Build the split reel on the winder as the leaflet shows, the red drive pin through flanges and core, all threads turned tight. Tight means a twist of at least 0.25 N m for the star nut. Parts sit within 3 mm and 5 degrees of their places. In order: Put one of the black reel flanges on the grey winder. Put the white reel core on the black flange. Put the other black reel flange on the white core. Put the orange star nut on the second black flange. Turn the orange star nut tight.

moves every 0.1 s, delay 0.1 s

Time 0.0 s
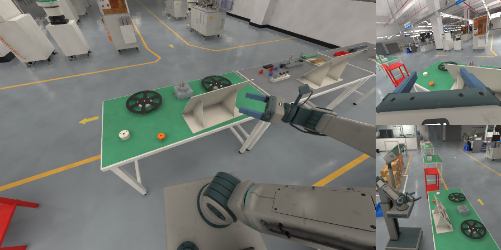C550 R554578349412507548548511587110e577534248

hold
B500500501
B500500505
B500500511
B500500518
B500500523
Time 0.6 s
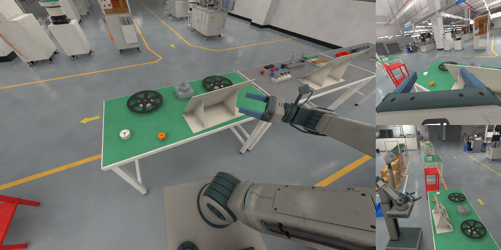C550 R554578349412507548548511587110e577534248

B500500528
B500500532
R499500500 B500500537
B500500542
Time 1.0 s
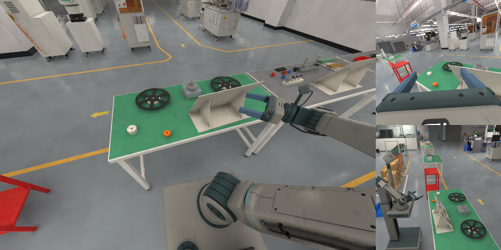C550 R553578349412507548548511587110e577533248

B500500546
B500500551
B500500555
B500500559
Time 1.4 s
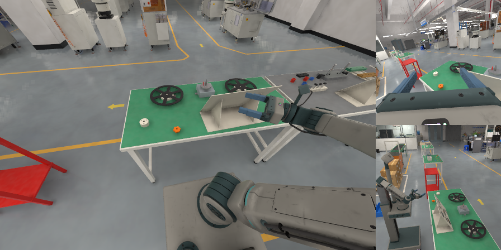C550 R553578349412507548548511587110e577533249

B500500563
B500500567
B500500570
B500500573
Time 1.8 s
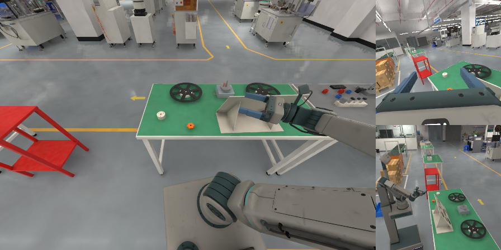C550 R553578349412507548548512587110e577533249

B500500576
B500500579
B500500581
R499500500 B500500583
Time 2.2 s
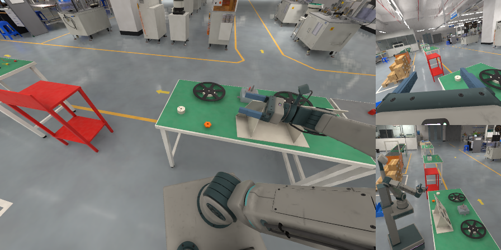C550 R553578349412507548548512587110e577533249

B500500584
B500500585
B500500586
B500500587
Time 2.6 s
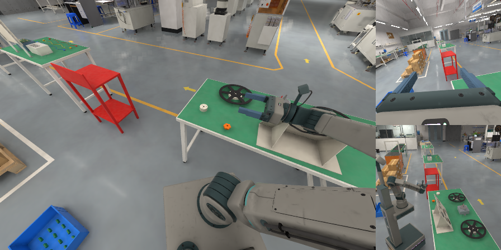C550 R553578349412507548548511587110e577533249

B500500588
B500500588
B500500587
B500500585
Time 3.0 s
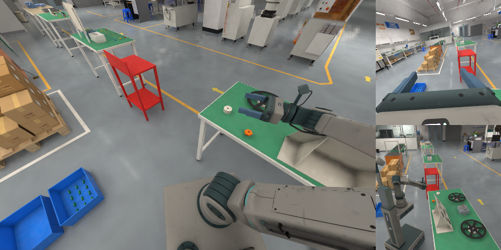C550 R553578349412507548548512587110e577533249

B500500584
B500500583
B500500581
B500500579
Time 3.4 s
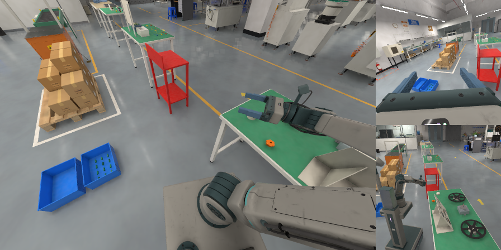C550 R553578349412507548548512587110e577533249

B500500576
B500500574
B500500570
B500500567
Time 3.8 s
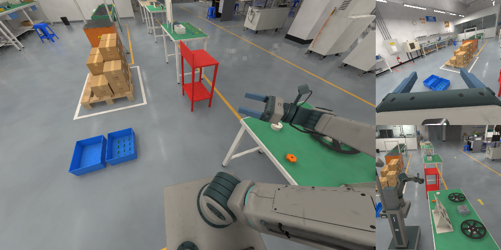C550 R553578349412507548548512587110e577533249

B500500563
R501500500 B500500559
B500500555
B500500551
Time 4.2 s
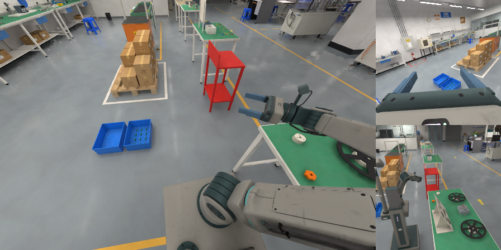C550 R553578349413507548548512587110e577533249

B500500546
B500500541
B500500536
B500500532
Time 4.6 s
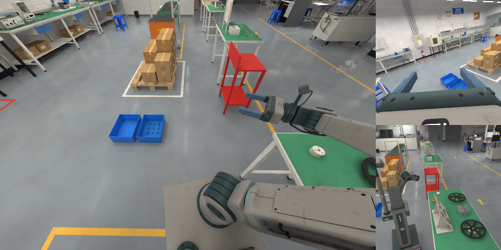C550 R553578349412507548548512587110e577533248

B500500526
B500500521
B500500516
R501500500 B500500511
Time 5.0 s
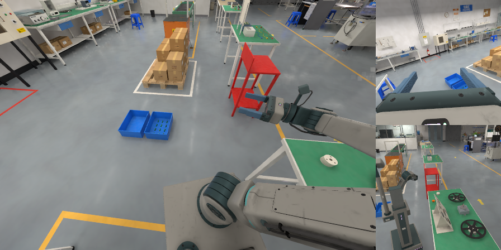C550 R553578349412507548548512587110e577533248

B500500505
hold
hold
hold
B502500498
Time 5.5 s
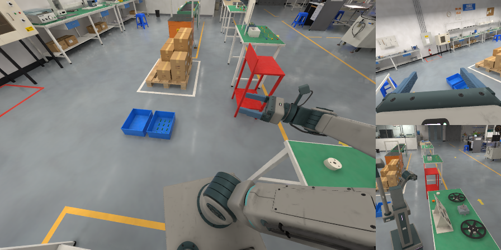C550 R554578349412507548548512587110e577534248

B505500496
B509500493
B512500490
B516500487
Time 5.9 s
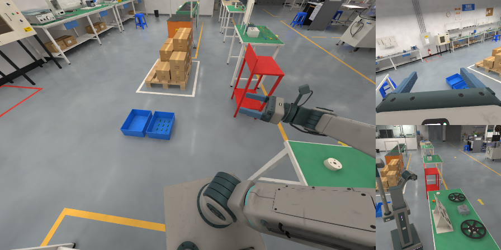C550 R554578349413507548548511587110e577534248

B519500484
B523500482
B526499480
B529499477
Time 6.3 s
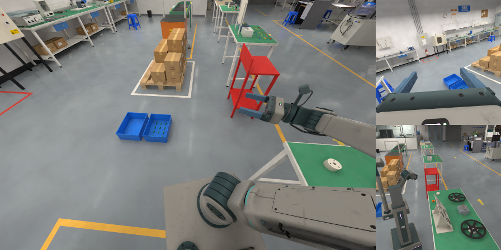C550 R554578349413507548548511587110e577534249

B532499476
B535499475
B538499471
B542499468
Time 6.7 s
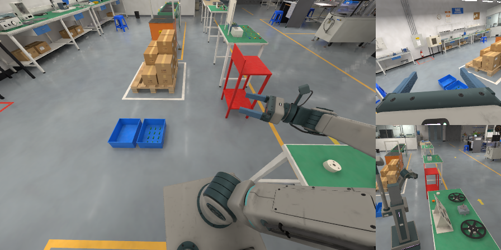C550 R554578349413507548548511587110e577534249

R501500500 B545499466
B547498464
B549498461
B552498460
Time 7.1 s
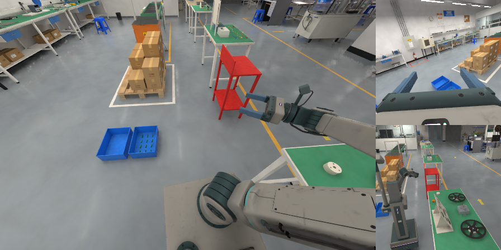C550 R554578349413507548548511587110e577534250

B555498459
B558498457
B560497455
B561497453
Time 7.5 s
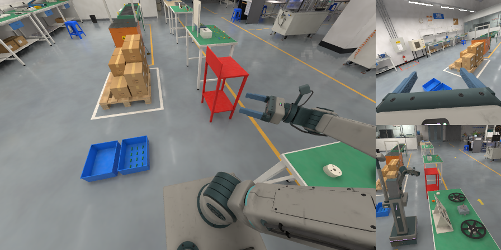C550 R554578349413507548548511587110e577534250

B563497452
B565497452
B567497449
B569496447
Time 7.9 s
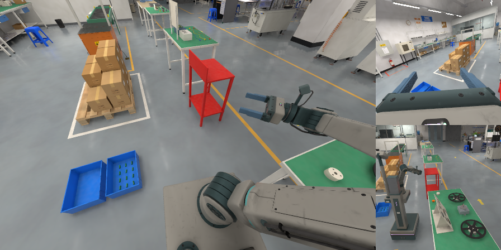C550 R554578349413507548548511587110e577534250

B570496446
B571496447
B573496447
B574496445
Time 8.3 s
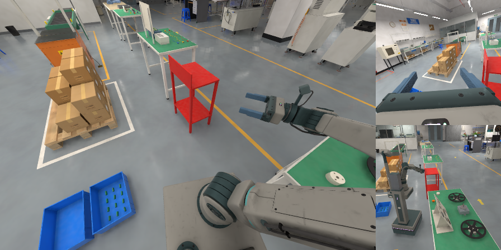C550 R554578349413507548548511587110e576534251

B574496444
B575496444
B575496443
B576495442
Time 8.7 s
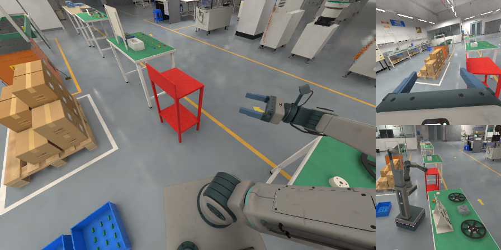C550 R554578349413507548548511587110e576534251

B576495442
B576495444
B575496445
B575496444
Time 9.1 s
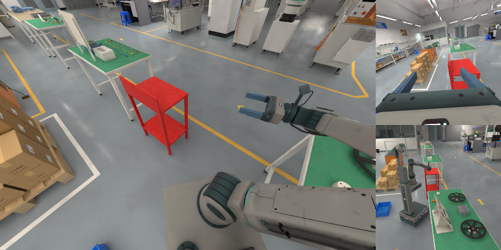C550 R554578349413507548548511587110e576534251

B575495444
B575495443
B574496446
B572496447
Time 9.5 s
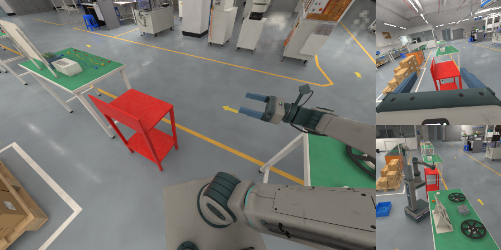C550 R554578349413507548548511587110e576534251

B571496447
B570496447
B569496450
B568496451
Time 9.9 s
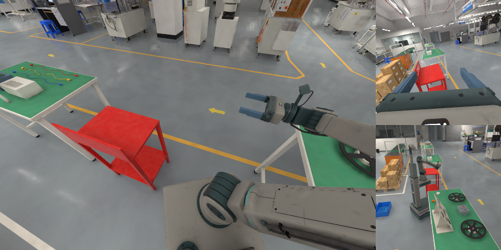C550 R554578348413507548548512587110e577534250

B566497453
B564497454
B562497455
B559497456
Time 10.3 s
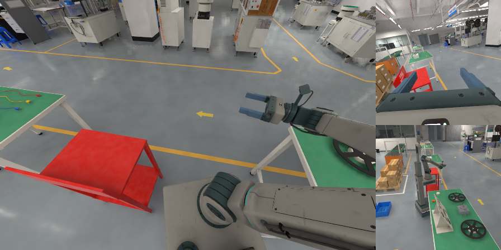C550 R554578349412507548548511587110e577534250

B557497459
B555498461
B553498464
B551498465
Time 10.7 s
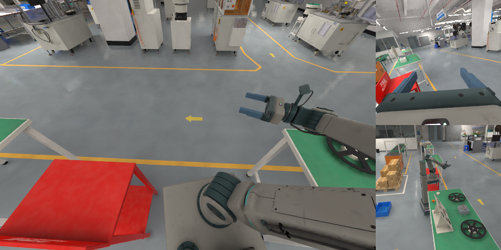C550 R554578348413507548548512587110e577534250

B548498466
B545499469
B542499472
B539499473
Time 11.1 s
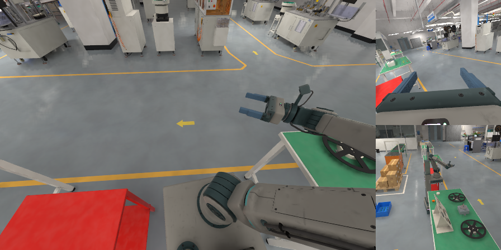C550 R554578349412507548548512587110e577534249

B536499474
B533499477
B530500480
B527500483
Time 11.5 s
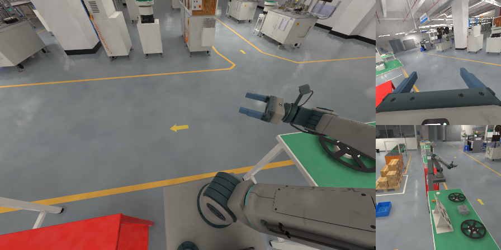C550 R554578348412507548548512587110e577534249

R499500500 B523500484
B520500485
B517500487
B513500489
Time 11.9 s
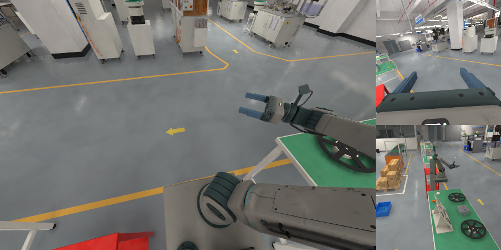C550 R554578349412507548548511587110e577534248

B510500491
B507500494
B503500496
hold
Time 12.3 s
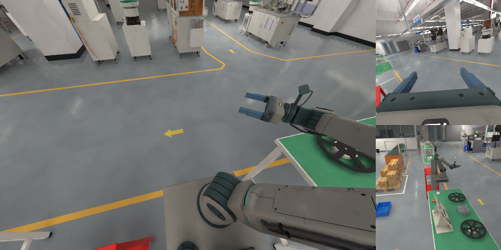C550 R554579349412507548548512587110e577534248

hold
hold
hold
hold
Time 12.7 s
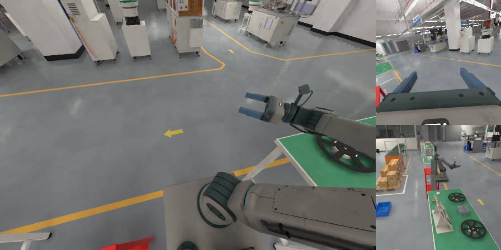C550 R554578349412507548548512587110e577534248

hold
B504500498
B509500495
B515500492
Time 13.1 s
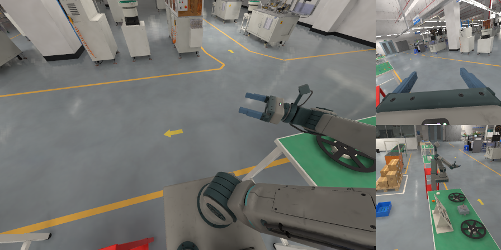C550 R554578349413507548548511587110e577534249

B521500490
B526500487
B531500484
B536500480
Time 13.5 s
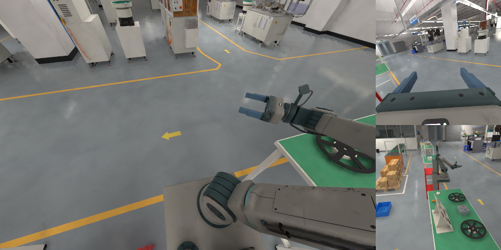C550 R554578349413507548548511587110e577534249

B542499477
B546499474
B550499472
B554499470
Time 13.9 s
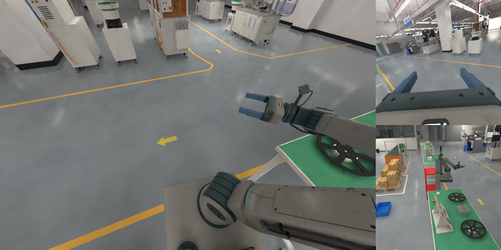C550 R554578349413507548548511587110e577534250

B558498466
B562498464
R501500500 B564498463
B567498463
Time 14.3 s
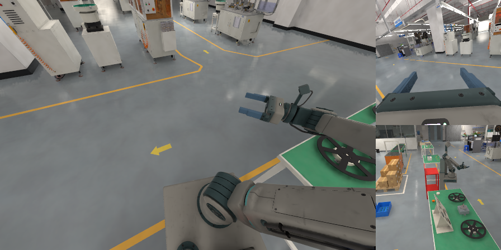C550 R554578349413507548548511587110e577534251

B569497460
B571497459
B572497459
B573497460
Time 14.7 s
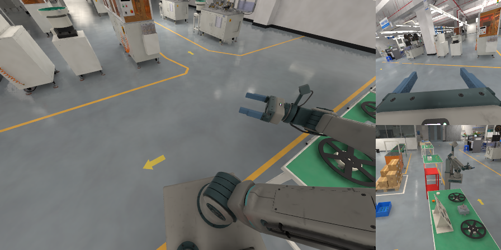C550 R554578349413507548548511587110e576534251

B573497459
B573497459
B573497459
B572497459
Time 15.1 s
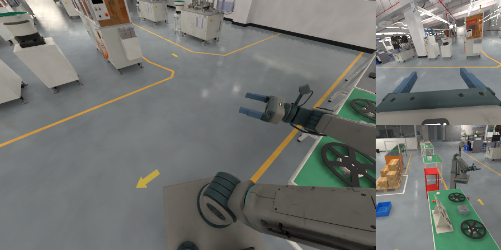C550 R554578349413507548548511587110e576534251

B571497460
B569497461
B567497463
B564498465
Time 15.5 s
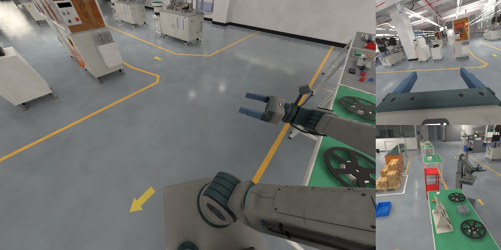C550 R554578349413507548548512587110e577534250

B561498467
B558498467
B554498468
B550498472
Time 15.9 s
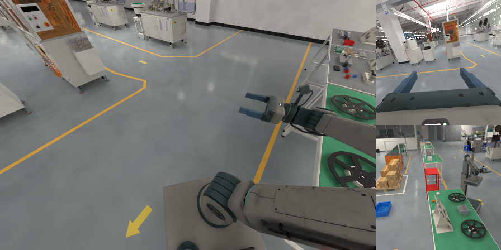C550 R554578349412507548548512587110e577534250

B546498475
B541499478
B536499482
R499500499 B531499484
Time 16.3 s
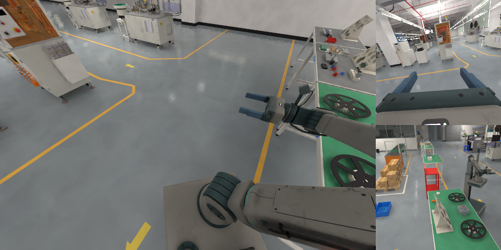C550 R554578348412507548548512587110e577534249

B526499486
B520499490
B514499494
B509500496
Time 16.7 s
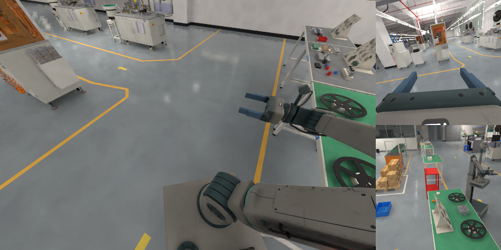C550 R553579348412507548548512587110e577534248

hold
hold
hold
hold
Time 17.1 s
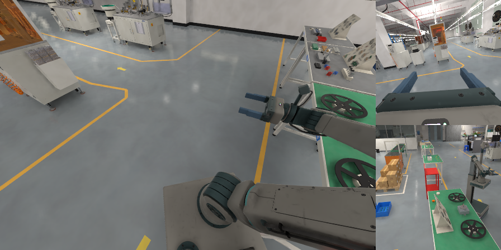C550 R553578349412507548548511587110e577534248

hold
B501500499
B502500495
B504500489
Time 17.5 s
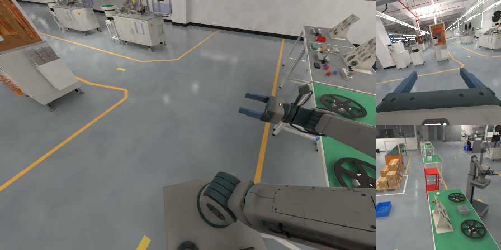C550 R553578349412507548548511587110e577534248

B506500482
B508500476
B510500471
B512500465
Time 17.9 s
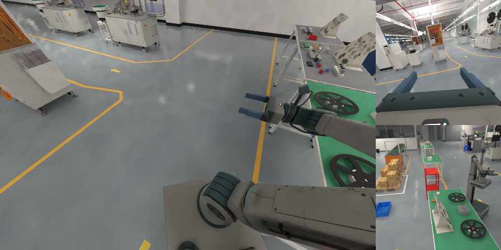C550 R553579349413507548548511587110e577534248

R501500500 B514500460
B516499455
B518499450
B519499446
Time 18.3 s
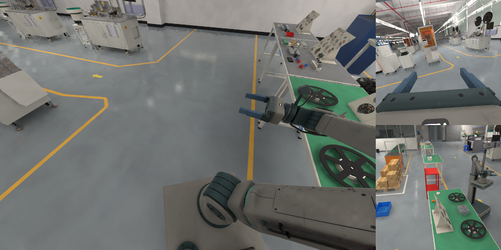C550 R554579348413507548548511587110e577534248

B520499442
B522499437
B524499432
B525498428
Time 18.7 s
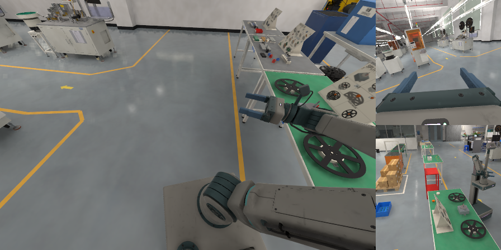C550 R554578348413507548548511587110e577534248

B525498425
B526498424
B527498423
B528498419
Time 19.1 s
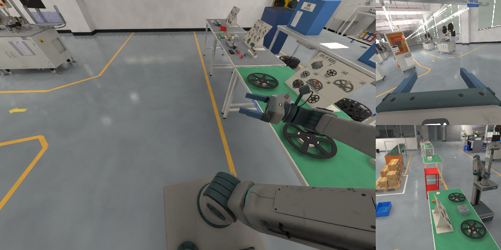C550 R554578348412507548548511587110e577534248

B529498417
B529497416
B529497415
B529497416
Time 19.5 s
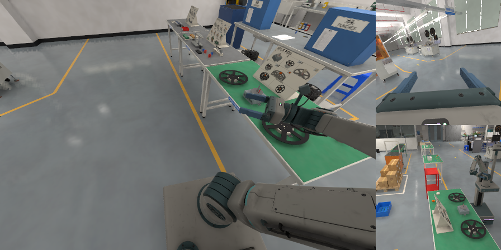C550 R554579348412507548548512587110e577534248

B529497418
B528497418
B528497419
B528497421
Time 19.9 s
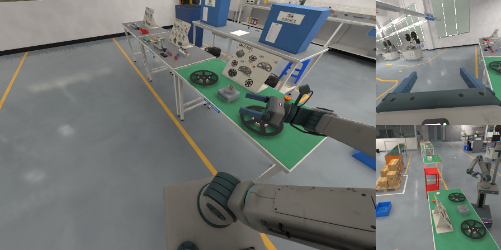C550 R554579348412507548548511587110e577534248

B527497423
B526497425
B525498428
B524498432
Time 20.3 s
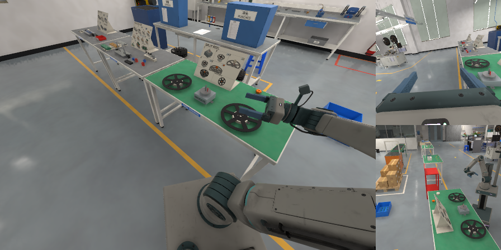C550 R554578348412507548548511587110e577534248

B523498435
B521498437
B520498442
B518498447
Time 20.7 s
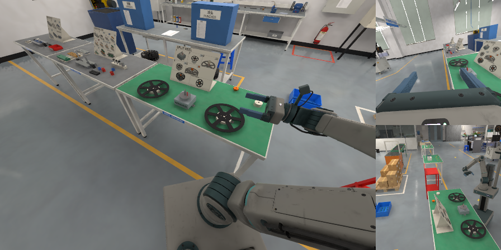C550 R554579348412507548548512587110e577534248

B517498452
B515498457
B513498463
B511498468
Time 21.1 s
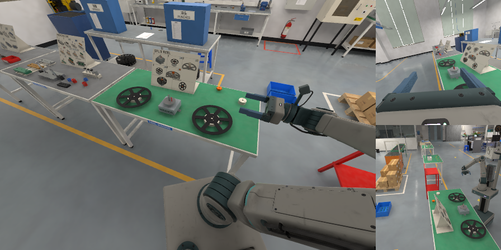C550 R554579348412507548548512587110e577534248

B509499473
B507499478
R499500500 B505499484
B503499489
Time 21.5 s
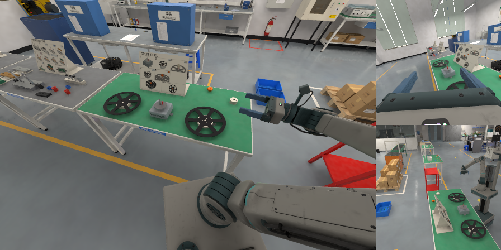C550 R554579348412507548548512587110e577534248

B501499494
hold
hold
hold
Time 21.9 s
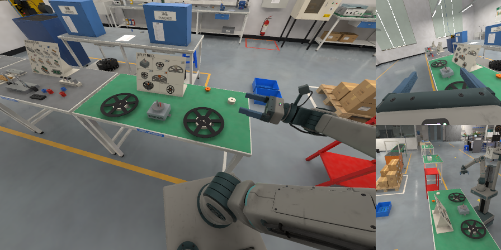C550 R553579349412507548548511587110e577534248

hold
hold
hold
hold
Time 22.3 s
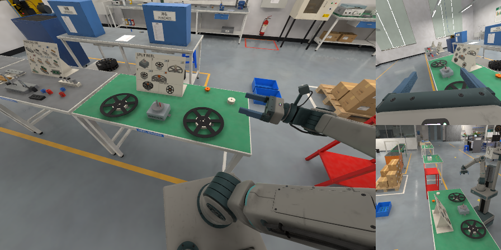C550 R553579349412507548548512587110e577534248

B500500500
R499499502500500499500
R498498505500501497500
R497497509501501495500
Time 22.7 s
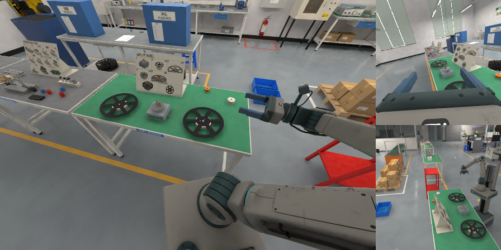C550 R553578349413508548549511587110e576533248

R495496512501501493500
R493495516501502491500e489492506
R491493520502503489500e486491507
R489491524502503488500e482489511
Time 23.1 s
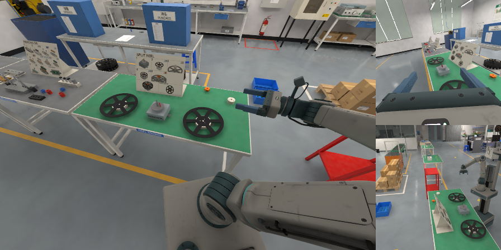C550 R551577355415518550552503586110e571529251

R486491529502503486500e479487514
R482490532503503484500e476487516
R478489534504503484500e473487518
R473489538505502483500e471487520
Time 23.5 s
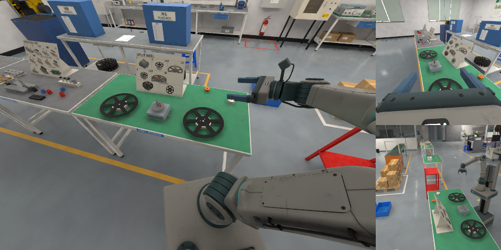C550 R544572368423534555554488583110e561523258

R467490541506502482500e469488523
R461491543506502482500e467489525
R454494545506501483500e466491528
R447497546507500484500e465494531
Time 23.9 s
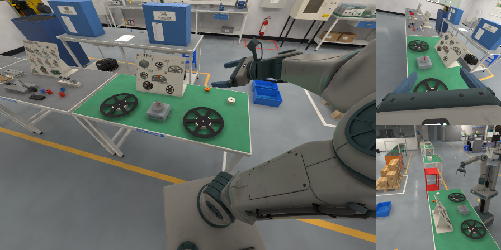C550 R529568386436548559550467580110e546519270

R440501546508499484500e464496532
R433506545508498485500
R427512543507498487500
R421518539507497490500e464506537
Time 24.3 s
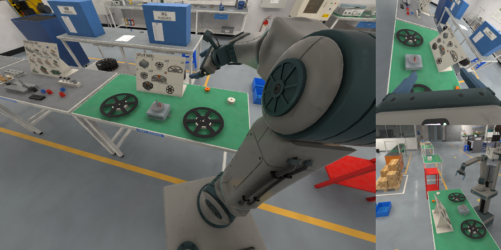C550 R502570406446556563538448577110e529518285

R416524534507496492500e466509539
R415530529506496494500e467512540
R413534523504496496500e468515540
R412538516503497498500e470519540
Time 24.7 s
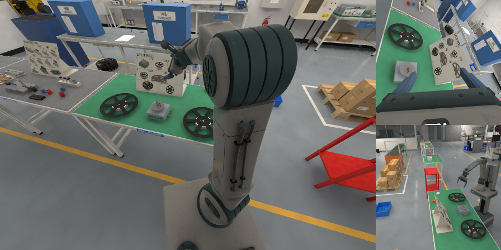C550 R465582420449556565526438574110e514523302

R415540510503498501500e473522540
R418541504501498504500e476525539
R423540499499499505500e479527539
R428538495498500507500
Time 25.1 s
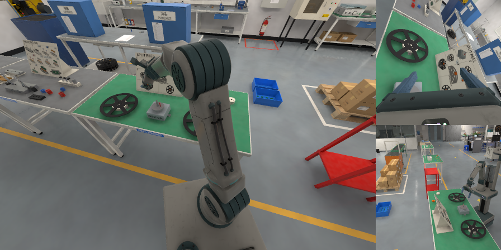C550 R429600424446554564525437574110e502534319

R435535492497502508500e486530537
R443531491495504509500e488531534
R450528490493505509500e491533533
R458524491492506510500e494533531
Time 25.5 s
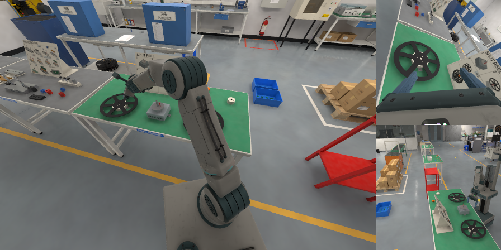C550 R402615420442552563535446576110e496548334

R465520493492507510500e495533529
R471517494491508509500e496532526
R478515496490509509500e498531523
R484513498490509509500e499529520
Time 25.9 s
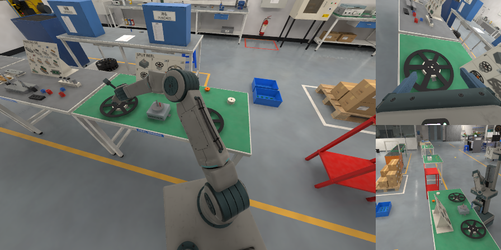C550 R387624417443552563550462578110e494562345

R490512500490509507500e500528518
R493511501489509506500e501527516
R497510503489509506500e502525514
R500509503490508505500e502521512
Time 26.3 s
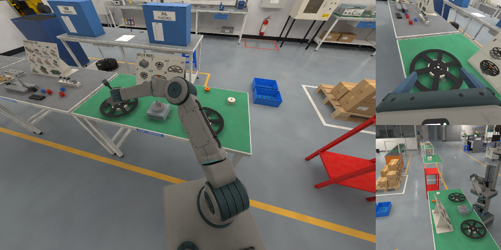C550 R383629417446557562564480574110e494573352

R501508503491507504500e502519510
R502507504492507504500e502518509
R503506504493506503500e502515507
R503505503494504502500e502511505
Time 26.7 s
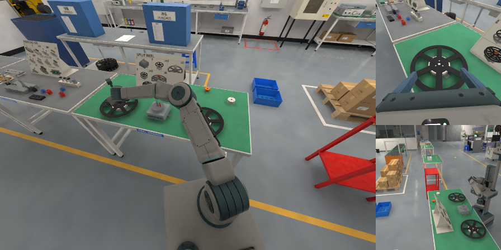C550 R383633418449562560573494568110e495581356

R503504502496503502500e502508504
R502502501497503501500e500507503
R501501500
hold
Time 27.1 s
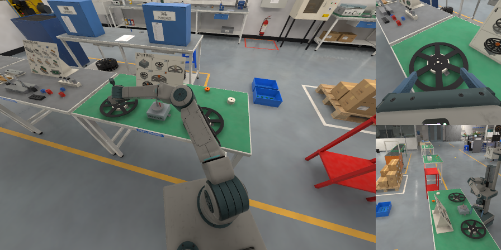C550 R384634419451564559576500564110e496584358

hold
R499504501500500500493
R498510502500500500472
R496519503
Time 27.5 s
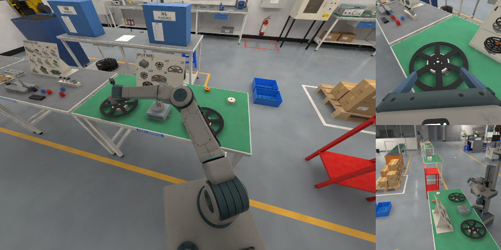C550 R384635419451565558576500564089e495585358

R495527505500500501471
R493536506
R492540507500500500497
R493538506
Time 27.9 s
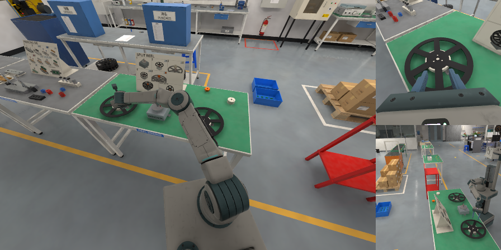C550 R381648421450564558576500564050e490594358

R495531504
R498521503
R499513502
hold
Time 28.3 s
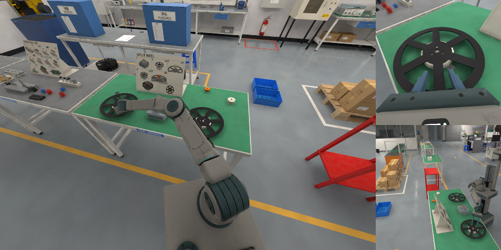C550 R379660423451564558576500564050e487601358

hold
R500500500
R500500500500500500460
R500500500500500500460
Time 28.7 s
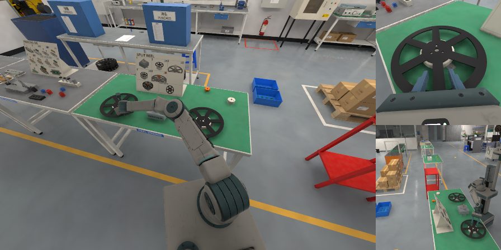C550 R379661423451564558576500564048e487601358

R500500500500500500460
R500500500500500500490
R500500500500500500490
R501500500500500500490
hold
hold
R500500500
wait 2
R500494500
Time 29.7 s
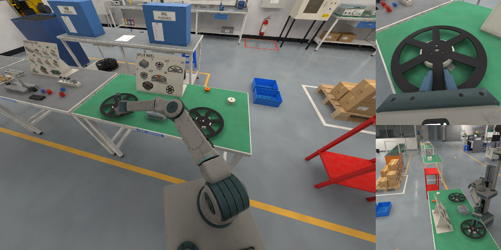C550 R379661423451564558576500564027e487601358

R501486499
R505473498500501501500
R511462497500503501500
R519456495501505500500
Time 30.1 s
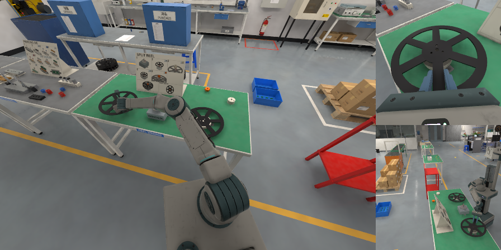C550 R382651423452565559578501563027e490594358

R526455492501507500500e524465501
R534458489500508500500
R540464488500508500500
R545473486500509500500
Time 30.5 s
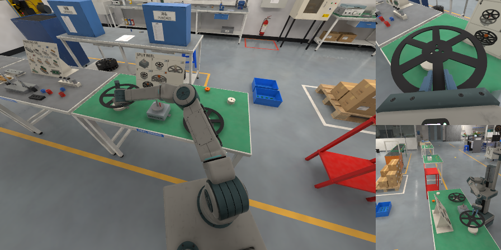C550 R396634418459565565585500553027e503578358

R548481484500509500500
R551488483500508500500
R553493483500508500500e539475493
R553497483501508500500
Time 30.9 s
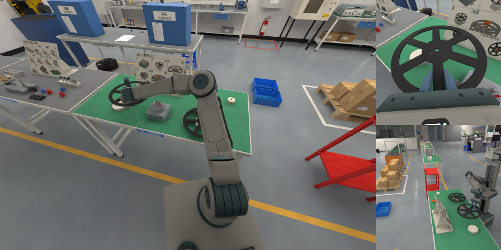C550 R418628411468564569591500542027e519564355

R552499483501508500500
R553500483500508500500
R552501483500508500500e533482486
R546505485500507500500
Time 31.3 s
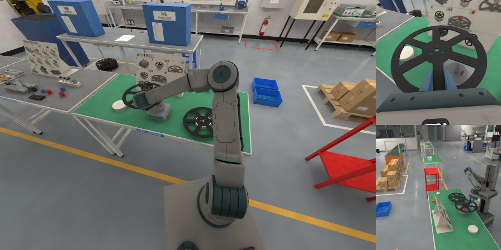C550 R440627404476564573595500531027e534555349

R537509488500505500500
R524510492
R513510496
R504507499
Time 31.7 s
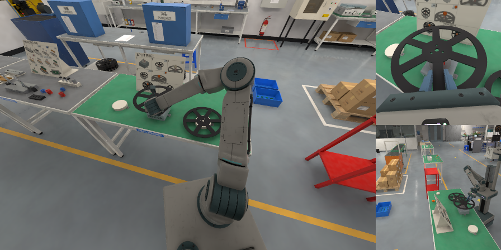C550 R452631400479564574596500527027e541552347

hold
hold
hold
R500500500
R501502500
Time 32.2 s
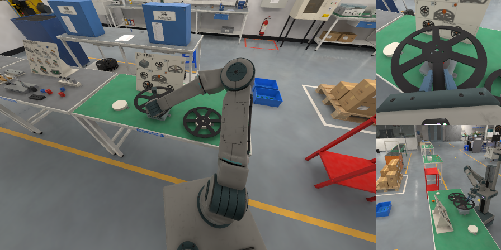C550 R452632400479564574596500527027e541553347

R501504499
R501505499500501499500
R500505500
R500505500
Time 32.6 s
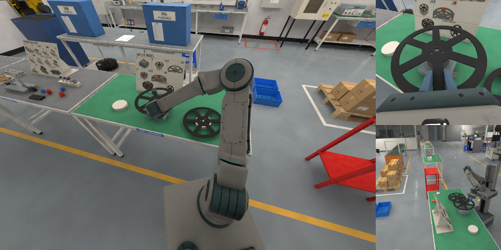C550 R452634400481565574597499526027e540554348

R500505500
R500504500
R500504500
R500505500
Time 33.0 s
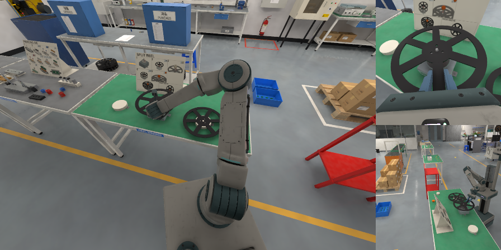C550 R452637400481565574597499526027e540555349

R500505500
R500505500
R501505500
R501505500
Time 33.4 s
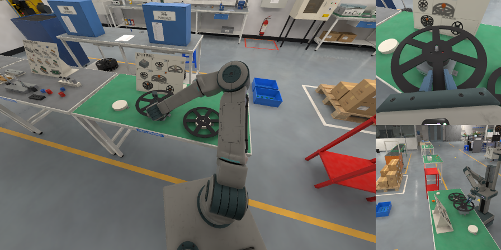C550 R452639400480565574597499526027e539556350

R500505500
R500505500
R500504500
R500504500
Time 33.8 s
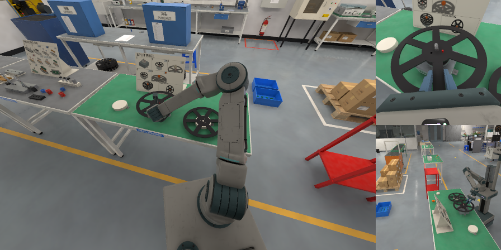C550 R452642400480565574597499526027e539558351

R500505500
R500506500
R500505500
R500505500
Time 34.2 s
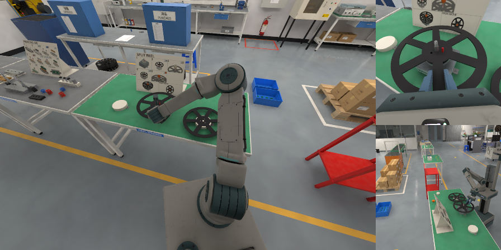C550 R452644400480565574597499526027e538559353

R501505500
R501505500
R500504500
R500504500
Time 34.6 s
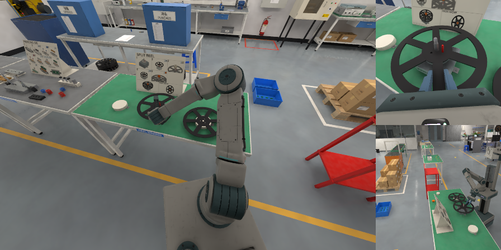C550 R452646400480565574596499526027e538561354

R500504500
R500503500
hold
R500502500
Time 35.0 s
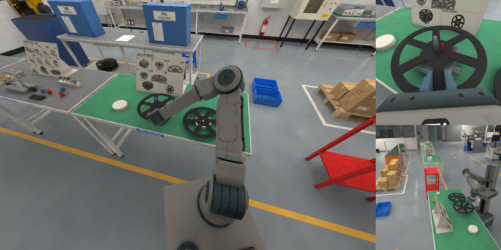C550 R452647400480564574597500526027e537562354

hold
hold
R500500500500500500500
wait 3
R500500500500500500523
hold
hold
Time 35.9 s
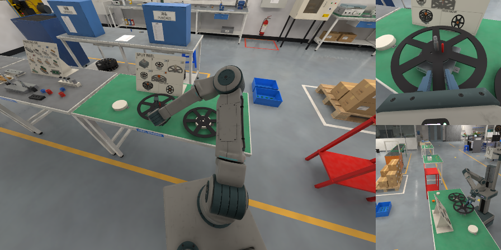C550 R452647400480564574597500526050e537562354

hold
R501498500
R502494501
R506486502
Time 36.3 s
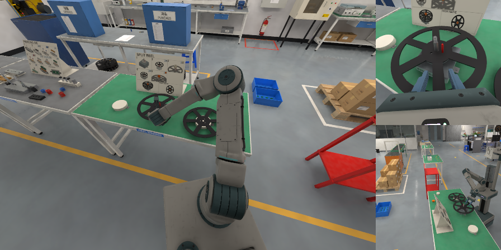C550 R452646400480564574597500526050e538561354

R513474504
R522470507500501500503
R535478511500502499500
R545490515500503500504e533489483
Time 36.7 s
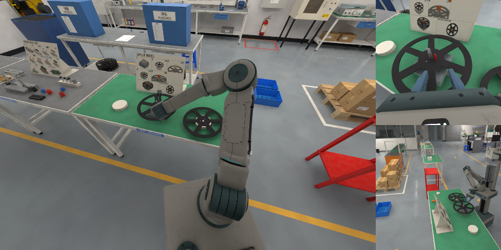C550 R462636403482564575597499525053e546552346

R552499517500504500500e536497487
R554505518500504500503e535500488
R554506518500505500500e533501487
R554506518500505500503
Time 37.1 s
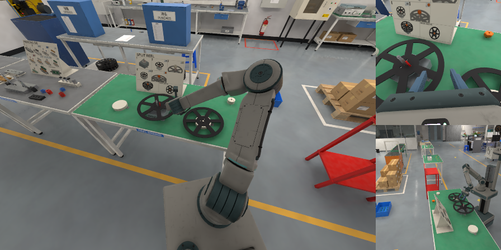C550 R485637411486564576598500518059e562551340

R554506518501504500500
R554506518501504500503
R554506518500505500500
R553506518500505500500e526507487
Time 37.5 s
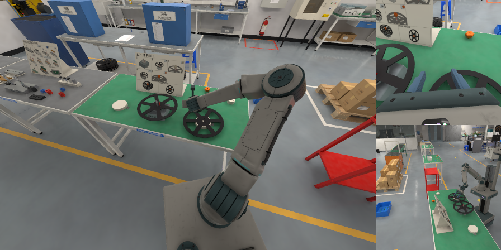C550 R508639419491564577599500512065e574552334

R554506517501505500500e526509488
R555506518501504500506e523508488
R554506517500504500500e520507489
R554506518500505500500e518508490
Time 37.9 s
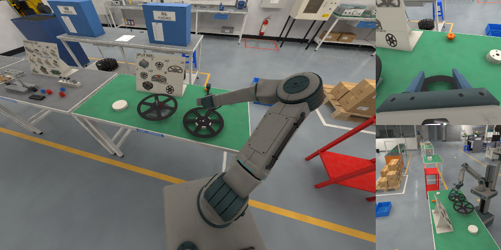C550 R532642427496563577600500505071e584556329

R554505518501505500500e517509491
R553506517501504499505e515509493
R554506517500504499500e513509494
R554505517500505500503e512509496
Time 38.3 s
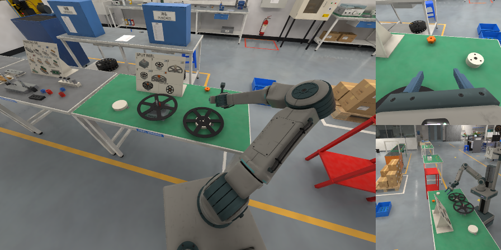C550 R555645435502563578600499499076e591559325

R554505517501505500500e510509498
R552505517501504500500e507509500
R547505515500504500500
R539504512500504500503
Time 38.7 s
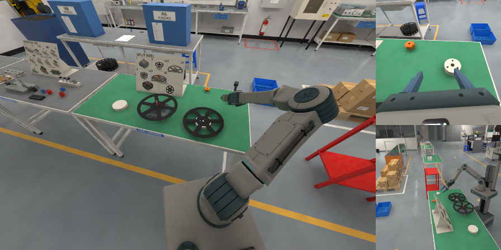C550 R578647442506563578600500492079e594563325

R526502509
R515501505501501500500
R506500502
hold
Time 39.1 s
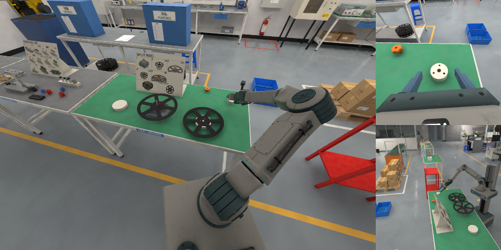C550 R586648445508562578599500490082e595564326

hold
R500503502
R500508504
R500516509500501500500
R500521513500501501500
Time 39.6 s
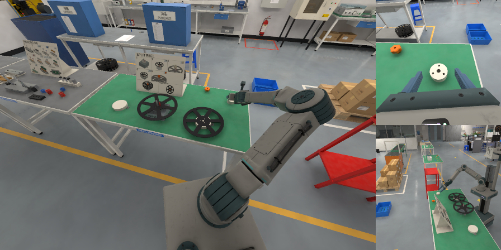C550 R586650446508562578599500490082e596568328

R501524514
R502523513
R501517510
R501510507
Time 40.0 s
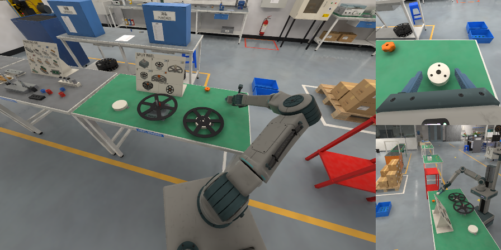C550 R586660452508562578599501489082e596577334

hold
hold
R499500500500500500460
R500500500500500500460
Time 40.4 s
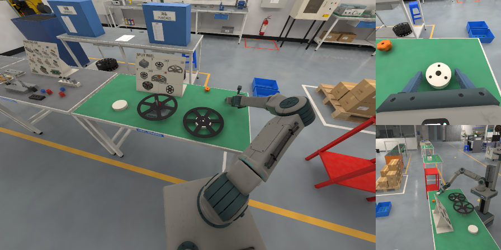C550 R586662453508562578599501489082e596578335

R500500500500500500460
R500500500500500500490
R500500500500500500490
R500500500500500500490
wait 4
R499494500
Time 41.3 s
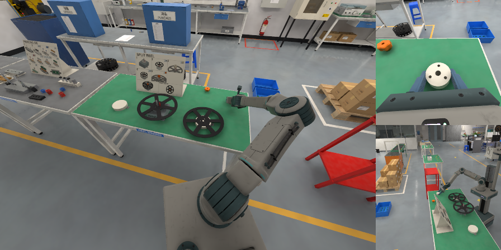C550 R586662453508562578599501489057e596579335

R497487499
R489480497500499500500
R479476495500498500500
R465479492500496500500
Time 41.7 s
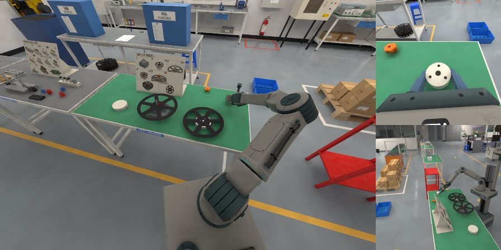C550 R581655452507562578600501490057e593571333

R454484490500495500500
R449487489500494500500
R448487488500494500500
R447487488500494500500
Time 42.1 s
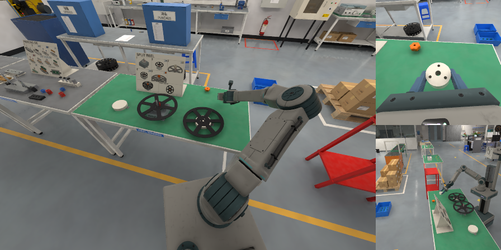C550 R560648447501562579600500499057e589565332

R446487488500494500500
R447487488500494500500
R448487488500494500500e486490504
R447487488500494500500e485491505
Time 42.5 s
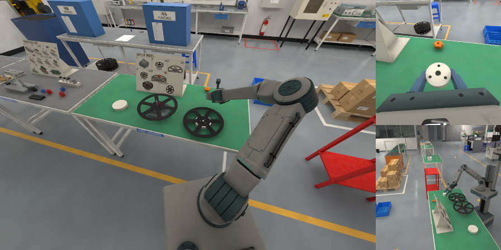C550 R537642441494562578600500508057e583560334

R447487488500495500500
R447486488500494500500
R447486487500494500500
R448487487500494500500
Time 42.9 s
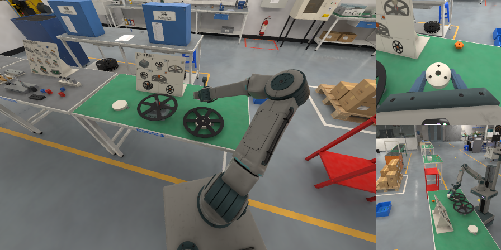C550 R514636436487562578599500516057e574555336

R447487487500494500500
R447487488500494500500e477493508
R447486488500494500500e477495508
R448487488500494500500
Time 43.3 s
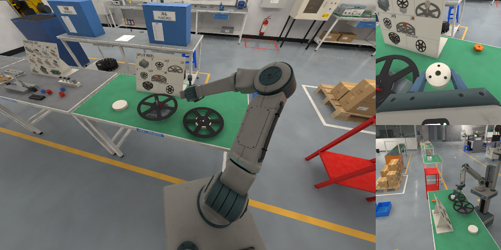C550 R491631430481562576597500525057e563551339

R448486487500494500500
R447486487500494500500
R447487487500495500500
R448487488500495500500e474500508
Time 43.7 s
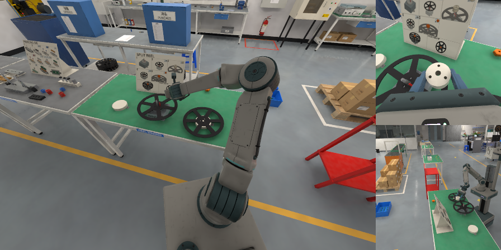C550 R468625425474562574594500533057e551549342

R450489488500494501500
R458499490501495501500
R466509491501497500500
R479513495500499500500
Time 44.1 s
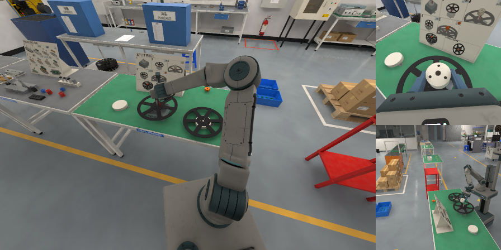C550 R450625420469561573592500539057e541551346

R490511497
R497506499
R499502500
hold
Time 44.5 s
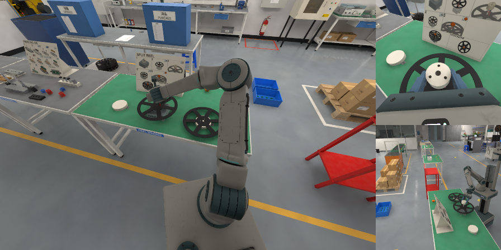C550 R447628420469562572592500539057e539553348

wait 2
R500501499
R500504499
R500505499
R500506500499501500500
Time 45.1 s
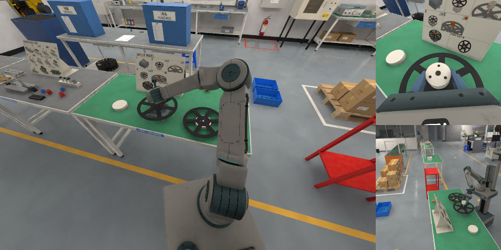C550 R447629419469562573592500539057e538554349

R500506500
R500505500
R501505500
R501505500
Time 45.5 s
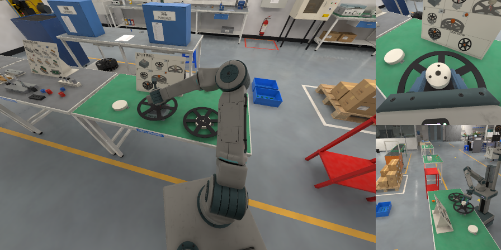C550 R447632419470562572592500538057e538555350

R500506500
R500506500
R500505500
R500505500
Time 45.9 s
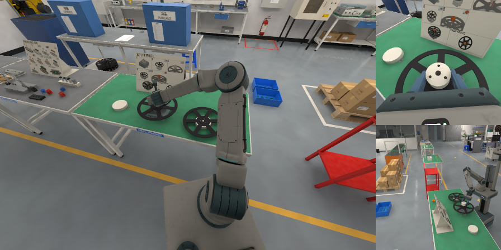C550 R447634419470562572592500538057e538557351

R500505499
R500505500
R501505500
R501505500
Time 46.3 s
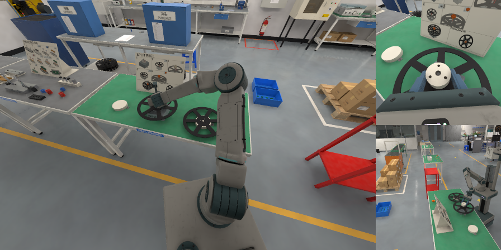C550 R447637419470562572592500539057e538558352

R500506500
R500506500
R500505500
R500505500
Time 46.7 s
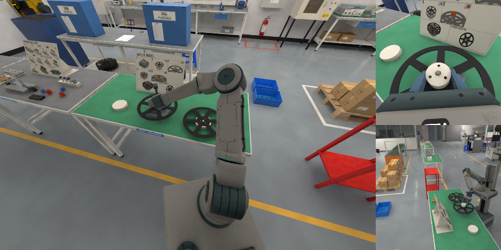C550 R447639419470562572592500539057e537560353

R500506500
R500506500
R500505500
R500504500
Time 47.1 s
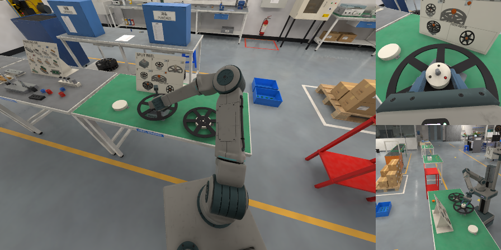C550 R447642419470562572592500538057e537562354

R500503500
R500503499
hold
hold
R500500500500500500500
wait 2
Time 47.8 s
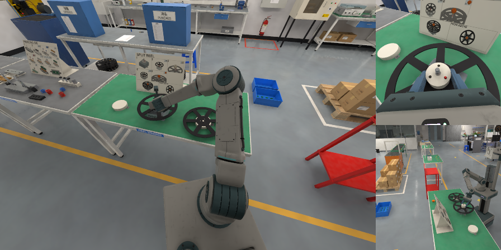C550 R447642419470562573592500538057e537562354

hold
R500500500500500500525
hold
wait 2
R500498500
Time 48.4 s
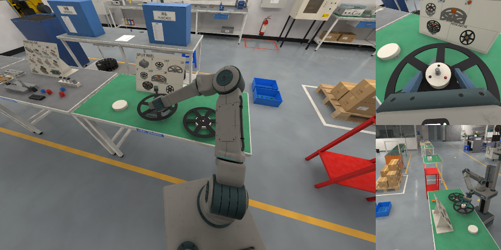C550 R447642419470562572592500538082e537562354

R500494500
R502485499
R505471497499502500500
R510461493499506500500
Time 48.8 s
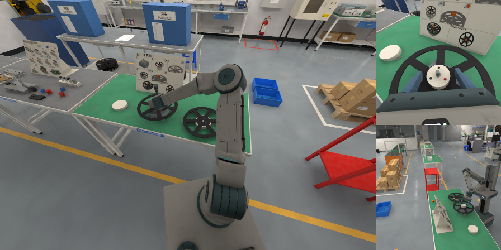C550 R448636419470562572593501537082e538557351

R519460488499511500500
R529469482499515500494
R538485476499517500500e508476475
R544501472498518500491e509482479
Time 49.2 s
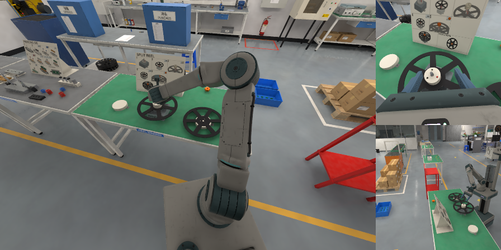C550 R459623411485563576598501518076e540544339

R547513471498518499500e507486483
R547520471499517499495e505490488
R546524471499517500500e505493491
R546524471498517500494e505496493
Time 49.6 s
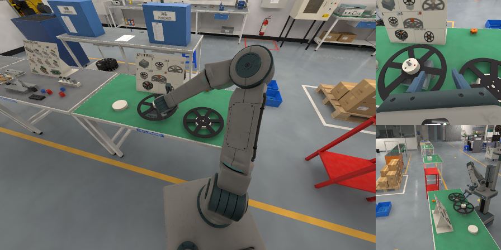C550 R479630399505564576600501492066e543539333

R546524470498517500500e505498496
R546525469498516500495
R545525469498516500500
R544523471499516499496
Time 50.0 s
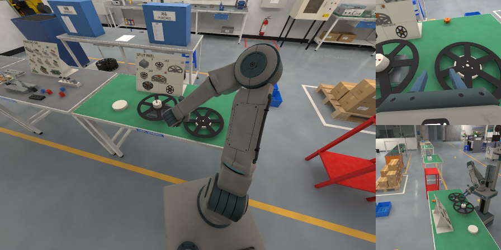C550 R499640386523566571595501469055e546538331

R540521473499515499500
R533518477499513500500e506506506
R523513484499509500500
R513508491499505500500
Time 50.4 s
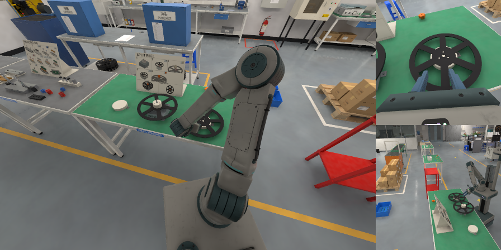C550 R513647376535567565588500452051e547539333

R506503496
R502501499
hold
hold
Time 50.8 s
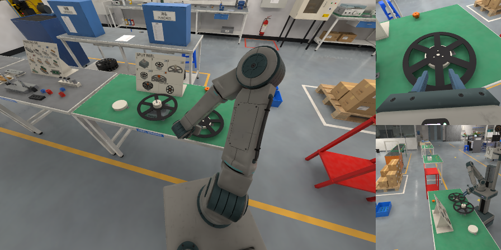C550 R515648375537567564587500451051e548540333

R501506502
R502512504
R504521507500501500500
R505527509
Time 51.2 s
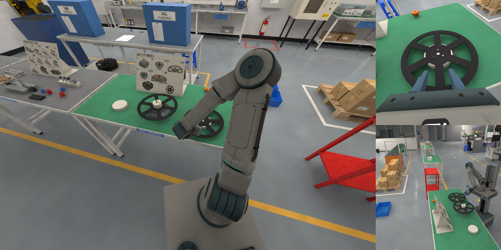C550 R516653377537567564587500450051e548544338

R504524508
R503516504
R502508501
Re503504503
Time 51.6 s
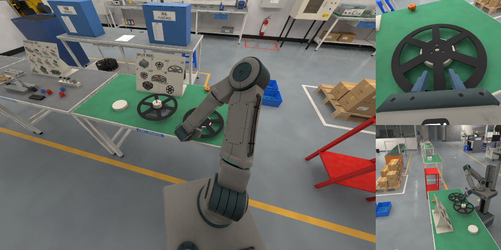C550 R517661379537567564586500450051e548551345

hold
R500499500499500500460
R500500500500500500460
R500500500500500500460
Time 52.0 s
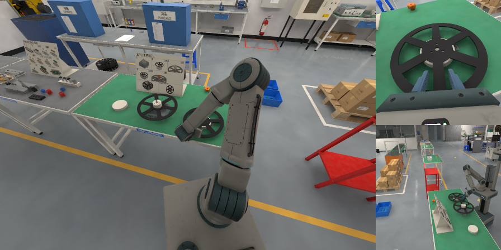C550 R517661379537567564586500450027e549551345

R500500500500500500490
R500500500500500500490
R500500500500500500490
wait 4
R500494500
R499486500500499500500
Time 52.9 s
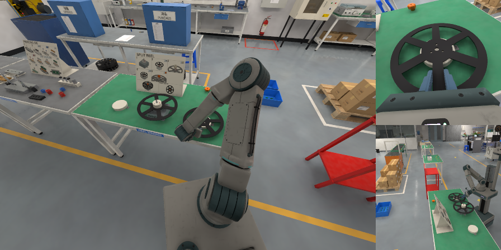C550 R517661379537568564586500450027e549550344

R494472502500497500500
R489460504501494499500e500468466
R482453506501490499500e500465458
R475451508501487500500e497466454
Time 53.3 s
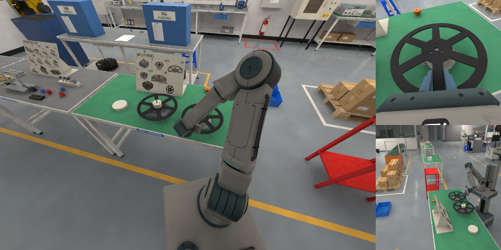C550 R514647380533568566590499456027e549538330

R469452510501486500500e495471457
R463457512501484500500
R456467515501482500500
R450477517501482500500
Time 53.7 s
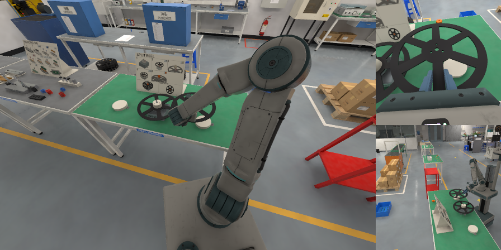C550 R499628385517568572597500478027e547528315

R446489518501482500500e495511521
R445498518501483500500e494518533
R446507518501484500500e489523539
R446513517501485500500e485525540
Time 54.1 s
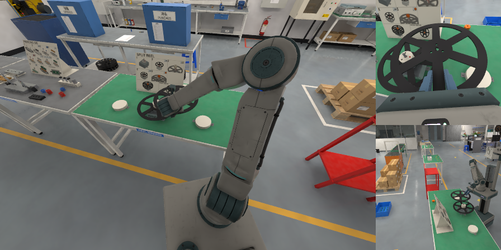C550 R475624393497567574600499504027e543535327

R451516515500487500500
R458515513500489500500
R470511509501492501500
R482507506501495501500
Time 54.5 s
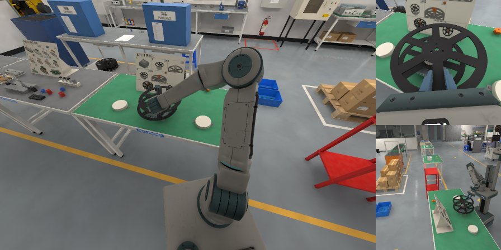C550 R455631399484568572597499523027e536544340

R493503502
R498501501
hold
R501500500
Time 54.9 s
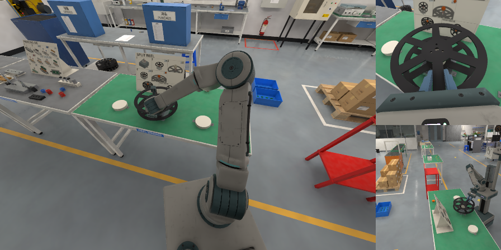C550 R452632400481567571597500526027e535545341

hold
R501501500
R501503500
R501504500500499500500
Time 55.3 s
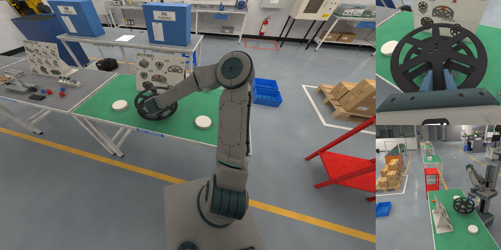C550 R452633400481567571597500525027e535546342

R501504500
R501504500
R500505500
R500505500
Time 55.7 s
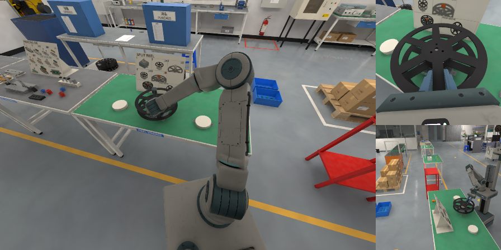C550 R453635400481568571596500526027e536547343

R500504500
R500504499
R500505499
R500505500
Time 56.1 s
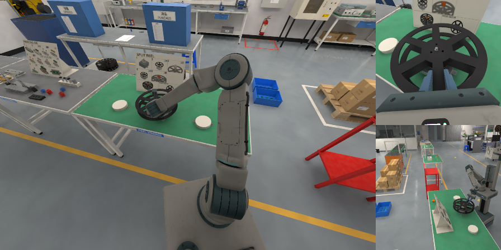C550 R453637400481568571596500526027e535548344

R500504500
R500504500
R500504500
R500503500
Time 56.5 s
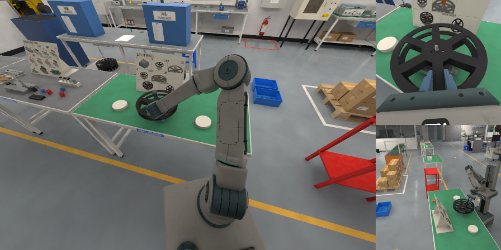C550 R452639400481568571596500526027e535549345

R500502500
hold
hold
R500500500500500500500
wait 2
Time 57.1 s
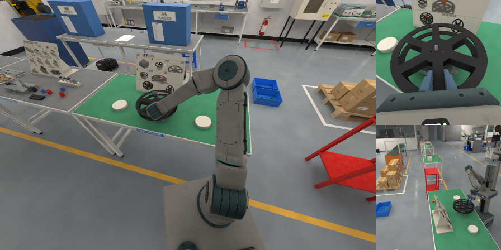C550 R452639400481567572596500526027e535550345

hold
R500500500500500500523
hold
hold
hold
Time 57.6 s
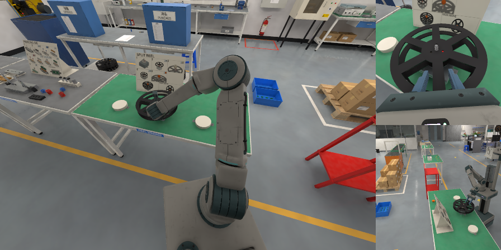C550 R452640400481567572596500526050e535550345

R500498500
R501493501499500500500
R505486503
R510477508500501500500
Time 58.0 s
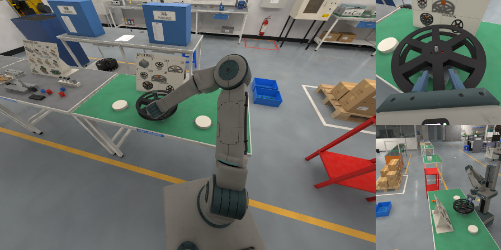C550 R453637400481568571596500526050e536548343

R518476516500502500503
R528484527500503500500
R537494535501504500505e522501498
R541498538501504500500e523505501
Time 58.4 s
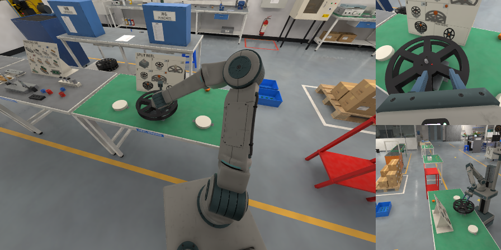C550 R464630411484567572598500522055e543544339

R542499539500505500500e521506501
R542500539501505500500
R542500539501505500504
R543499538501505500500
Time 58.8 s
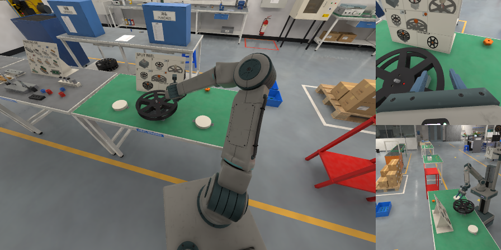C550 R483629428489567574599500515059e551547340

R542499538501504500503
R542500539500504500500e516513507
R542500539500505501500e515515508
R542500538501505500500e512515509
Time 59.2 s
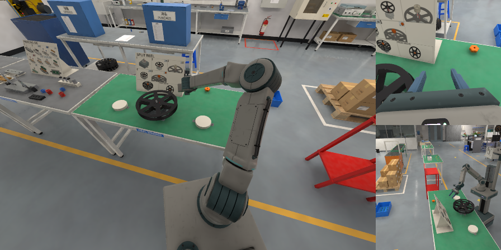C550 R501630445494567574600500508062e557552343

R541499538501505500504e510516509
R542499538501505500500e510518510
R542501538501505500500
R541503538501505500500
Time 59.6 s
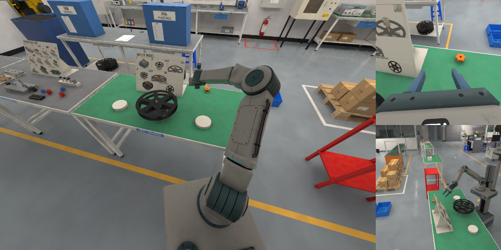C550 R519630462499566575600500501066e561560347

R540509537501505500504
R538519535501505500500
R533528530501505500500
R526533524501505500500
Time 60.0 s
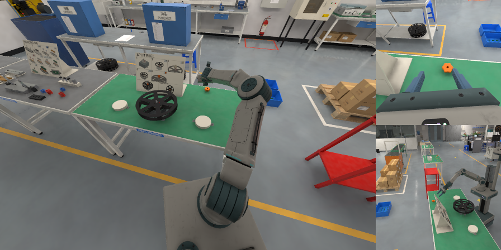C550 R535637478505566575600500493070e563574355

R519531518501504500500
R512523511
R506513506501501500500
hold
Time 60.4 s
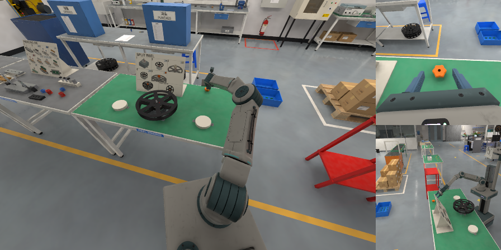C550 R542648483508565576599501489070e562583359

R499502500
hold
hold
R500503502
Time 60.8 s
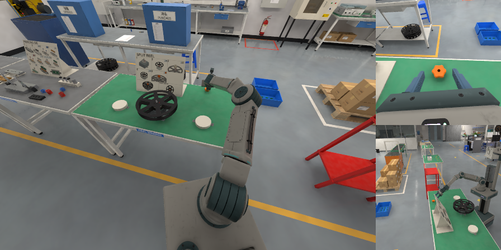C550 R541648483508565576599501489070e562583359

R500507504
R501515508
R501521512
R501525514
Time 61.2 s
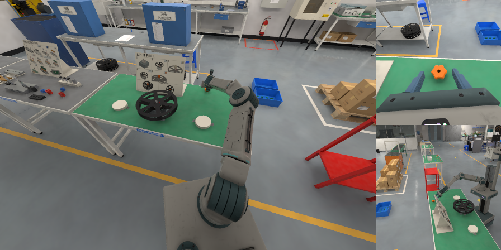C550 R542654487508565576599501489070e560589362

R501523514
R502517510500501499500
R501510506
R500504502
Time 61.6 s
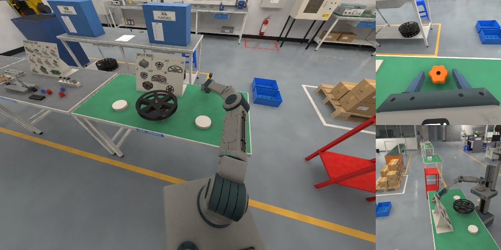C550 R542662491509565576599500488070e556598365

R500501501
hold
R499500500500500500460
R500500500500500500460
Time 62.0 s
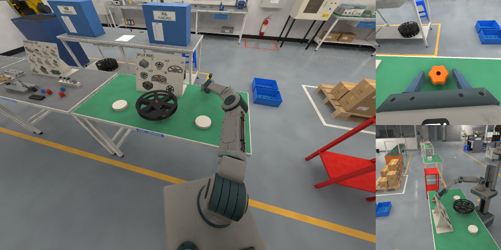C550 R542662491509565576599500488058e555599365

R500499500500500500460
R500499500500500500490
R500500500500500500490
R500500500500500500490
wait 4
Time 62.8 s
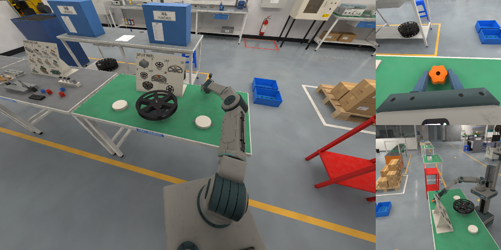C550 R542662492509565576599500488047e555599365

R500493499
R498486498500499500500
R491478493500498500500
R482475487500496500500
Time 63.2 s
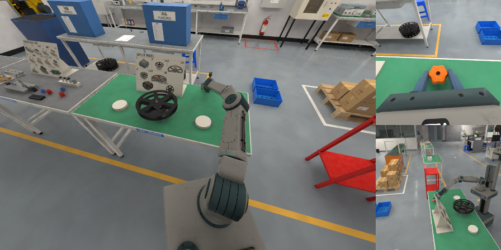C550 R540657490508565576599500490047e556594364

R471476479500493500500e510468488
R462480472500491501500e509466487
R458482469500491500500e505467487
R456482468500490500500
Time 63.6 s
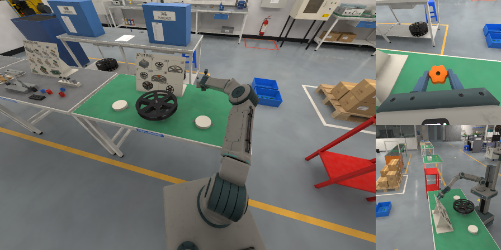C550 R525648479499564577600500501047e560580359

R455482468500490500500
R456482468500490500500
R456483468500490500500
R457483468499490500500
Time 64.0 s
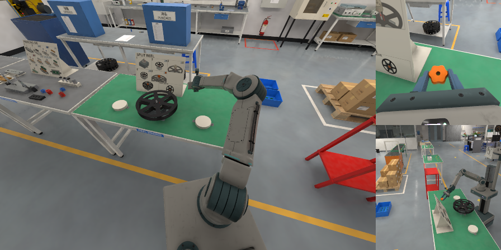C550 R506640465488564576599500516047e559568353

R456482468499490500500e496480489
R456482467500490501500
R457482468500491501500
R457482468500490500500
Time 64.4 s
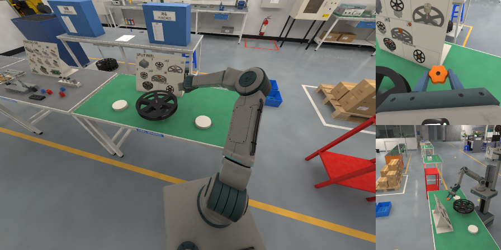C550 R488632451477564573595500530047e556559349

R456482467500490500500
R457482467500490500500e490486492
R457482468500490500500e490488493
R457483468500490500500e488488493
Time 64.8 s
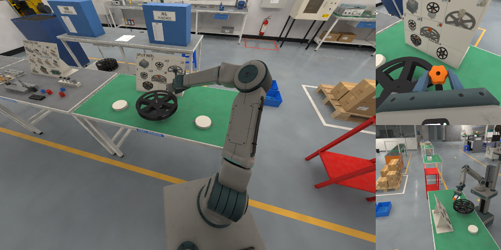C550 R469624436466564569590500544047e551552345

R457486468500491500500e486489494
R459492469500492500500e486493497
R465506474500494500500e487501504
R474517480500496500500
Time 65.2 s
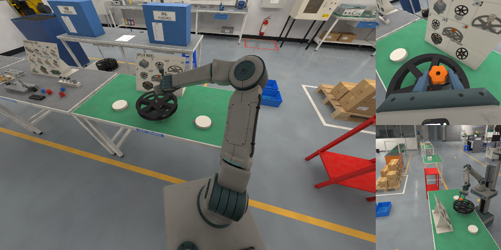C550 R452622423458564565584499555047e545549344

R483519487
R491514493
R497507497
hold
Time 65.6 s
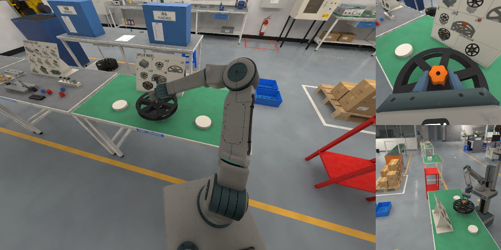C550 R447628419457564564583500556047e543552347

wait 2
R500501500
R500503500499500500500
R500505500
R500505500
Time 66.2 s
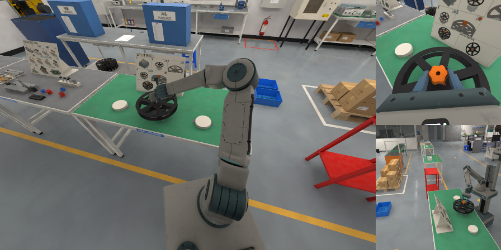C550 R447629419457565563583500556047e543553347

R500505499500501500500
R500505499
R500505500
R501505500
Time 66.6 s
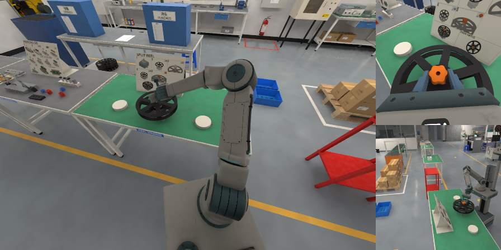C550 R446631419458565563583500555047e543554348

R501505500
R500504500
R500503500
R500503500
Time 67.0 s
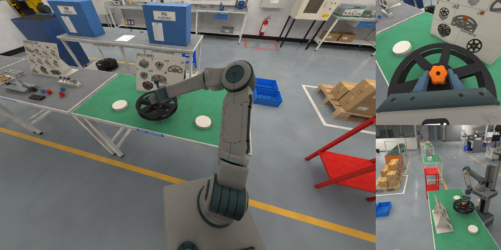C550 R446633419458565563583500555047e543555349

hold
hold
R500500500
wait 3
R500500500500500500521
hold
hold
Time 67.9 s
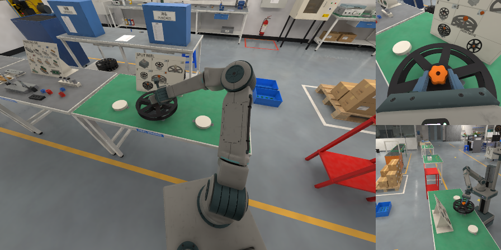C550 R446633419458565563583500555067e543555349

hold
R500501500499500499500
R500502500497500498500
R501502500494500496500
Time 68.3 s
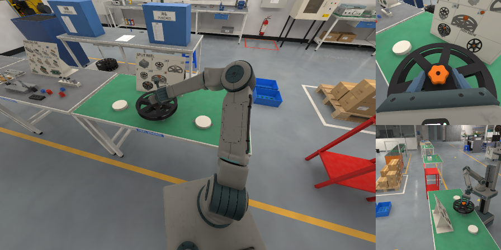C550 R446633419458566563583500555068e541555349

R501501500490500494500
R500500500486500492500
R500500500485500490500
R500501498484500490500
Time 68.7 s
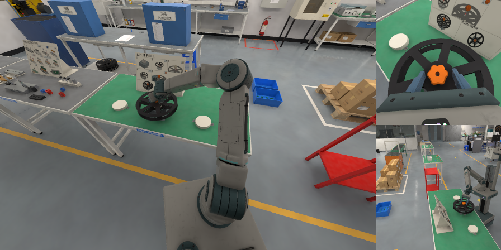C550 R447634419466579551584500555068e537555350

R500501498484500490500
R500501498484500490500
R500501499484500490500
R500501499484500490500
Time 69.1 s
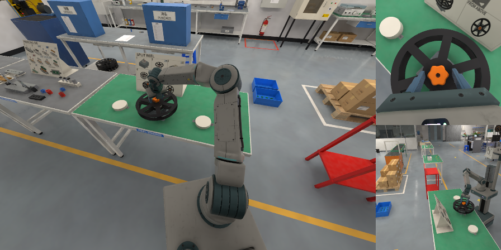C550 R447634419479593530584501555068e530563356

R501500499484500490500
R501500499485500490500
R501500499486500490500
R500500498488496491500
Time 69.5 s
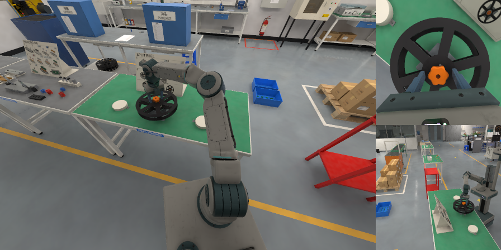C550 R447634418494600507584501555068e517572359

R500500499494486495500
R501501500499475499500
R502500500501463500500
R500500500501454500500
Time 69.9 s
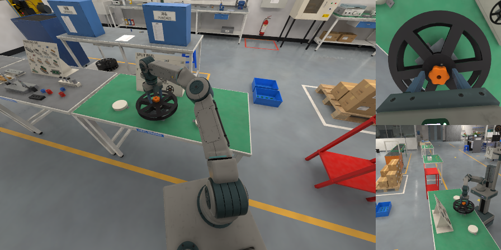C550 R447634418500600499565501576068e513576360

R499500500500451500500
R500500500500451500500
R500500500500451500500
R501500500501451500500
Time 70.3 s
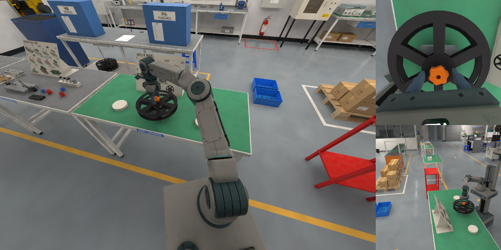C550 R447634418500600499497501600068e513579361

R500500500501450501500
R500500500500450500500
R500500500500451500500
R500500500500451500500
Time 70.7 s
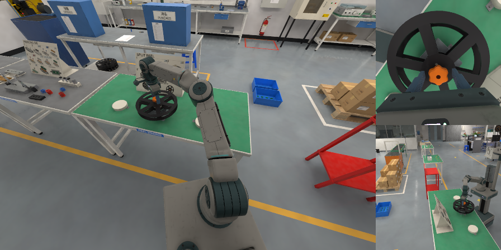C550 R447634418500600499430501571068e514581362

R502500500500451500500
R500500500500455500500
R500500500500464500500
R500500500500476500500
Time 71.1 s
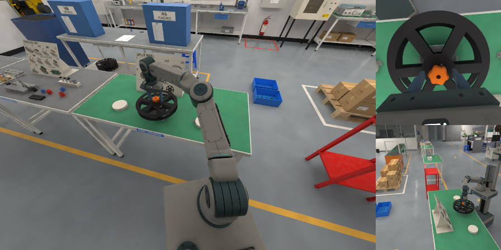C550 R447634418500600499400500510068e515582363

R500500500500489500500
hold
hold
R500499500500500500500
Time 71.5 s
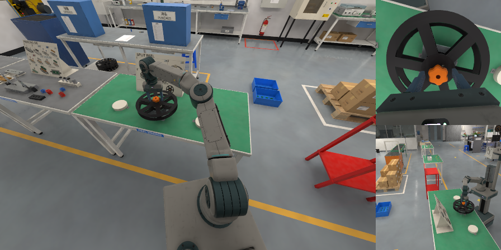C550 R447634418500600499400500494068e515583363

hold
R500500500
R501500500500500500490
R501499500501500500500
R501497500501504500484
R501498500500514500500
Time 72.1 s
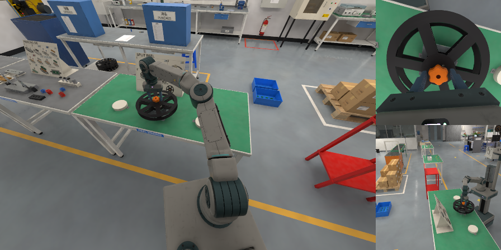C550 R447634418500600500400500495047e515582363

R501498500500526500500
R501498500500540500500
R501498499500549500493
R501498499500551499504
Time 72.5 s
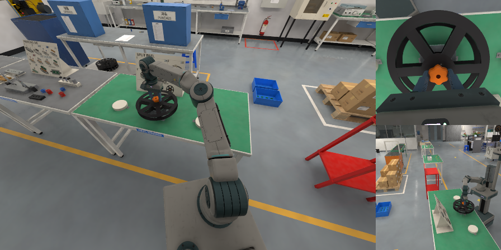C550 R447634418500600500409500540047e515580362

R501498499500551499500
R501498499499551500500e497498500
R501498499499551500500
R501498500499552499500
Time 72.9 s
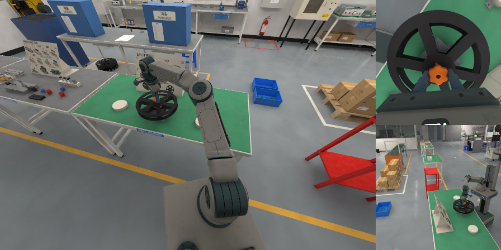C550 R447634418500600500463501593047e514579361

R501498500499552499500
R501498500499551499500
R500498500499551500500
R500498500499552500500
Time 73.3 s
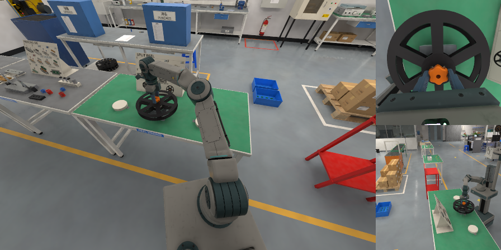C550 R447634418501600499538501592047e513577360

R500498500499552500500
R500498500499552500500
R500498500499551500500
R500498500500551500500
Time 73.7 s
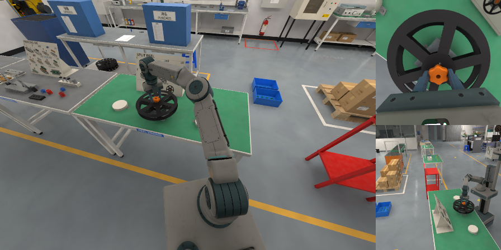C550 R447634418501600498592500538047e512574359

R500498500500552500500
R500498500500552500500
R500498500500546500500
R500498500500532500500
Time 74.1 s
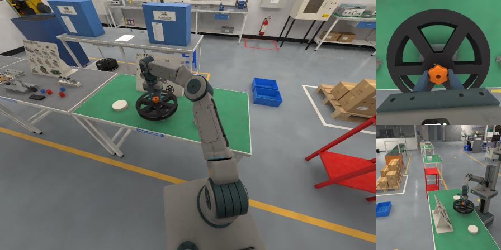C550 R447634418500600499593500463047e510572357

R500498500500521500500
R501498500500518500500
R500498500500517500500
R500498500500517500500
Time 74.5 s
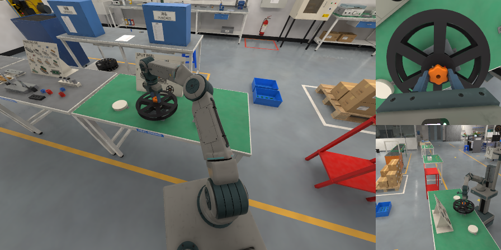C550 R447634418500600499575500434047e510570357

R500498500500522500500
R500498500500535500500
R500498500500541500500
R500498500500532500500
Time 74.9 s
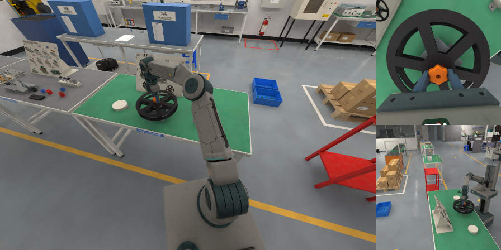C550 R447634418499600499540500409047e509569355

R500498500500522500500
R500498500500518500500
R500498500500517500500
R500498500500517500500
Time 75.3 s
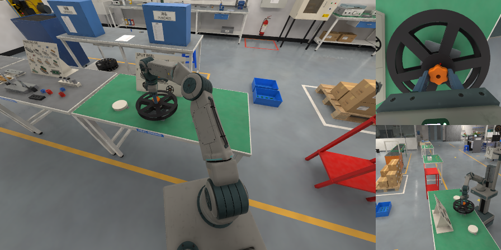C550 R447634418499600500507500400047e508568355

R500498500500518500500
R500498500500521500500
R500498500499520500500
R500498500499512500500
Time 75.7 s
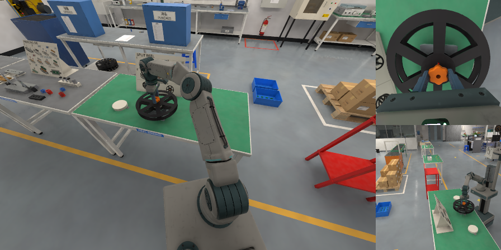C550 R447634418500600500478500403047e507567354

hold
hold
R500498500500488500511
R500498500500475500500
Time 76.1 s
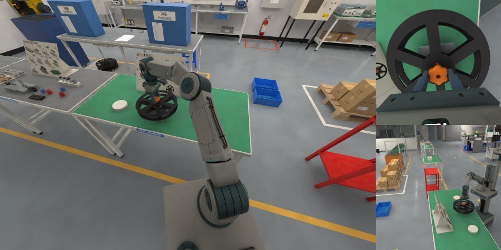C550 R447634418500600500473500404047e507567354

R500498500500461500500
R501501500500450500500
R501501499500446500500
R501500499500446500500
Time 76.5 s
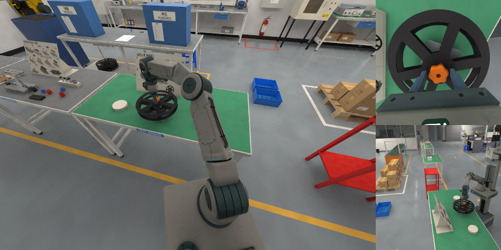C550 R447634418499600500535500406058e509569356

R500500500501445499500
R500500500501445499500
R500500500500446500500
R501500500500446500500
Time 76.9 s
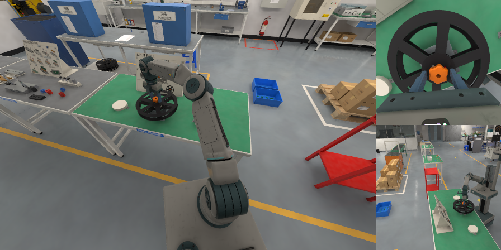C550 R447634418500600500593500462058e511572358

R501500500501445500500
R500500500501445500500
R500501500500446500500
R500500500500446500500
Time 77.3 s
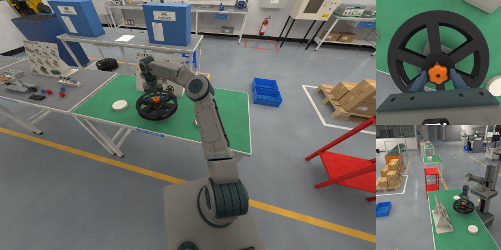C550 R447634418500600500590500543058e513574359

R500499500500446500500
R500500500500445500500
R500501500500445500500
R500500500501446500500
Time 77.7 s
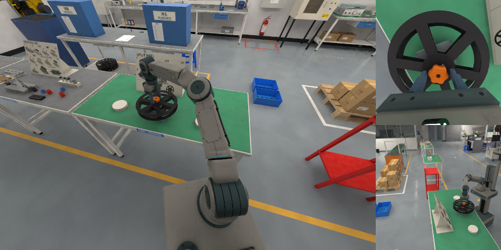C550 R447634418500600500530500595058e514577361

R500500500501446500500
R500500500500445500500
R501500500500445500500
R501500500500446500500
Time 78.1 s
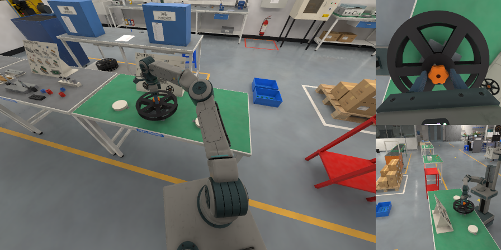C550 R447634418500600500450500587058e515579362

R500500500500446500500
R499500500500445500500
R500500499501445500500
R501500499501448500500e503508504
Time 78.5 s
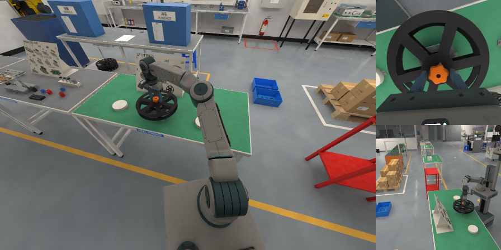C550 R447634418499600500402500522058e516582363

R500500500500457500500
R500500501500471500483
R500500500500495500500
R500500500500518500500
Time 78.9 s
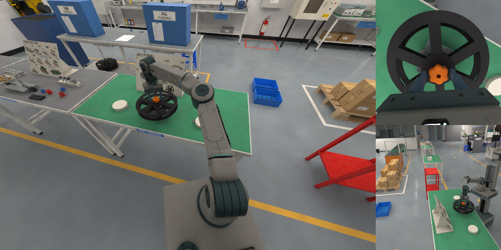C550 R447634418499600500405499468047e516584363

R501500500500537500500
R501500500500550500500
R501500500499555500493
R501500500499555500504
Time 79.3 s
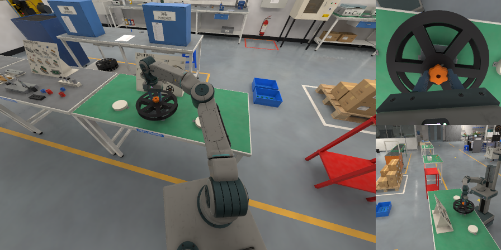C550 R447634418499600500404499527047e516582363

R500500500499555500500
R500500500499555500500
R500500500499554500500
R501500500499554500500
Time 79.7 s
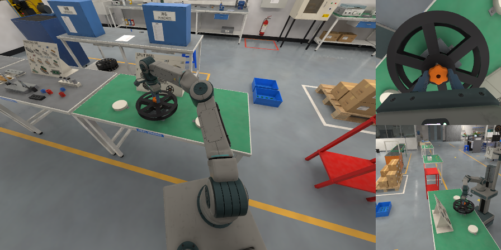C550 R447634418500600500455500589047e515579362

R501500500499555500500
R501499500499555500500
R501499500499555500500
R500499500499555500500
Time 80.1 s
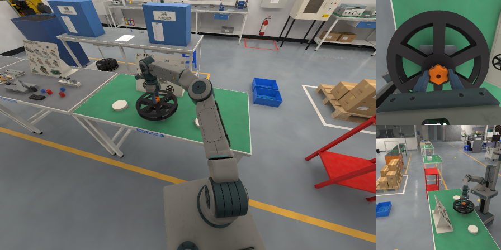C550 R447634418500600501535499594047e514576360

R500499500499554501500
R500499500499554501500
R500499500499555501500
R500499500499555501500
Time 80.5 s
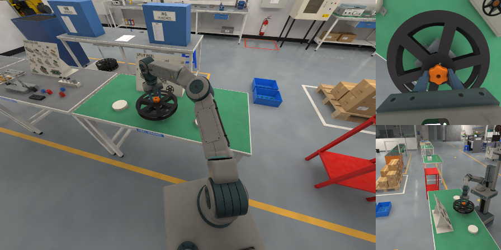C550 R447634418501600500593499538047e512573359

R500499500499555501500
R500499500500554501500
R500499500500554501500
R500499500500555501500
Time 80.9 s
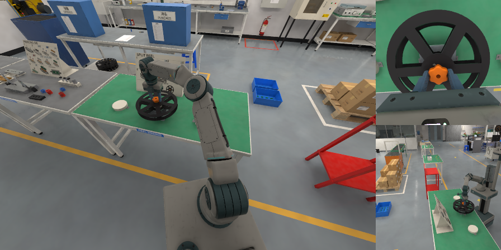C550 R447634418501600499591499458047e510571357

R500499500500555501500
R500499500500554501500
R500499500500554501500
R500499500500553501500
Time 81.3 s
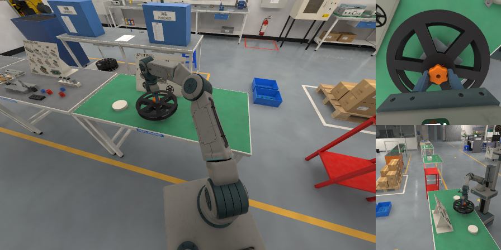C550 R447634418500600499530499405047e508568355

R500499500500543501500
R500499500500531500500
R500499500500517500500
Re502501501
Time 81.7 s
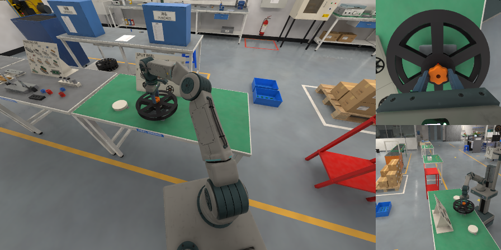C550 R447634418500600499473499404047e507567354

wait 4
R500498500
hold
hold
R500498500500489500511
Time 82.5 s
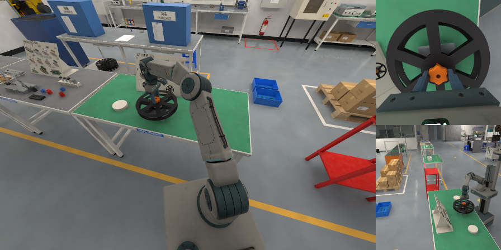C550 R447634418500600499471499404047e507567354

R500498500500475500500
R501499500500461500500
R500500499500451500500
R500500499500447500500
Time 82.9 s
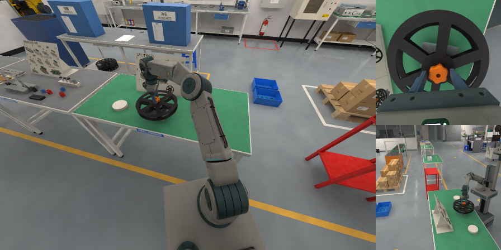C550 R447634418500600499515499401058e509569355

R500501500500446500500
R501501501501445500500
R500500500501445500500
R500500499500446500500
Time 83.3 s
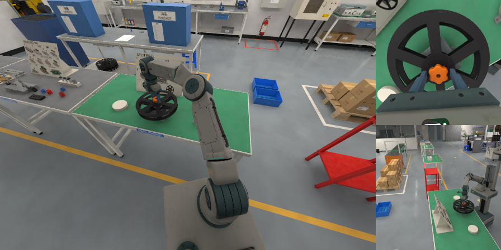C550 R447634418500600499583500444058e511571357

R500500500500446500500
R501500500500445500500
R501500500500445500500
R500500500500446500500
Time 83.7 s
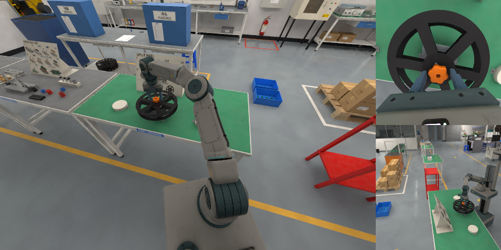C550 R447634418500600499597500524058e512574359

R500500500500446500500
R500500500501445500500
R501500500501445501500
R501500500500446500500
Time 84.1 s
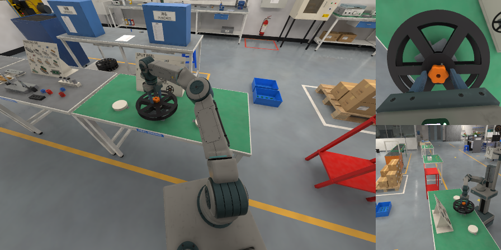C550 R447634418501600500548500587058e514576360

R500500500500446500500
R499500500500445500500
R500500500500445500500
R500500500500446500500
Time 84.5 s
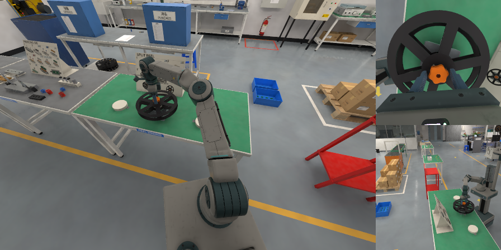C550 R447634418500600500468500595058e514579362

R500501500500446500500
R501500500500446500500
R500500500500445500500
R500500499500445500500
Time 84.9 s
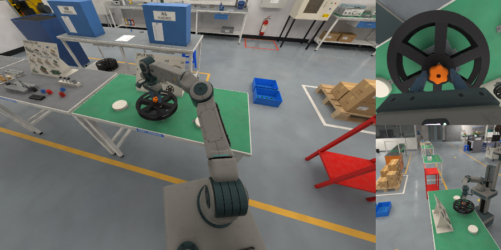C550 R448634418500600500409500542058e515581363

R500500500501447500500
R500500500501457500500
R500500500500471500483
R500500500500495500500
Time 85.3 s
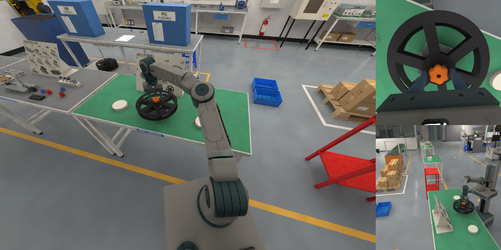C550 R447634418500600500404500473058e516583363

R500500500500519500500
R501500500500538500500e500500500
R501500500499549500500
R501500500499554500493
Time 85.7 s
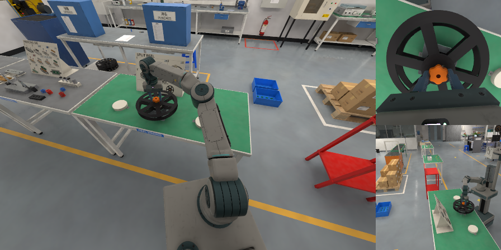C550 R447634418500600500400500507047e516582363

R501500500500555500504
R501500500500555500500
R501499500499555499500
R501499500499555500500
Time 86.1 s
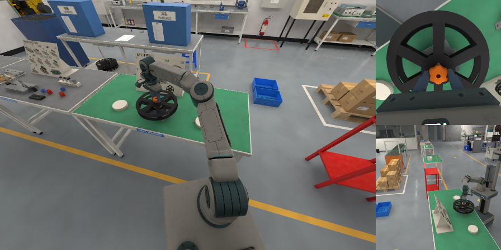C550 R447634418500600500437500578047e515580362

R501499500499555500500
R501499500499555500500
R501499500499554500500
R501499500499554500500
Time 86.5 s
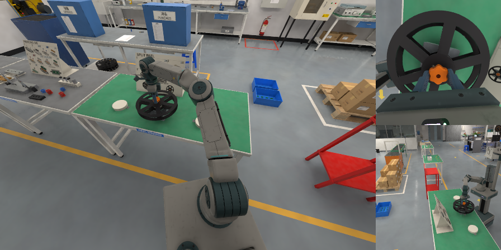C550 R447634418500600500515500599047e514577361

R501499499499555500500
R501499499499555500500
R500499499499555500500
R500499499499555501500
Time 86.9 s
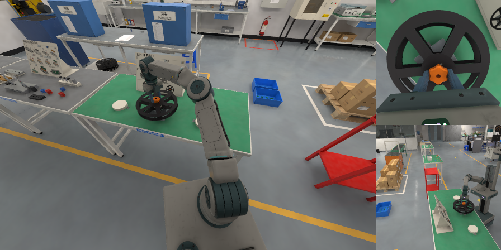C550 R447634418501600500583499556047e512574359

R500499499499555501500
R500499500499554501500
R500499500499554501500
R500499500499555501500
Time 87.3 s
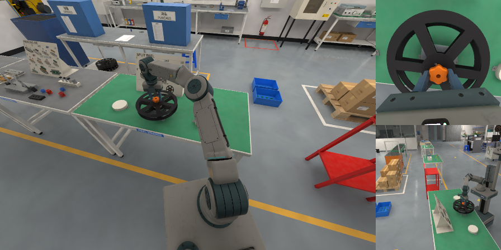C550 R447634418501600499597499477047e511572358

R500499500500555501500
R500499500500555500500
R500499500500554500500
R500499500500554500500
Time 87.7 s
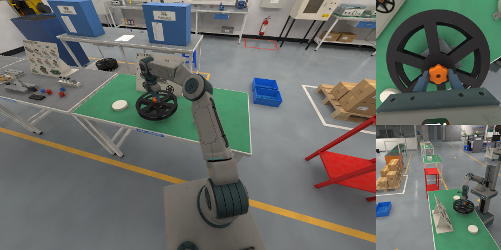C550 R447634418500600499549499413047e509569356

R500499500500553500500
R500499500500543500500
R500499500500531500500
R500499500500517500500
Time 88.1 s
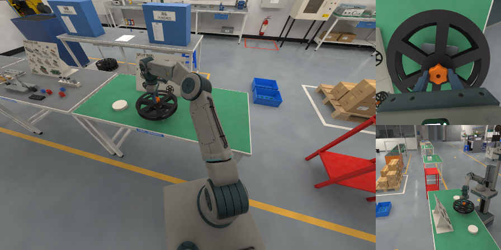C550 R447634418500600499481499402047e507567354

hold
hold
R500499500500488500511
R500499500500475500500
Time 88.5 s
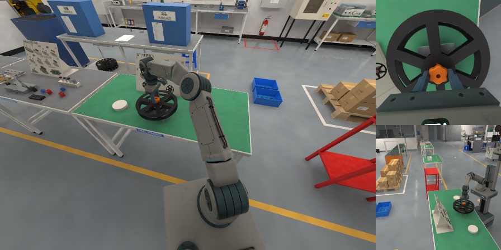C550 R447634418500600500473500404047e507567354

R500499500500462500500
R501500500500451500500
R500500499500446500500
R500500500501446500500
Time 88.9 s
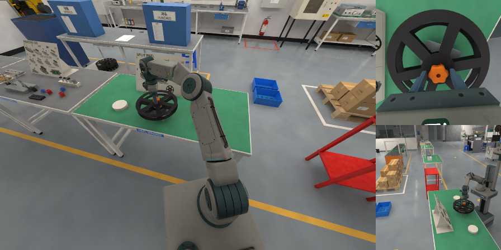C550 R447634418500600499535499406058e509569356

R500500500501446500500
R501500500500445500500
R501501500500445500500
R500501500500446500500e506509505
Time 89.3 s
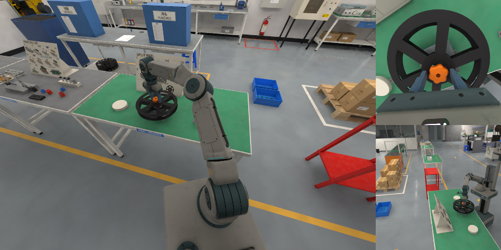C550 R447634418500600499593500463058e511572358

R500500500501446500500
R500500500501445500500
R500500500500445500500
R501500500500446500500
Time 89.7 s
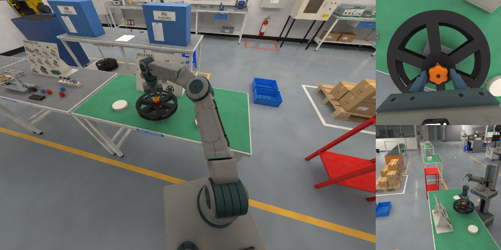C550 R447634418500600500590500543058e513575360

R500500500500446500500
R500499500500445500500
R500500500500445500500
R500501500500446500500
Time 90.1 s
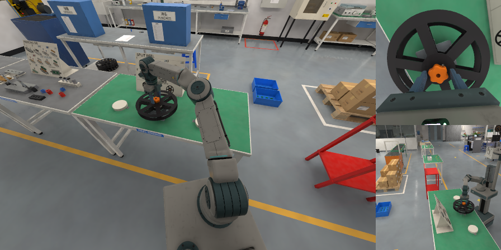C550 R447634418500600499530501596058e514578361

R500500500501446500500
R500500500501445501500
R501500500500445500500
R501500500500446500500
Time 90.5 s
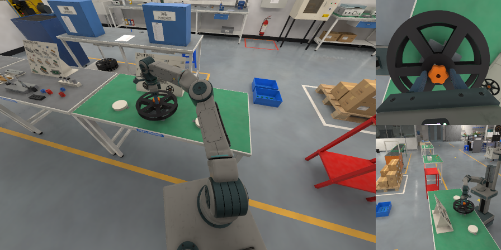C550 R447634418500600500450500586058e515580362

R499500499500446500500
R500500500500445500500
R500500500500445500500
R500500500500448500500
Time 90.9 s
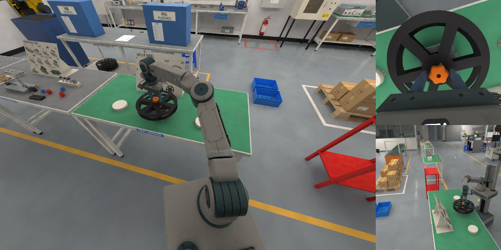C550 R447634418500600500402500522058e516582363

R500500500501457500500
R500500500501471500484
R500500499500495500500
R501500500499518500500
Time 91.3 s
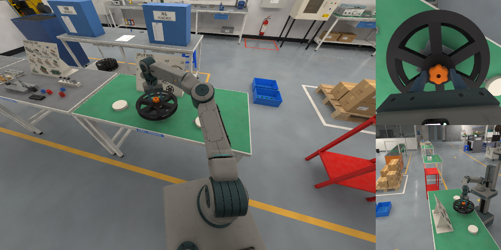C550 R447634418499600500405500468047e516583363

R501500500499537500500
R501500500500550500494e500499500
R501500500500554500500
R501500500499555500500
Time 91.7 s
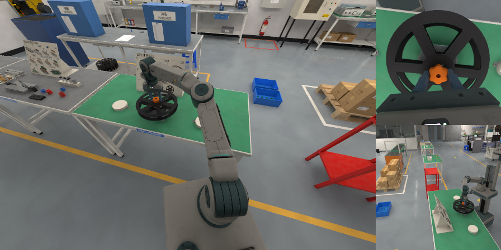C550 R447634418500600500404500527047e516582363

R501500500499555500500
R501500500499555500500
R501500500499555499500
R501500500499555499500
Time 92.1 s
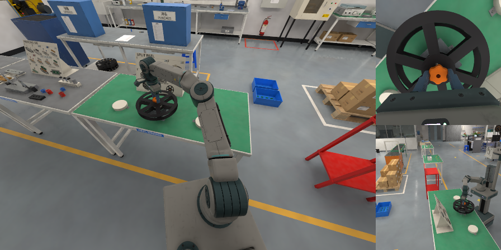C550 R447634418499600500455500589047e515580362

R501500500499554500500
R501500500499554500500
R500500500499555500500
R500500499499555500500
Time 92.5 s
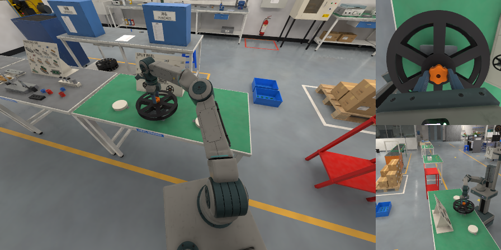C550 R447634418500600500535500594046e514577361

R500499499498555500500
R500499500498555501500
R500499500499554501500
R500499500500554501500
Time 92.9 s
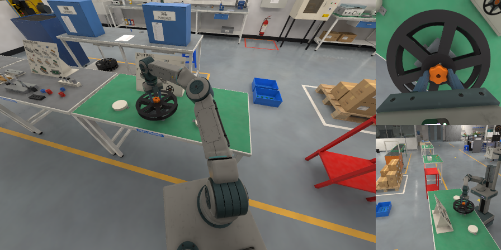C550 R447634418501600499593500538046e512574359

R500499500500555501500
R500499500500555501500
R500499500500555501500
R500499500500554501500
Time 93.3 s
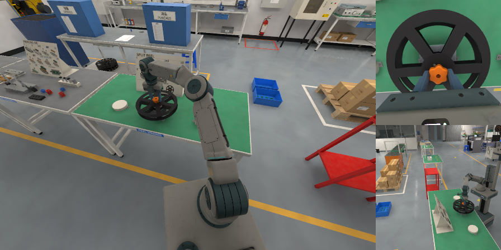C550 R447634418500600499590499457046e510571357

R500499500500554501500
R500499500500555501500
R500499500500555500500
R500499500500552500500
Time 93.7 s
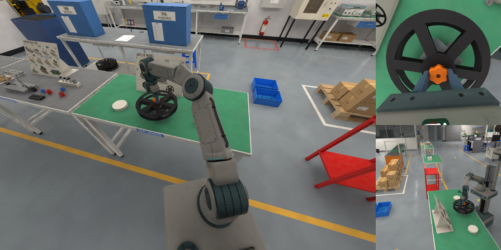C550 R447635418500600499530500405046e509569355

R500499500500543500500
R500499500500531500500
R500499500500517500500
hold
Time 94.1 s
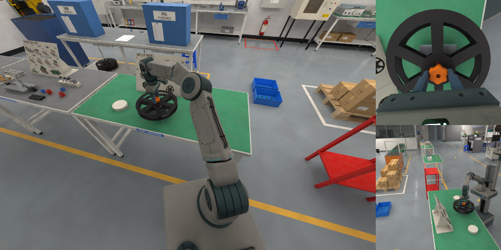C550 R447635418500600500473500404046e507567354

hold
R500499500500488500511
R500499500500475500500
R500499500500462500500
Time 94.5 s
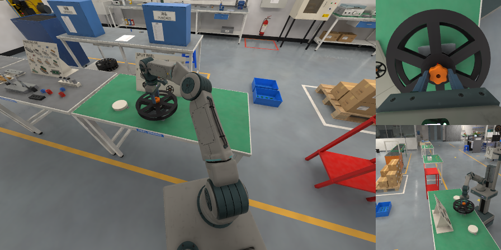C550 R447634418500600500483500401058e508567355

R500500500500451500500
R501501500500446499500
R501501500500446499500
R500500500500446500500
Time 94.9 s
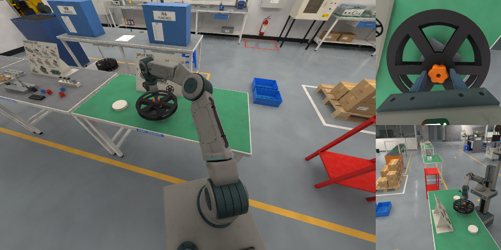C550 R447634418500600499553499416057e509570357

R500500499501445500500
R501500500501445500500
R501500500500446500500
R500500500500446500500
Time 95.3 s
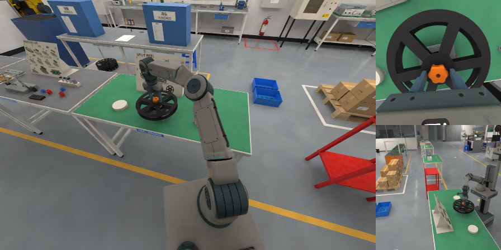C550 R448634418500600500598500482057e512573358

R500500500501445500500
R500500500501445500500
R500500500500446500500
R500500500500446499500
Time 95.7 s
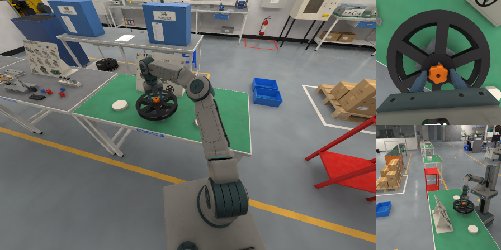C550 R447634418500600500580500560057e513575360

R500500500500445500500
R500500500500445500500
R501500500501446500500e505508505
R500500500501446500500
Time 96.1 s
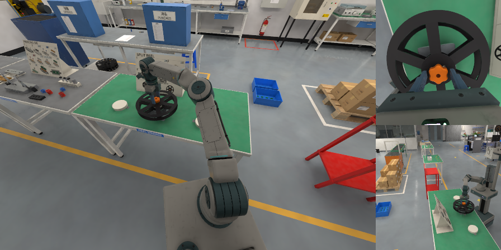C550 R447634418500600500509500600057e515578361

R500500500500445500500
R500500500500445500500
R500500500500446500500
R500500500501446500500
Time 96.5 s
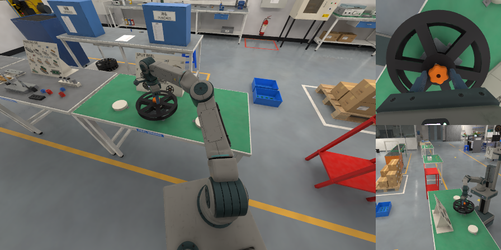C550 R447634418499600500433499574057e516581362

R500500500501445500500
R501500500500445499500
R500500500500448499500
R499500500500457500500
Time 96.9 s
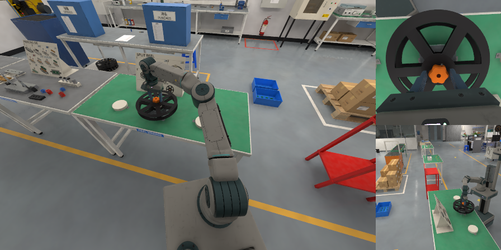C550 R447634418499600500400499502057e516583363

R500500499500471500484
R501500499500494500500
R500500500500517500500
R500500500500536500500
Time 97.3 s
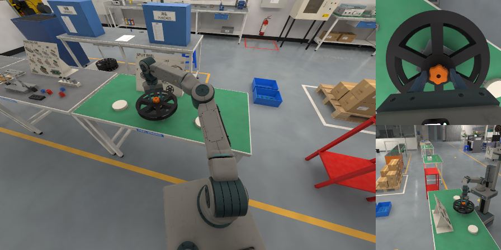C550 R447634418499600500403499474057e516583363

R500500500500547500500
R501500500500551500500
R501500500500552500500
R501500500499552500493e499498499
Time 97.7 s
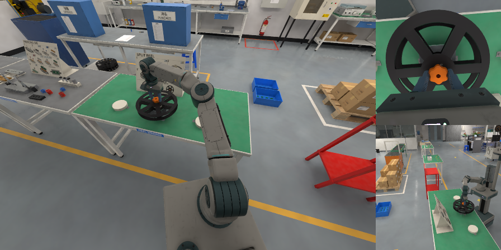C550 R447634418500600501409499542047e516581362

R501500500499552500504
R500500500499552500500
R500500500500553500500
R501500500500553500500
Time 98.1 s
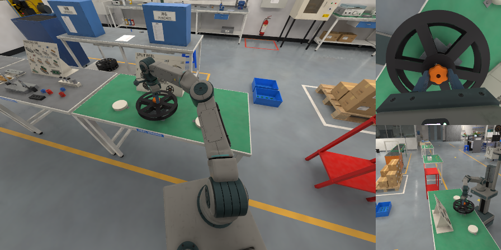C550 R447635418500600501466499594047e515579362

R501500500499552500500
R501500500499552501500
R501500500499552501500
R501500500499552500500
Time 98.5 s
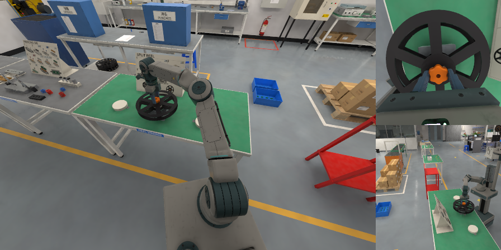C550 R447635418500600501543499590047e514577361

R501500500499552500500
R500500500499552501500
R500500500499552501500
R500500500499552501500
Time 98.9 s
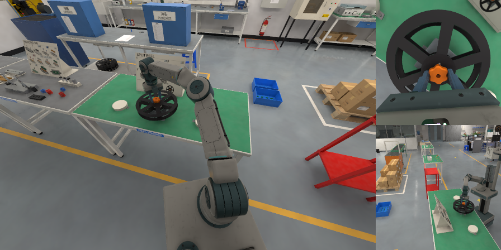C550 R447635418501600500594499533047e512574359

R500500500499550501500
R500500500500541501500
R500499500500531501500
R500499500500524501500
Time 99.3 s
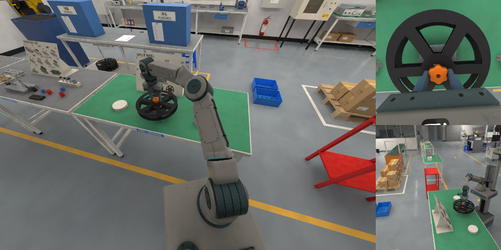C550 R447635418501600499594499467047e511572358

R500499500500520501500
R500499500500519501500
R500499500500519501500
R500499500500519501500
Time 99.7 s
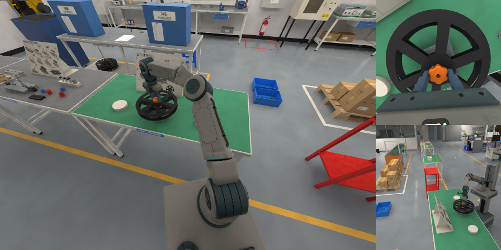C550 R447635418500600499579499439047e510571357

R500499500500519501500
R500499500500518501500
R500499500500518500500
R500499500500519500500
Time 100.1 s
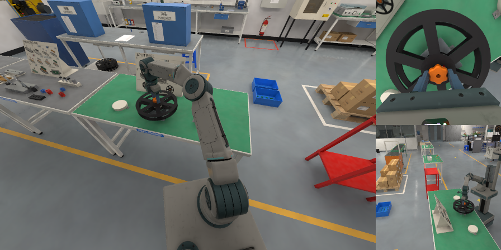C550 R447635418500600499559499419047e510570357

R500499500500519500500
R500499500500519500500
R500499500500518500500
R500499500500514500500
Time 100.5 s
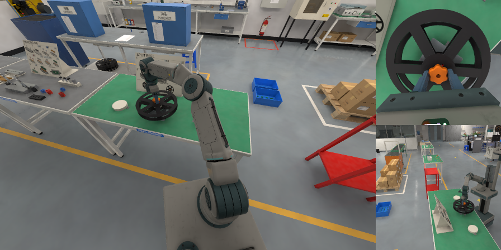C550 R447635418500600499534499406047e509569356

R500500500500498500500
hold
hold
hold
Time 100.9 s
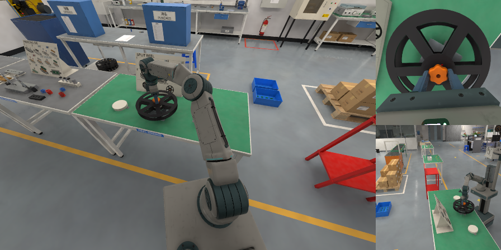C550 R447635418500600499532499405047e509569356

hold
R500500500500502500490
R500500500500505500500
R500500500500507500500
R500500500500508500500
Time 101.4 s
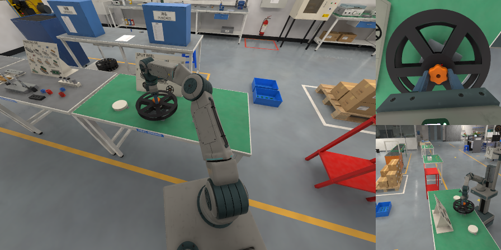C550 R447635418500600499528499404047e509569356

hold
hold
hold
R500500500500502500525
hold
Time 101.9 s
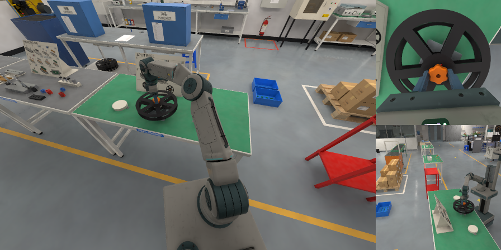C550 R447635418500600499524499403047e509569356

hold
hold
R500496500
R500491500
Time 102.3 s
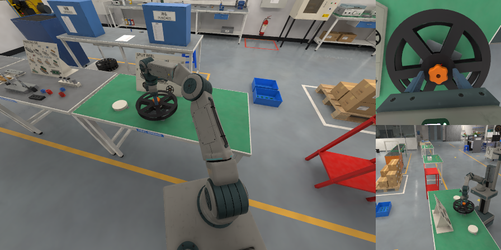C550 R447635418500600499523499403072e509569356

R500481499
R500469499
R500461500
R500459500
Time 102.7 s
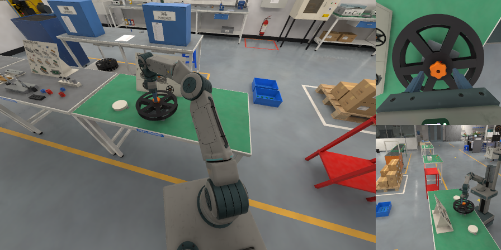C550 R447625418500600499523499403072e507566353

R500466499
R501477499
R501488500
hold
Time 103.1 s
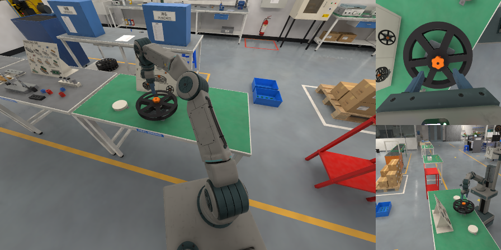C550 R447612418500600499523499403072e504565352

R500499500
hold
R500500500
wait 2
R500501501
hold
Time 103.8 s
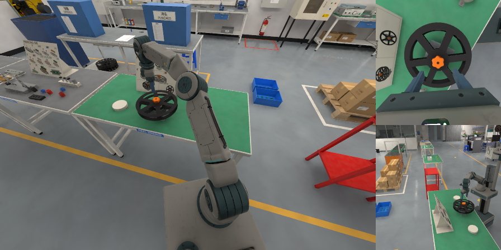C550 R447611418500600499523499403072e503565352

hold
hold
hold
hold
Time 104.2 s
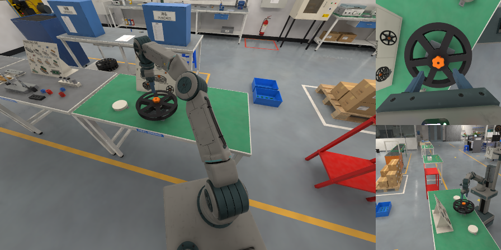C550 R447611418500600499523499403072e503565352

hold
hold
hold
hold
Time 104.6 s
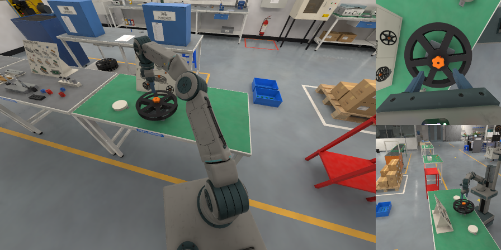C550 R447611418500600499523499403072e503565352

done
